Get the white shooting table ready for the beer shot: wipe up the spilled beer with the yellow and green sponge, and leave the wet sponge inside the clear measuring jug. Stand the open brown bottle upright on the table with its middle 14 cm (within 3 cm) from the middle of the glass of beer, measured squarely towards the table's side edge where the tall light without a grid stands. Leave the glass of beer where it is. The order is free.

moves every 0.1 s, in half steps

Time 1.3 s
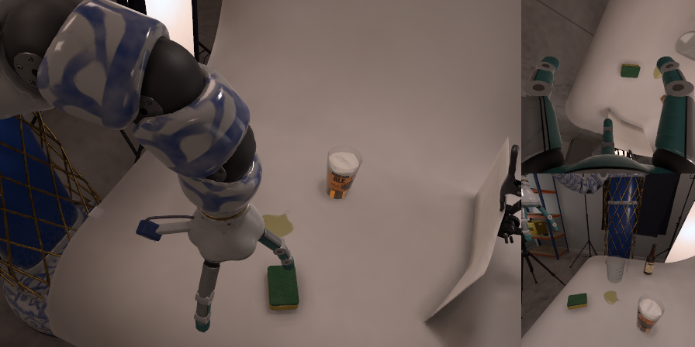C549 R491629313500600500539500592142t500418647i571541647m429541647e425555324

R499498504t500501500i499500500m501500500
R507506512499506498500t500512500i490494500m510494500
R519520522495516495500
R531532536491526489500t500511499i491495499m509495499
R541542545487534486500t500507499i491495499m509495499
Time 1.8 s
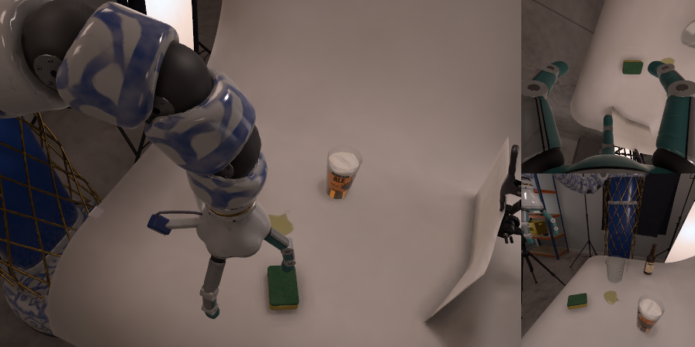C549 R494632316503600497547501588122t500431647i560535647m440535647e426556326

R542546549484538483500t500506500i490495500m510495500e506548552
R538548548485542481500t500505500i496497500m504497500
R533540545486536482500t500506500i495497500m505497500
R524526534489526487500t500503500i499499500m501499500
R516514523493518490500t500504501i487493500m513493500
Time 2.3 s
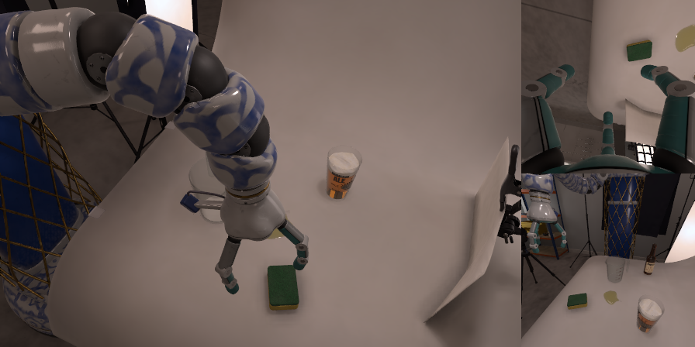C549 R501641324511598487566503575104t500439647i552530647m448530647e427563336

R510510515494514492500t500502500i499499500m501499500
R510506515496512493500t500503500i494497500m506497500
R510506517495512495500i504503500m496503500
R506508516495512495500i503502500m497502500
R505516518493518494500
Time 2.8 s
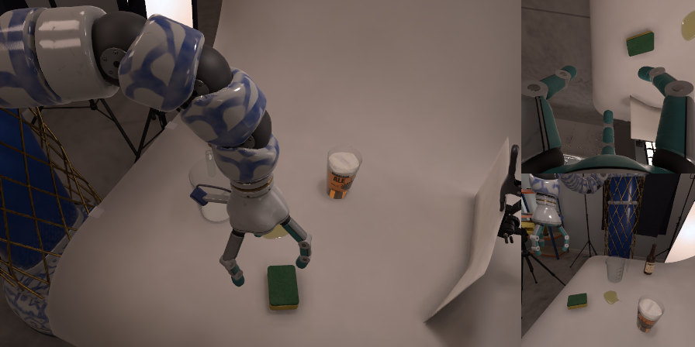C549 R504643326513598483573502569099t500442647i549529647m451529647e428563340

R508522523491526489500e512594547
R512530532488536484500e516742658
R514542539485548479500e513782689
R512540537482562474500e514780716
R500546529480580469500e516772739
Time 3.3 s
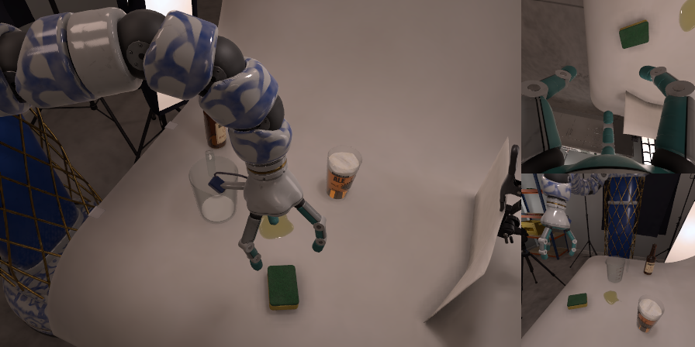C549 R512643335519596479572501570100t500442647i550529647m450529647e431569347

R481566522480596469500e516768752
R464586519480608469500
R450604515480620469500
R434620514478626469500
R424630518477628471500
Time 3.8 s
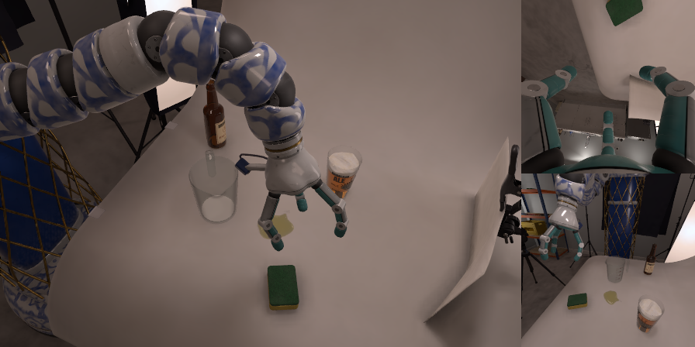C549 R521642341527591469584492553100t500442647i550529647m450529647e436587365

R423632528475626472500
R428626536472618473500e506660691
R440612543472606475500e507628658
R464582546472588475500
R489552545475566478500
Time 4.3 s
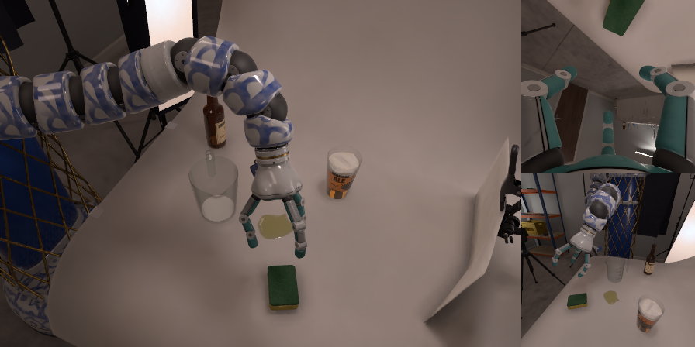C549 R512661346513582444598480495100t500442647i550529647m450529647e437611394

R504532538480550482500
R509526536484542483500
R510520532486536484500
R506518529487532486500
R504516522491524489500
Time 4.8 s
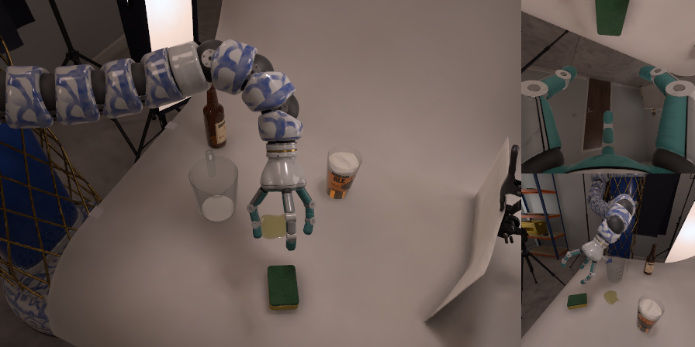C549 R513666352505574433590469471100t500442647i550529647m450529647e444615403

R502510515
hold
hold
hold
hold
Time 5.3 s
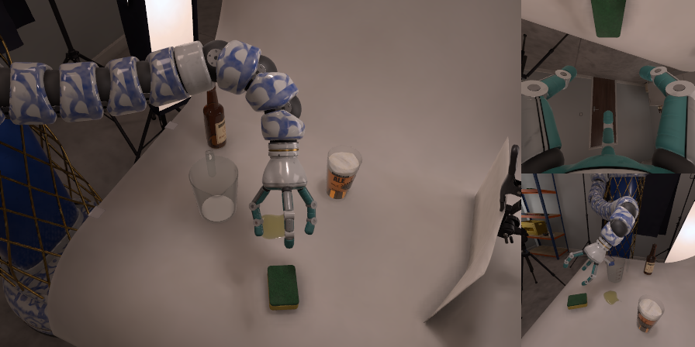C549 R514668353503573432588466468100t500442647i550529647m450529647e445615404

hold
R498496501
hold
hold
R499496502
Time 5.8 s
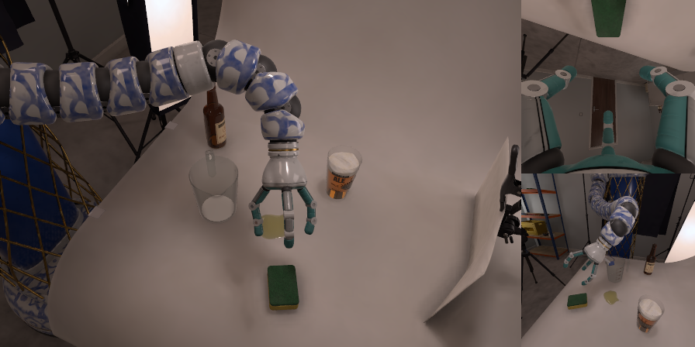C549 R514667353504573432588466468100t500442647i550529647m450529647e445615404

hold
hold
hold
R498500501
R498508501e502508499
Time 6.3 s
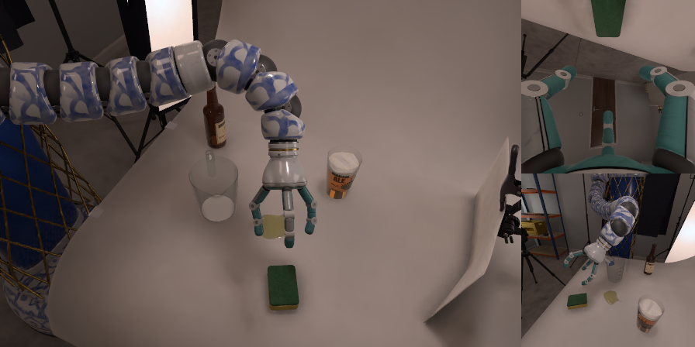C549 R514667353504573432588466468100t500442647i550529647m450529647e445615404

R498524501e503522497
R499542502e503538497
R499558502e503552497
R499558502e502554499
R498552501e502552499
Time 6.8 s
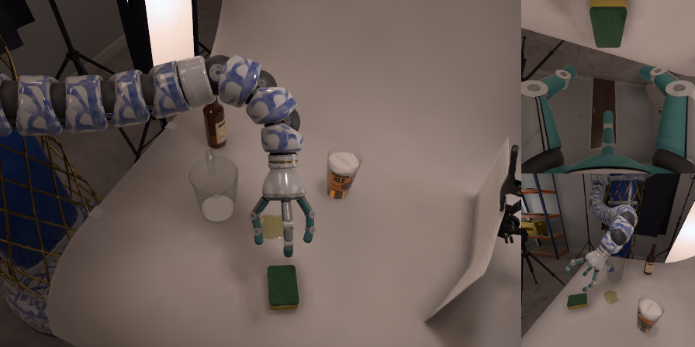C549 R514677353503573432588466468100t500442647i550529647m450529647e445622404

R498546501e502548499
R498544501e502546499
R498544501e503544497
R498544501e505546497
R498546501e502548499
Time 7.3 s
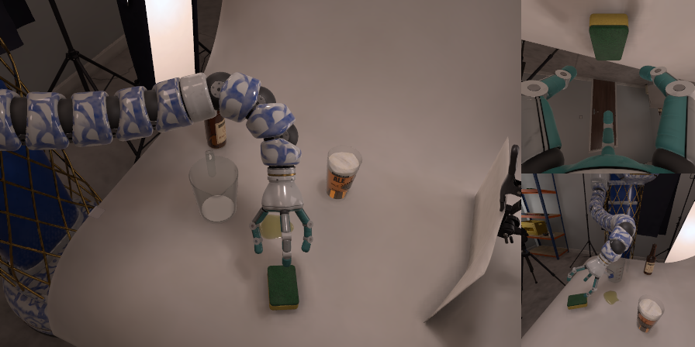C549 R514686353503573432588466468100t500442647i550529647m450529647e445632404

R499544502e503544497
R499546502e503546497
R499548502e503548497
R498544501e502550499
R498532501e504542501
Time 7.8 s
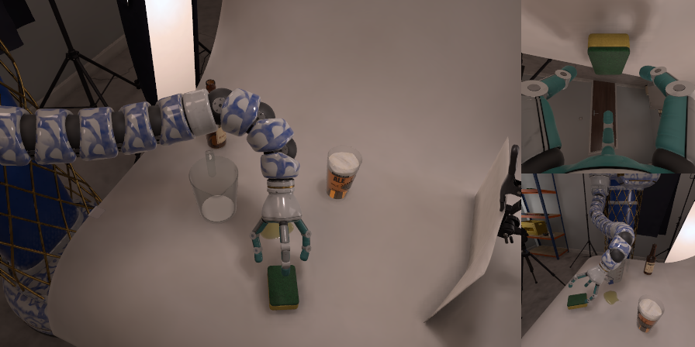C549 R514696353503573432588466468100t500442647i550529647m450529647e445642404

Re502524499
hold
R499500502
hold
hold
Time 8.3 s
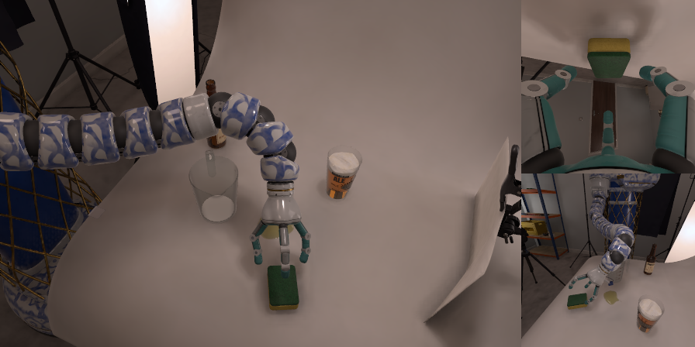C549 R514697353504573432588466468100t500442647i550529647m450529647e445645404

hold
R499514498
R500530492
R500542485
R501546484498502499500
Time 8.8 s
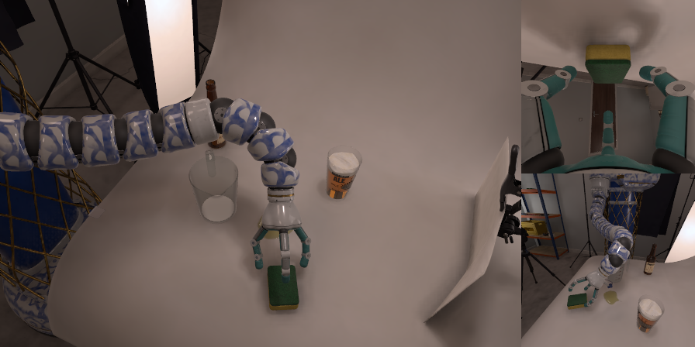C549 R514702352504573432588466468100t500442647i550529647m450529647e445646403

R498544485
R497538489
R498524493
hold
hold
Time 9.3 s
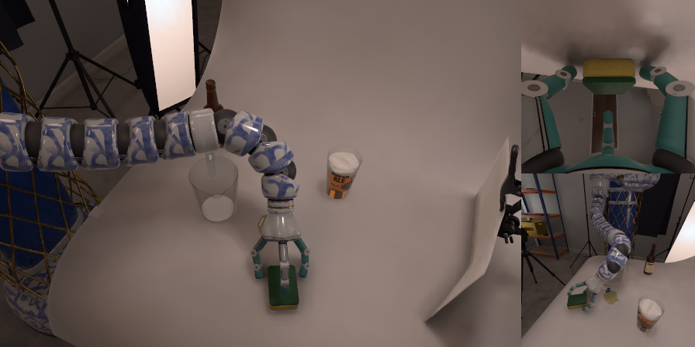C549 R514708350503573431588466467100t500442647i550529647m450529647e446649401

hold
R499498502
hold
hold
Rt500513500i492495500m509494500
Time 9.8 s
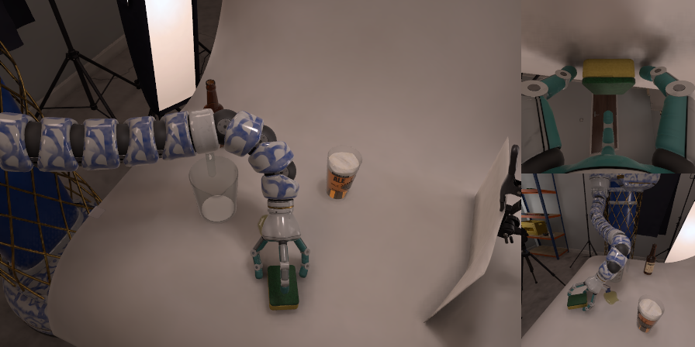C549 R514708350503573432588466467100t500442647i550529647m450529647e446650401

Rt500524500i484491500m515491501
Rt500523500i485491500m507496504
Rt500515500i486492500m507496504
Ri489492500m507496503
Rm511494501
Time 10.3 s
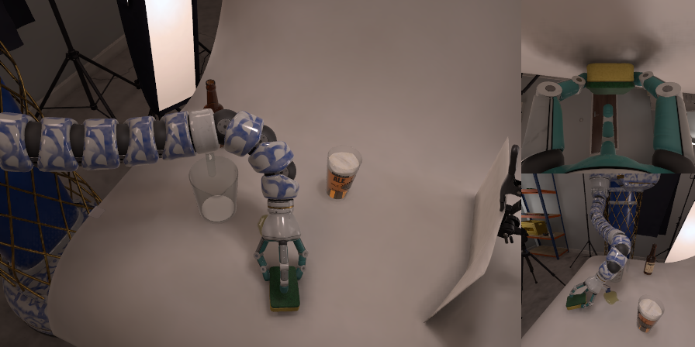C549 R514708350503573432588466467062t500464648i534521648m464521651e446650401

Ri493494499m512493500
Rm512493500
Rm512493499
Rm512493498
Rm513493497
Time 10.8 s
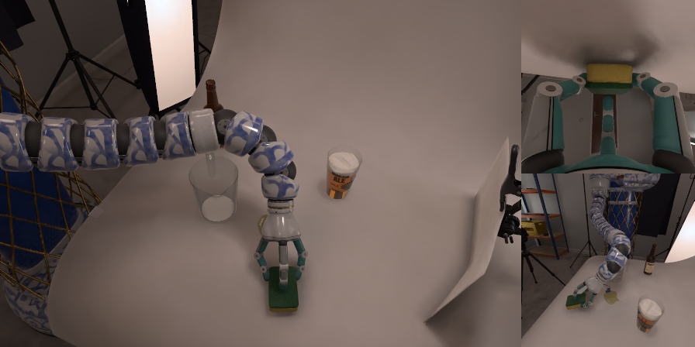C549 R514708350503573432588466467048t500464648i532520647m481511650e446650401

Rm513493497
Rm511494497
hold
hold
hold
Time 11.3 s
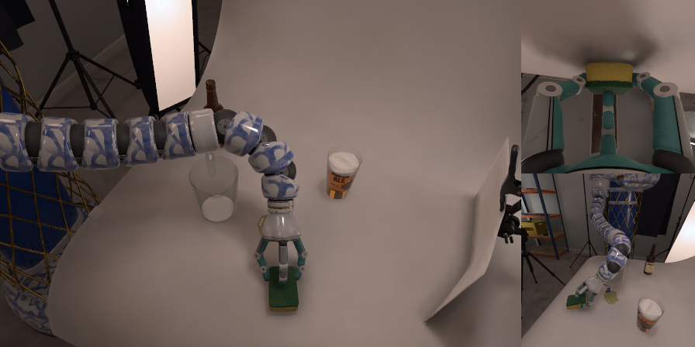C549 R514708350503573432588466467040t500464648i532520647m491506648e446650401

R494474521500504500500
R489452545500510500500
R481452582500516500500
R473470609500520500500
R469496624500520500500
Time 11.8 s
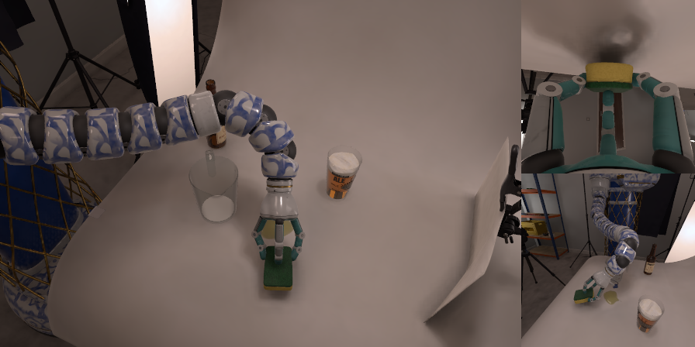C549 R511702362498573432585465460039t500464648i532520647m492505647e446646408

R467514626501518502500
R470528606501514502500
R477536583
R484536556
R489532540500502500500
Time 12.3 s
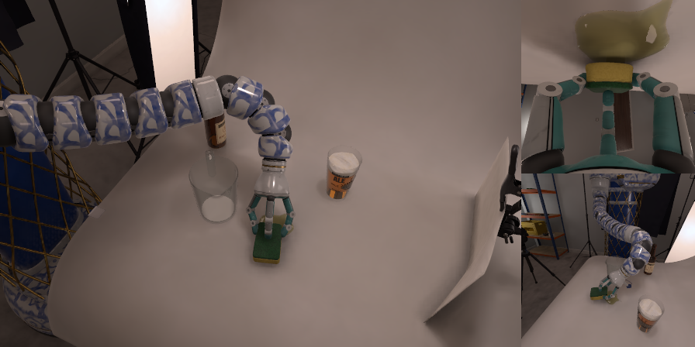C549 R506708380493573432582466454039t500464648i532520647m492505647e447645420

R492522523
hold
hold
Rt500503499
hold
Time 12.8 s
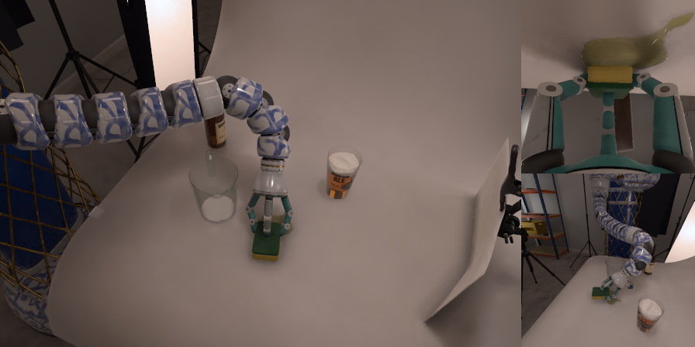C549 R506710382493573432582466454039t500465647i531521647m491506647e447646422

hold
R497500518
R497500534
R495500553
R495500563m502498499
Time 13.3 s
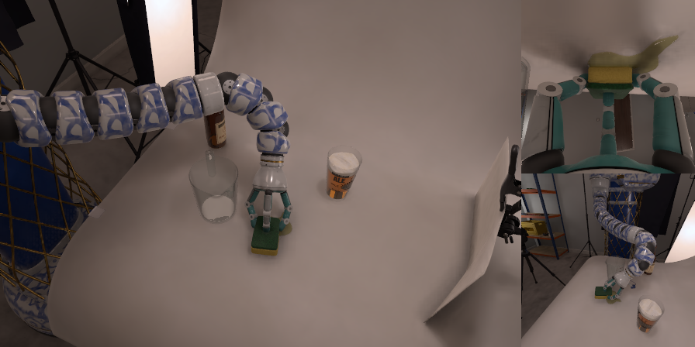C549 R505710387493573432582466454039t500465647i531521647m491506648e447645425

R495500569500498500500
R494500571
R496500572
R499500570502496501500e516460538
R512502562501490502500e524442534
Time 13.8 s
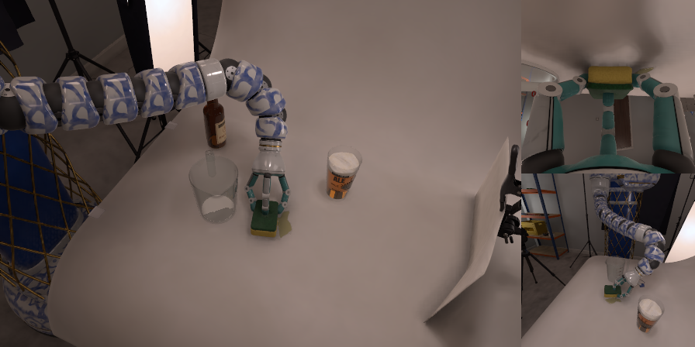C549 R505710400493573432583466455039t500465647i531521647m491506648e448641433

R528500547502480501500e526442524
R546500528500472500500e524446517
R554500509502466501500
R552500486502466499500
R542498462502468499500
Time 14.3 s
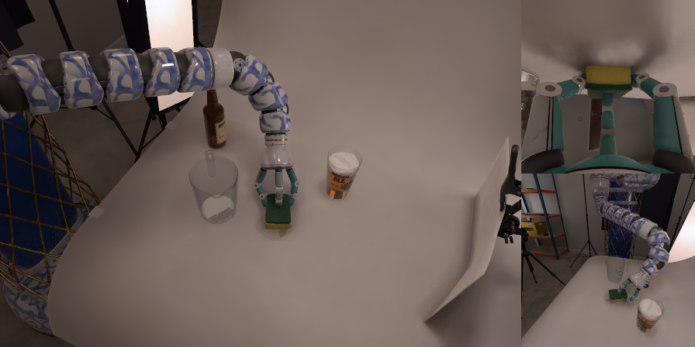C549 R514710404506573432590467472038t500465647i530520647m491504647e452630436

R522500444501474498500
R509498432501480498500
R495500428
R487500428502492501500
R482500431502494501500e497466443
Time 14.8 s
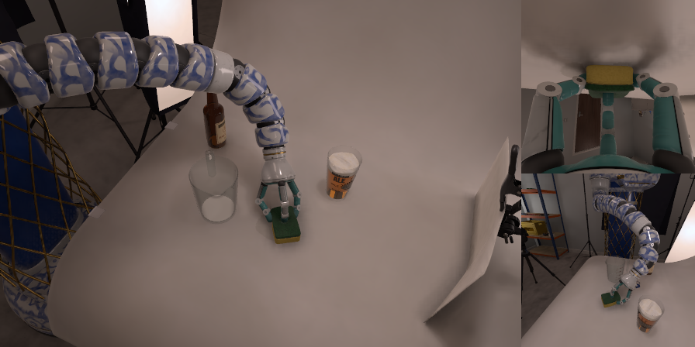C549 R516710392515573433592466483038t500465647i531520647m492505647e454619426

R481500443e496474455
R487500459
hold
hold
hold
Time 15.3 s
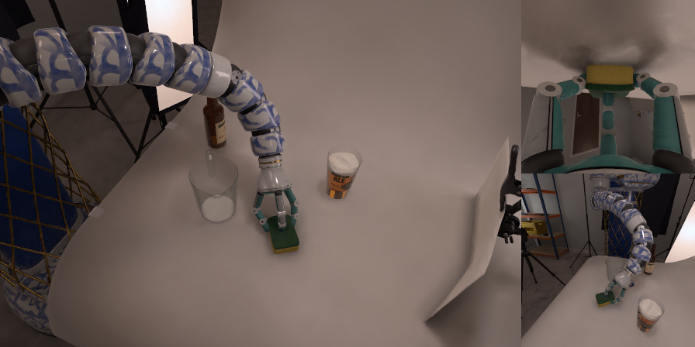C549 R514710386516573434593466484038t500465647i531520647m492505647e454614421

hold
hold
hold
Re492518483
Re488530478
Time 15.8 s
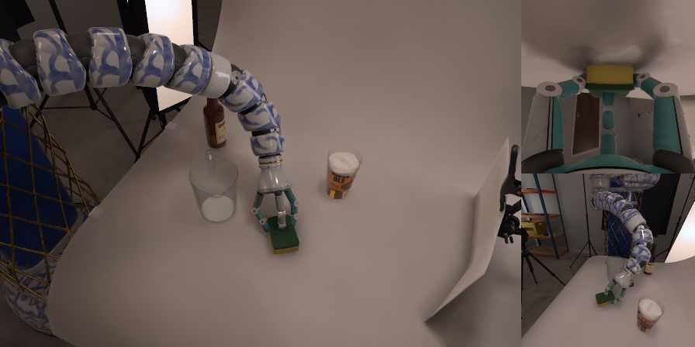C549 R514710385515573434593466484038t500465647i531520647m492505647e454614420

Re482540470
R499500498
hold
R499500498
hold
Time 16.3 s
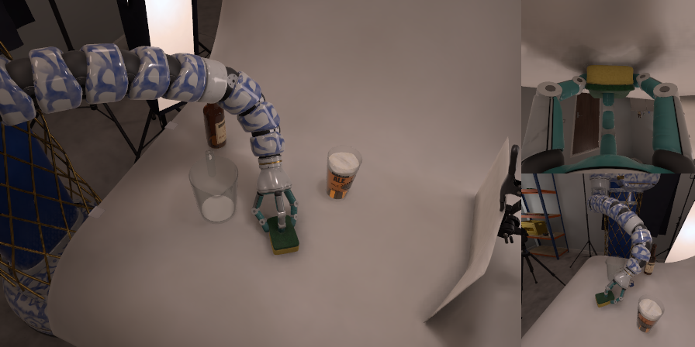C549 R514710385515573434593466484038t500465647i531520647m492505647e451619417

R498500499
hold
hold
hold
hold
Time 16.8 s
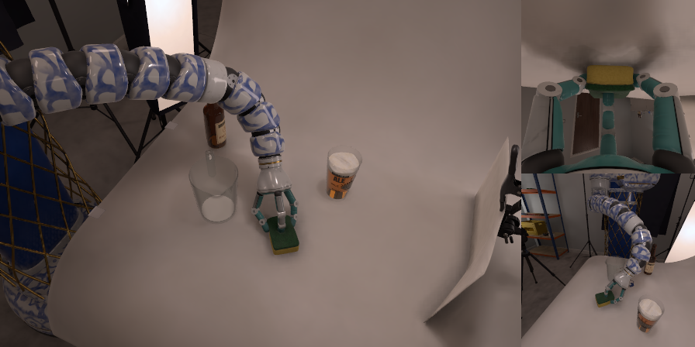C549 R514710385515573434593466484038t500465647i531520647m492505647e451619417

hold
hold
hold
hold
hold
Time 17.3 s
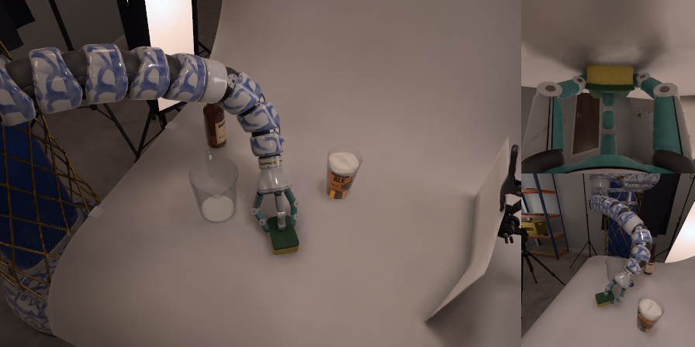C549 R514710385515573434593466484038t500465647i531520647m492505647e451619417

hold
hold
hold
hold
hold
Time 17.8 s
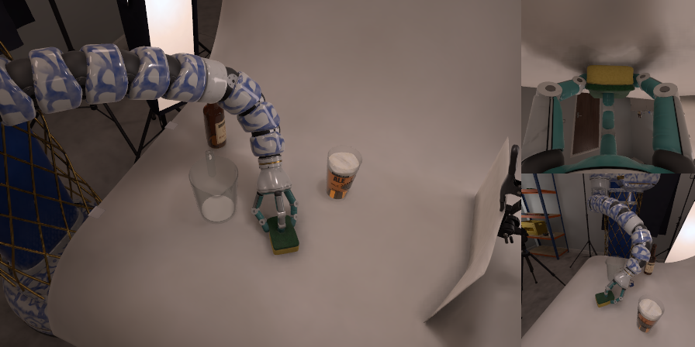C549 R514710385515573434593466484038t500465647i531520647m492505647e451619417

hold
R499500498
hold
hold
hold
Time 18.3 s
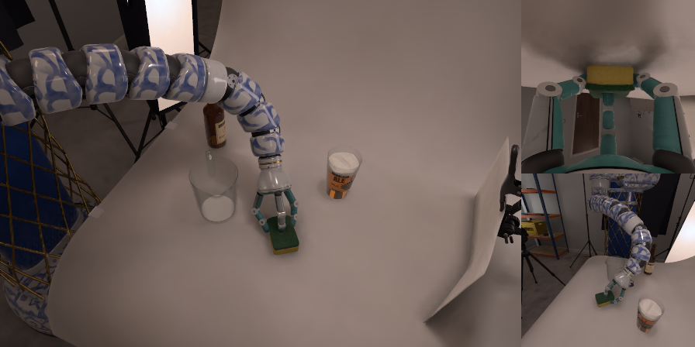C549 R514710385515573434593466484038t500465647i531520647m492505647e451619417

hold
R498498499
R498490499e501494498
R498478499e501482498
R499464498e502466499
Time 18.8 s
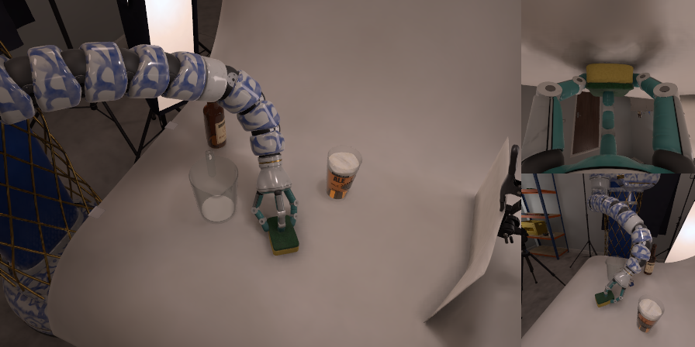C549 R514708385515573434593466484038t500465647i531520647m492505647e451618417

R498448499e501454498
R499434502e502440501
R499426502e501432498
R499426502e502432501
R498430499e502434501
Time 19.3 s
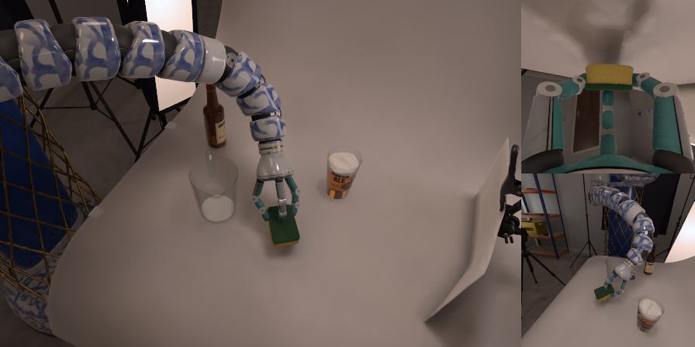C549 R514696385515573434593466484038t500465647i531520647m492504647e451606417

R498438499e502444501
R500440500e502444499
R499442502e502448501
R499440502e502444501
R498440501e501444498
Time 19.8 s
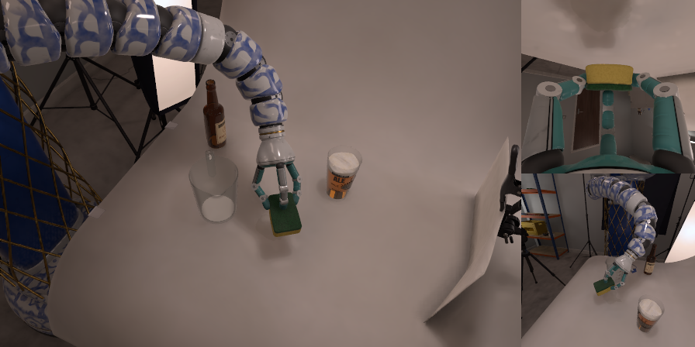C549 R514684385515573434593466484038t500465647i531520647m492504647e451594417

R498438501e501444498
R498438501e501444498
R498438501e502444501
R498438501e502442501
R499436502e501442498
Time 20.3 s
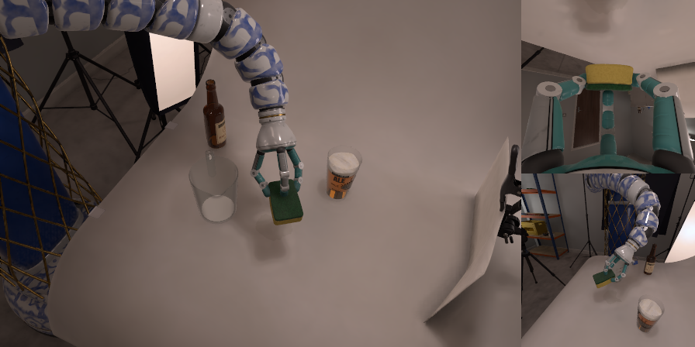C549 R514672385515573434593466484038t500465647i531520647m492504647e451582417

R499442502e502444499
R500452500e502456499
R498466501e501470498
R498480501e501484498
hold
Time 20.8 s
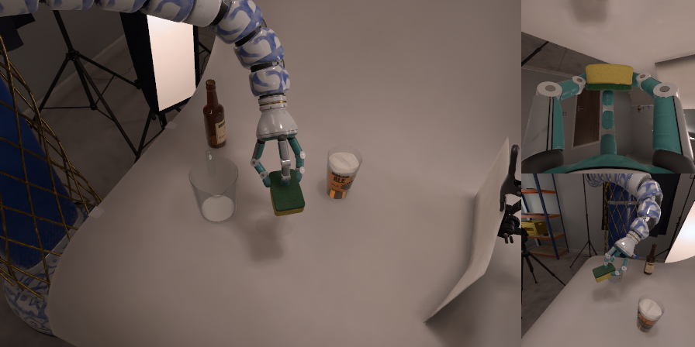C549 R514664385515573434593466484038t500465647i531520647m492504647e451573417

hold
hold
hold
hold
Re494520492
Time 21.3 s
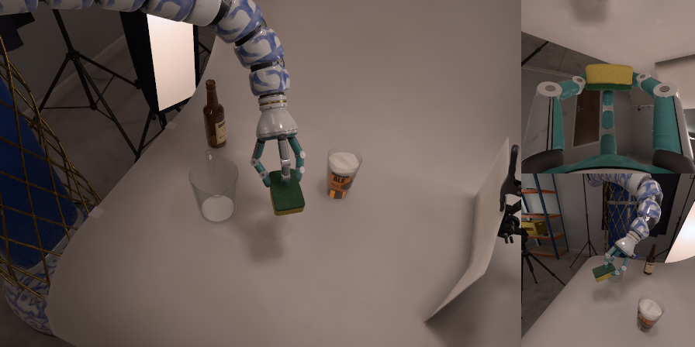C549 R514664385515573434593466484038t500465647i531520647m492504647e451573417

hold
Re484540483
hold
Re477556479
Re470568475
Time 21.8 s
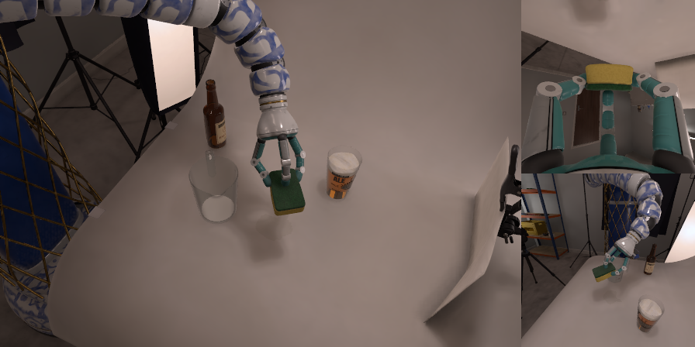C549 R514664385515573434593466484038t500465647i531520647m492504647e450575416

Re467572476
Re473558484
Re483542495
Re484538499
R498500499e482536503
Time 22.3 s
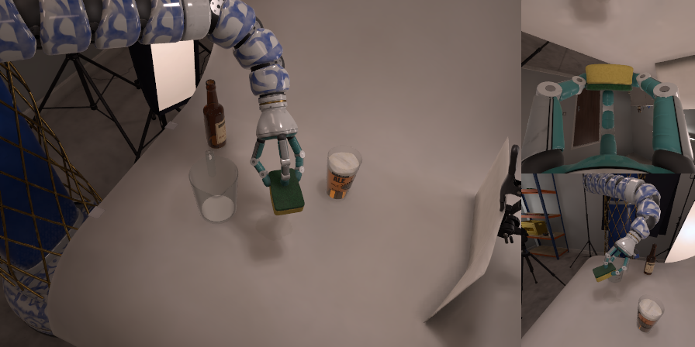C549 R514664385515574434593467484038t500465647i531520647m492504647e445586413

Re488534505
Re485536508
R498498501e485536510
Re486536513
Re485534515
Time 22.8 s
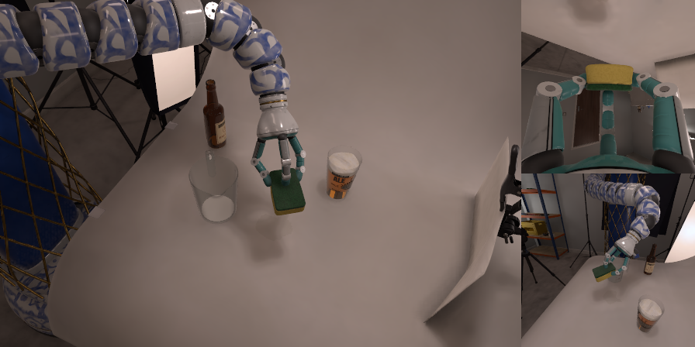C549 R514664385515574434593466484038t500465647i531520647m492504647e442593414

Re487534517
Re489532518
Re488532520
Re490534522
Re490532522
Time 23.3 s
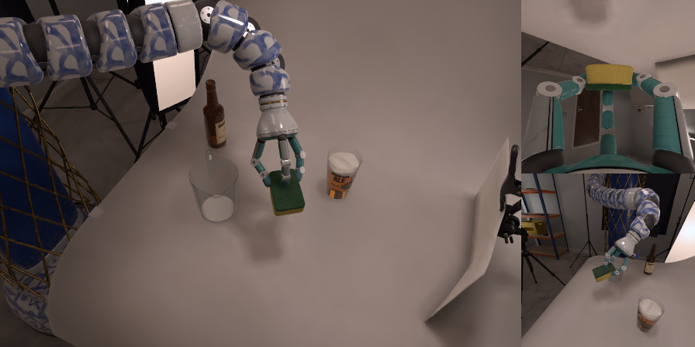C549 R514664385515574434593466484038t500465647i531520647m492504647e440599417

Re492530523
Re494528521
Re492526521
R498500501e494528521
Re493526519
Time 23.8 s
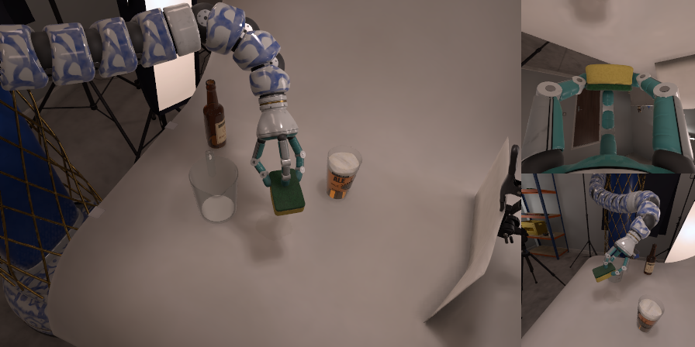C549 R514664385515574434593466484038t500465647i531520647m492504647e438605422

Re498526520
hold
Re499522516
hold
Re498520514
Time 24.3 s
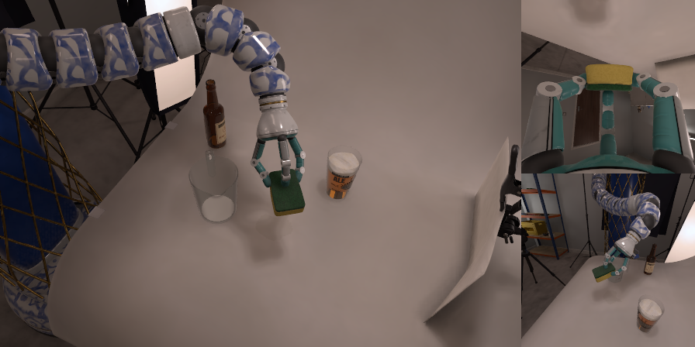C549 R514664385515574434593466484038t500465647i531520647m492504647e437609425

hold
Re497518512
R496498501
R485498508498496499500
R471498515498490499500
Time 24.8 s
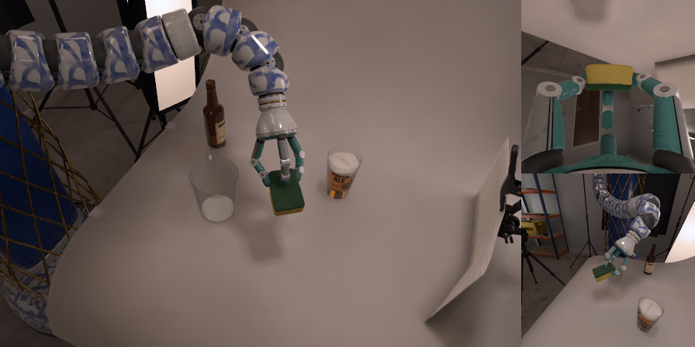C549 R513664385516573434593466485038t500465647i531520647m492504647e436612427

R454500524498484499500
R439500531498480499500
R430498534496478499500
R419502537496476499500
R413502542494474498500e383566562
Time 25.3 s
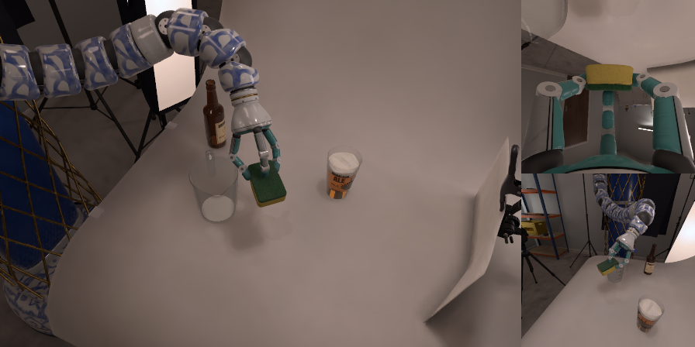C549 R501664392526573437594465499038t500465647i531520647m492504647e420623437

R406502544494472498500e375562558
R402506547492470498500
R398508550492468498500
R397516550494468498500
R403516548494470498500
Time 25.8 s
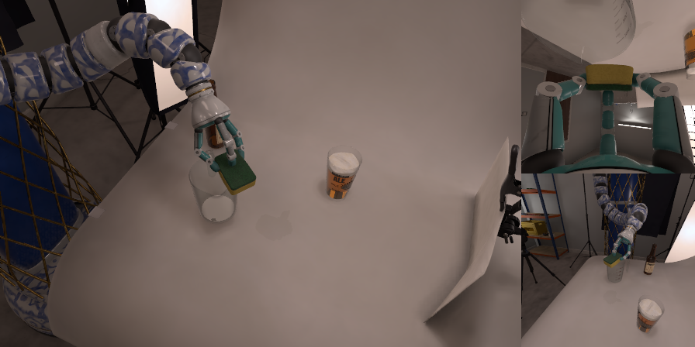C549 R482666401541571443591464520038t500465647i531520647m492504647e393634449

R416516541494474498500
R428518536494478498500
R449514527496482499500
R468508516496490499500
hold
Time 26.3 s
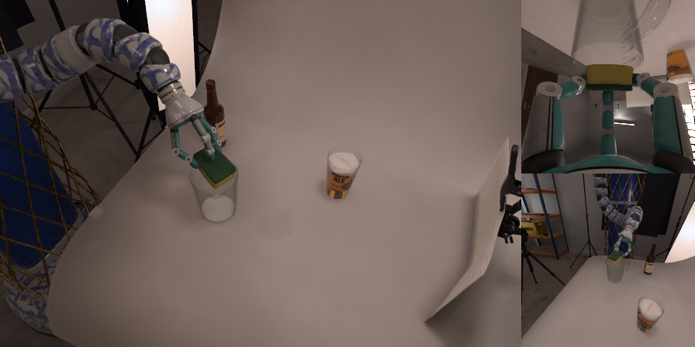C549 R470668407549570447587464533038t500465647i531520647m492504647e373639453

hold
hold
hold
Rt500496499i503500499m492504499
hold
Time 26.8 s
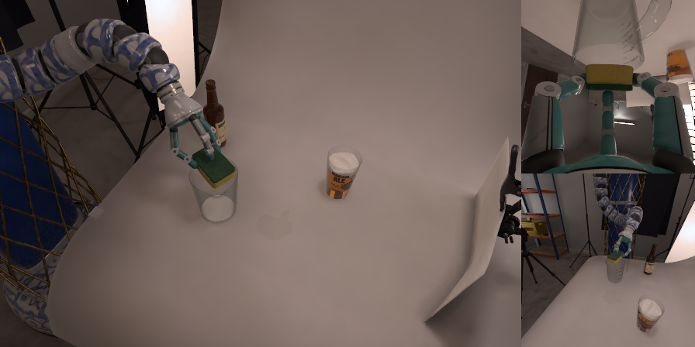C549 R470668407549569447587464534043t500462647i533521647m490505646e373639453

Rm493505499
Rm492505500
Rt500501500m491506500
Rm490506501
Rm489506501
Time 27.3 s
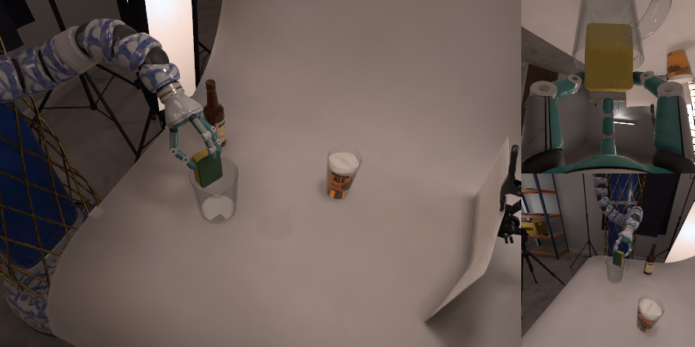C549 R470668407549569447587464533057t500459647i536522647m478513646e373639454

Rm488507501
Rm488507500
hold
hold
Rm498501500
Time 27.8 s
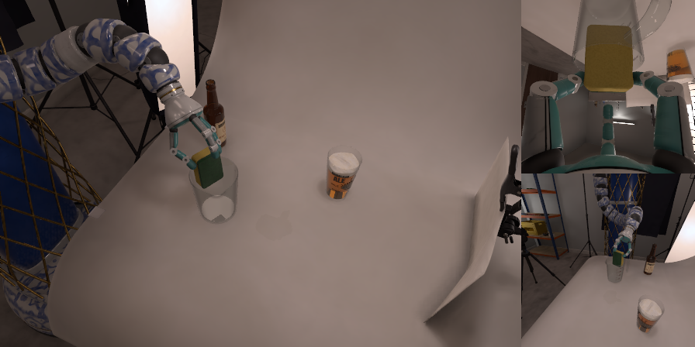C549 R470668407549569447587464533067t500459647i536522647m465521646e373639453

hold
hold
hold
R504508493
R511516484
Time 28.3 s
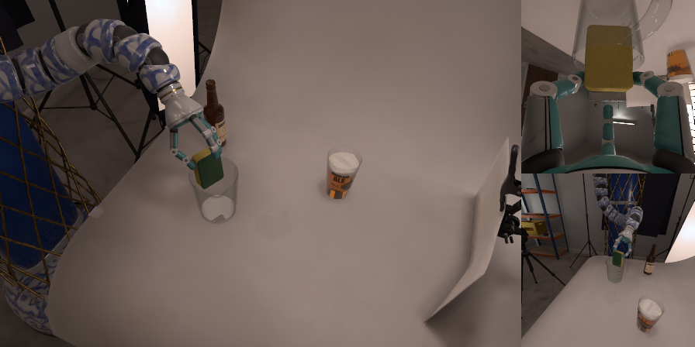C549 R470669407549569447587464533067t500459647i536522647m464521647e373639453

R515522475
R516524473
R515522475502500501500
R512518480
R508512488
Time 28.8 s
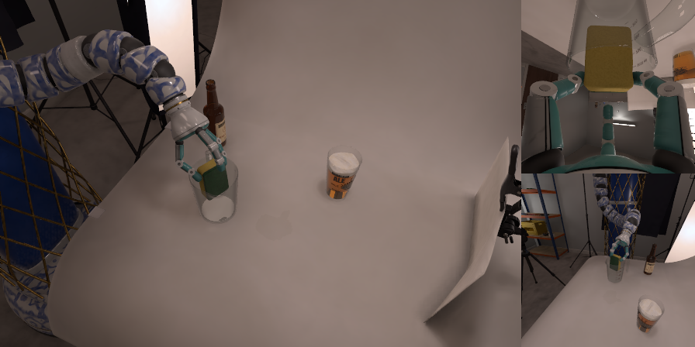C549 R474674402548570447587464533067t500459647i536522647m464521647e376642449

hold
hold
hold
hold
Rt500490500i509504500m492504500
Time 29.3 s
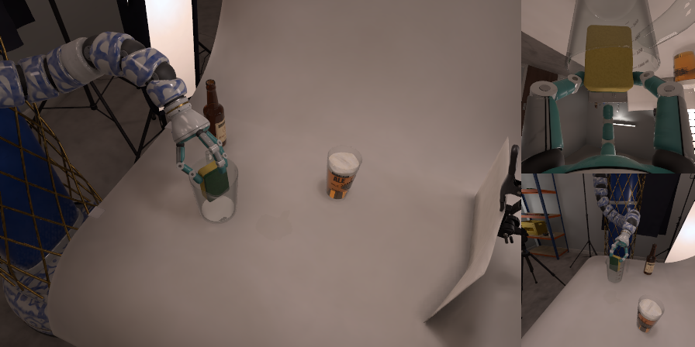C549 R474674401549570447587464533067t500459647i536522647m464521647e376642449

R499496502t500488499i510504499
Rt500488499i510504499
Rt500496500i504502500m497502500
Rt500501500i500500501
R500498500t500503500
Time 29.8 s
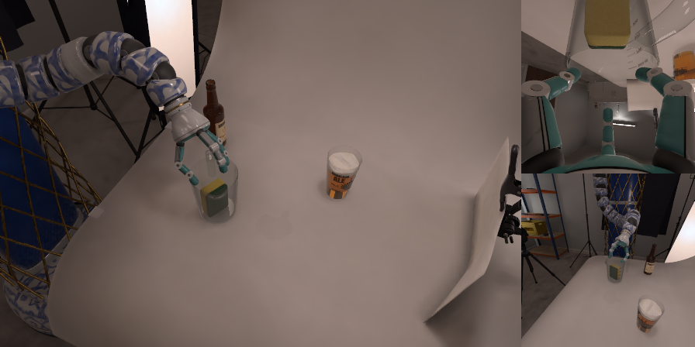C549 R474674401549570447587464533087t500448646i545526647m457525647e376642449

R498480501i498499500e502486509
R495452505e501472517
R479432523499492498500e481466530
R455430550497482497500
R430444578495472495500
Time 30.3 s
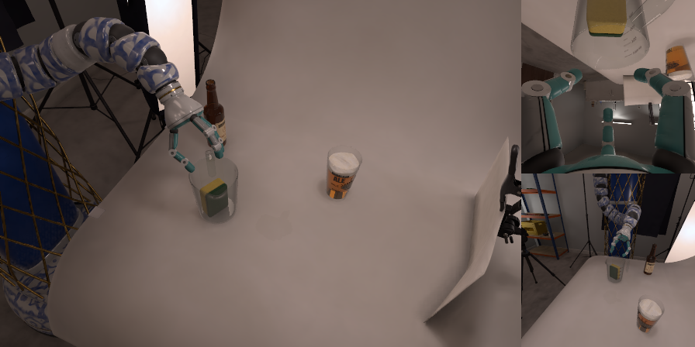C549 R470664406552569450585463538084t500450646i544525647m457525647e374637453

R414462598495464495500
R411474608494462492500
R415486617494460492500e357494536
R428488623494458492500e368492531
R444486632494458492500e388500520
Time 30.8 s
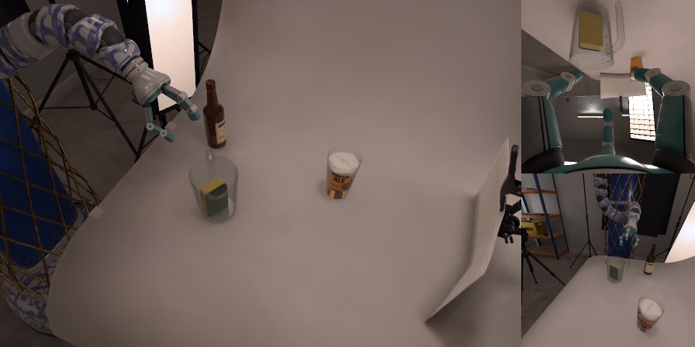C549 R455659428568565465569460560084t500450646i544525647m457525647e347635461

R459486636494458492500e415518505
R474486642496458493500e442532492
R487488640496458493500e462528495
R497488634496460493500
R503490621496464493500
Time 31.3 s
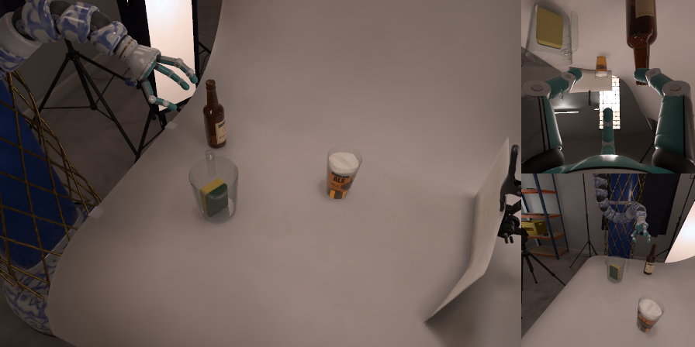C549 R451656456578560484547460578084t500450646i544525647m457525647e335638462

R506490604498468493500
R505492576499476496500
R504494545
hold
hold
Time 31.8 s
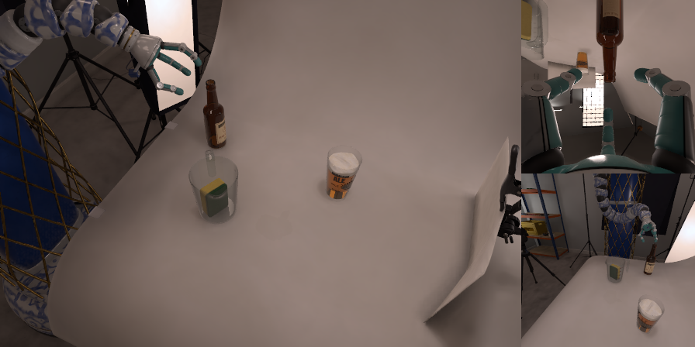C549 R452655468581558493536460584084t500450646i544525647m457525647e334638464

hold
hold
hold
hold
R500502500
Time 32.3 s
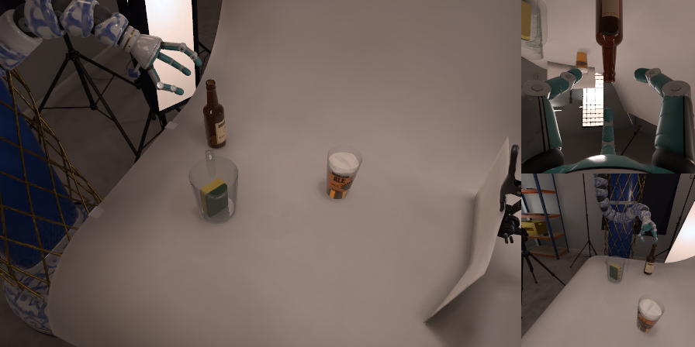C549 R452655468581558493536459584084t500450646i544525647m457525647e334638464

hold
hold
hold
R516510501
R534522499
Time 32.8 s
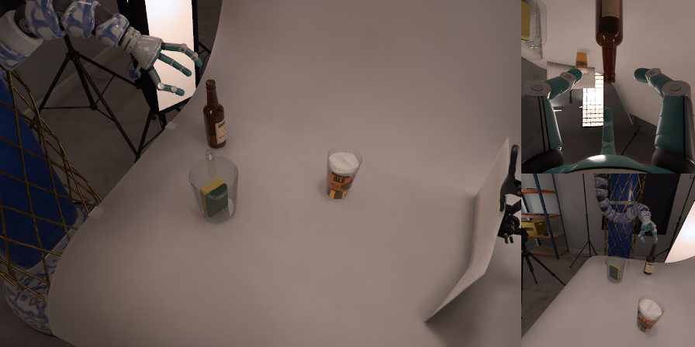C549 R453656468581558493536459584084t500450646i544525647m457525647e334639464

R551532498
R557538497
R556538499
R552532498
R546528498e538506496
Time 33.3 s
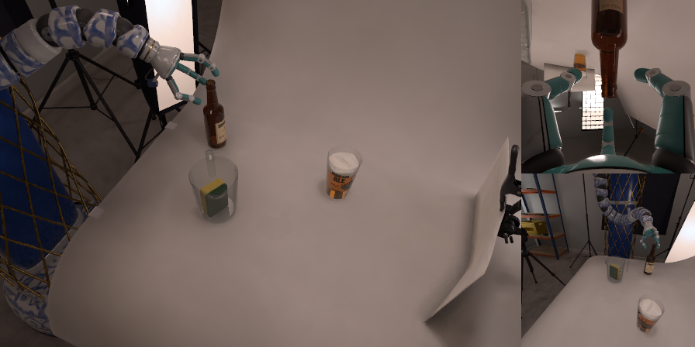C549 R464663468581558493537460584084t500450646i544525647m457525647e344642463

R537522500
R523514498
hold
hold
hold
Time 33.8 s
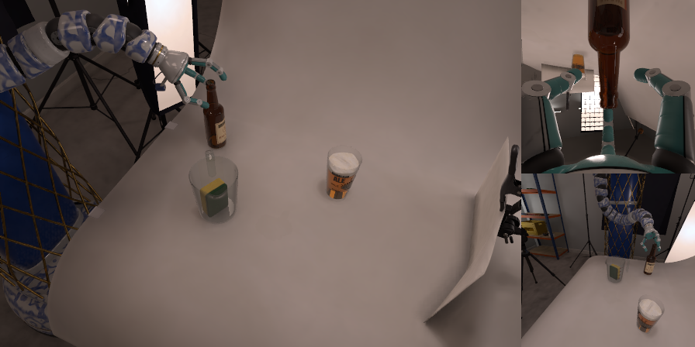C549 R468665467581558493536459584084t500450646i544525647m457525647e348642462

R499500502t500511500i491495500
Rt500516502i490495502
Rt500515502i493496503
Rt500515501i493496503
Rt500518499i491495502
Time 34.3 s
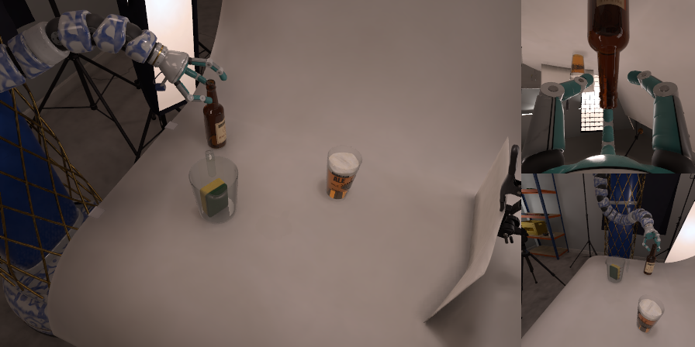C549 R468665467581558493536459584064t500469648i534520650m457525647e348642462

Ri489494501
Ri488493499
Ri487493498
Ri487493497
Rt500502499i487492497
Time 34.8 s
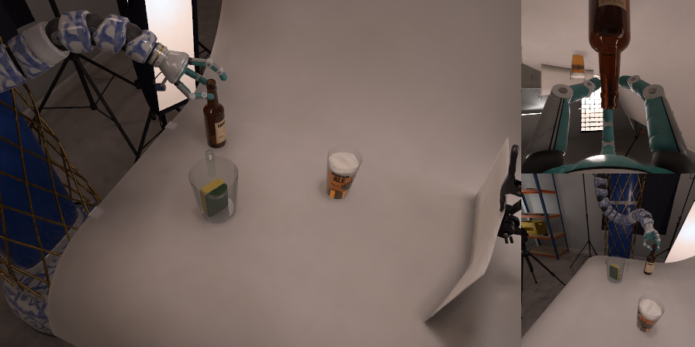C549 R468665467581558493536459584048t500479647i522513650m457525647e348642462

Rt500504498i487491496
Rt500506497
Rt500508496
R500498500t500510496
Rt500512495
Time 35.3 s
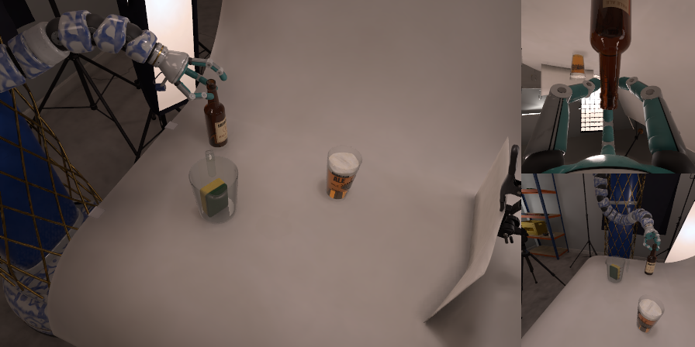C549 R468665467581558493536459584047t500480646i519514650m457525647e348642462

hold
R499496502
hold
hold
hold
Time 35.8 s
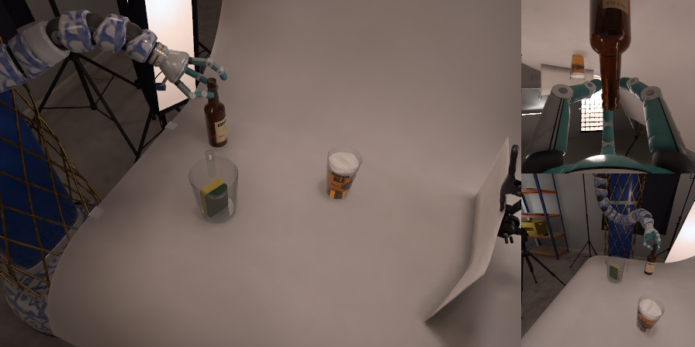C549 R468665468581558493536459584046t500482646i519515651m457525647e348642462

R503482497500498500500
R510466493500496500500
R529454479500494500500
R547452466500492500500
R569462447500490500500
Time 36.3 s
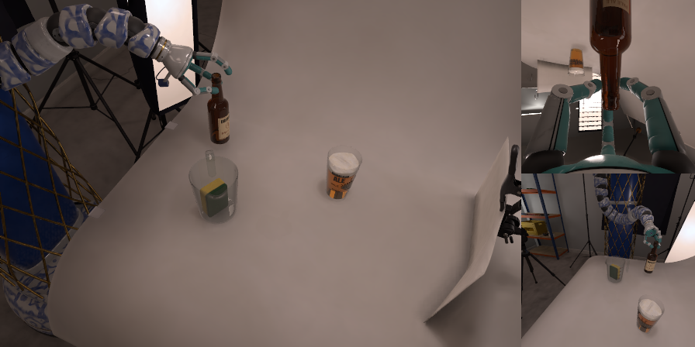C549 R473658464581558496533459585046t500482646i519515651m457525647e352640462

R584474437498488499500
R595488427498488499500e598500449
R600494424498488499500e601500443
R603496423500488500500
R603494423500488500500
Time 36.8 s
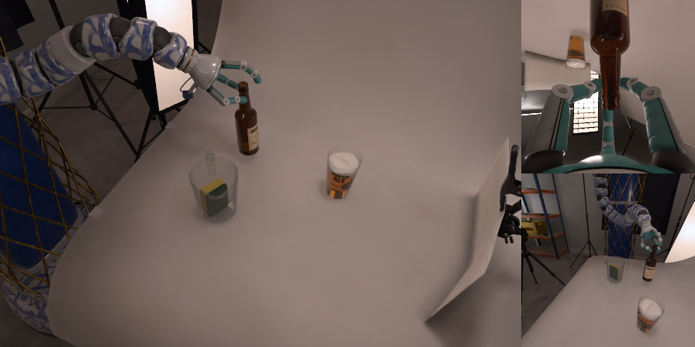C549 R493657450581558502526460588046t500482646i519515651m457525647e372640452

R603494423502486499500
R598498424500486500500
R593504427500488500500
R588506431500488500500
R579514439502490501500
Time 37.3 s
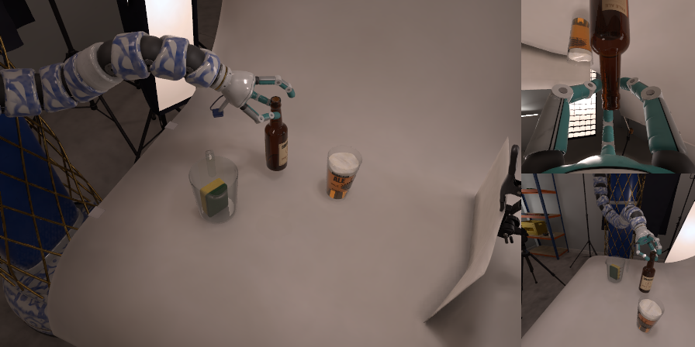C549 R513657436581558509519460590046t500482646i519516651m457525647e392639436

R569524449502490501500
R551532460502492501500
R533538472500494500500
R517536484
R508528494e503510488
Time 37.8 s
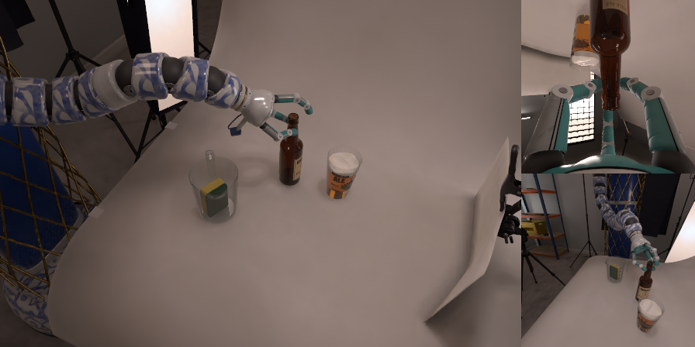C549 R522664429580559512515460590046t500482646i519516651m457525647e402641425

R501516498501498498500e499506496
hold
hold
hold
hold
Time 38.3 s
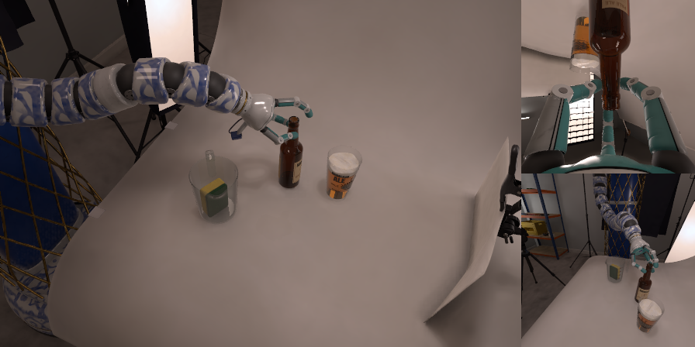C549 R522666428580558513514460590046t500482646i519516651m457525647e401642425

hold
hold
hold
R497500503
hold
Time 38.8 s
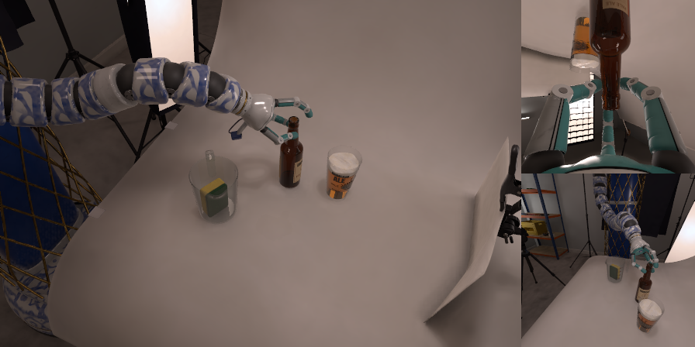C549 R522666429580558513514460590046t500482646i519516651m457525647e401642425

hold
hold
hold
R498498501t500499501i495494498
R494494500t500499500i500499500
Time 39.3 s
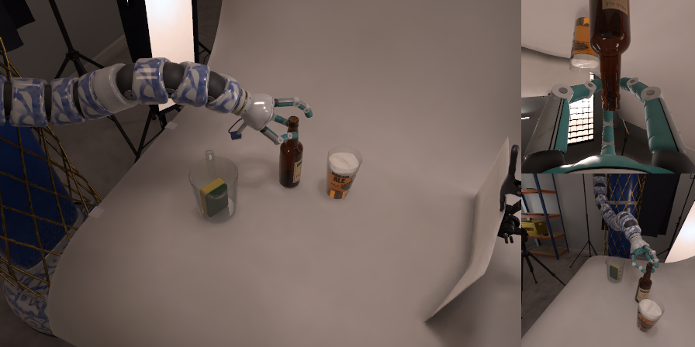C549 R522666429580558513514460590047t500481646i519516651m457525647e401642425

R482486499t500498500i502501500m498501500
R468476497499500502500t500497499i504503499m496502500
R450462494t500484500i512506497m491505500
R436452492t500471500i525512495m482511500
R426448491t500469501i527512497m479512500
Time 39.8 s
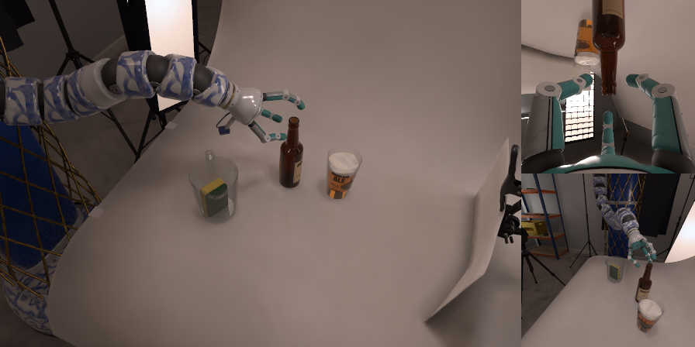C549 R514660427580559513515460590082t500460647i535523648m444532647e396641427

R424444489t500479500i519508498m487508500
R430448491i509503499m497502499
R440454491m505497500
R460472495500500500500i500499500m507496500
Rm508495500
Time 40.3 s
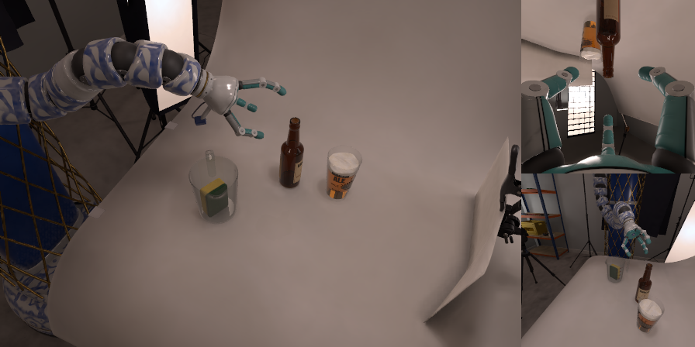C549 R502651425580558513515460590104t500445647i549528647m441534647e388640429

Rm509495500
R497498503m509495500
Rm508496500
hold
hold
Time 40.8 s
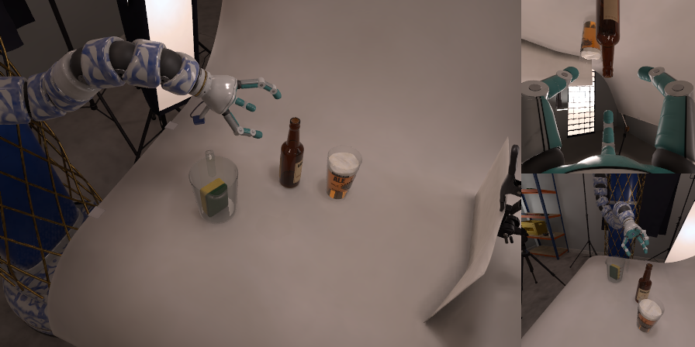C549 R501651425580558513515460590095t500445647i548528647m452528647e387640429

Rm501499500
hold
hold
hold
hold
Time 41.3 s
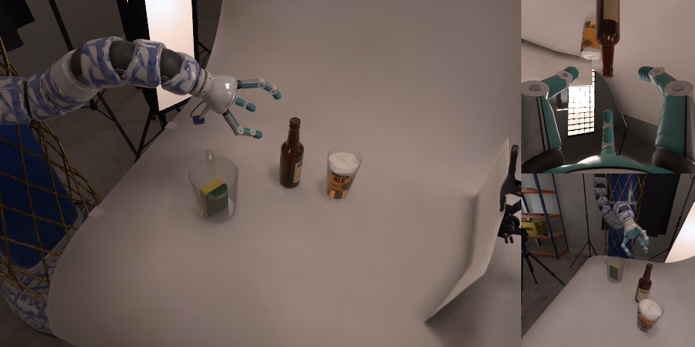C549 R501651425580559513515460590095t500445647i548528647m452528647e387640429

hold
hold
hold
hold
hold
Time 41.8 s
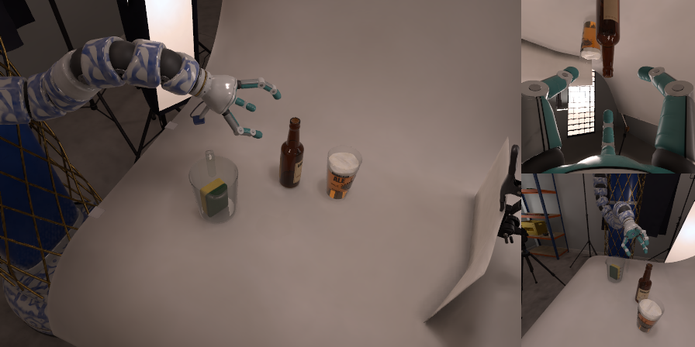C549 R501651425580559513515460590095t500445647i548528647m452528647e387640429

hold
hold
hold
hold
hold
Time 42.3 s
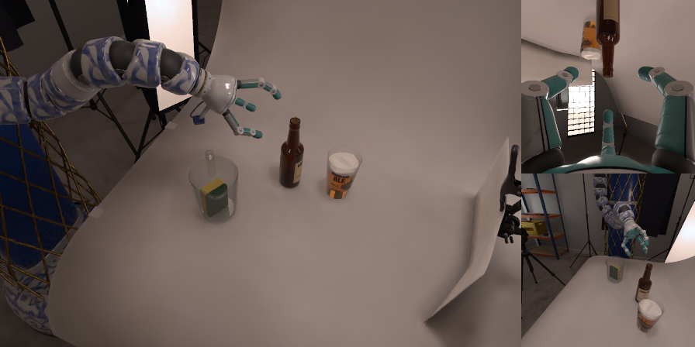C549 R501651425580559513515460590095t500445647i548528647m452528647e387640429

done
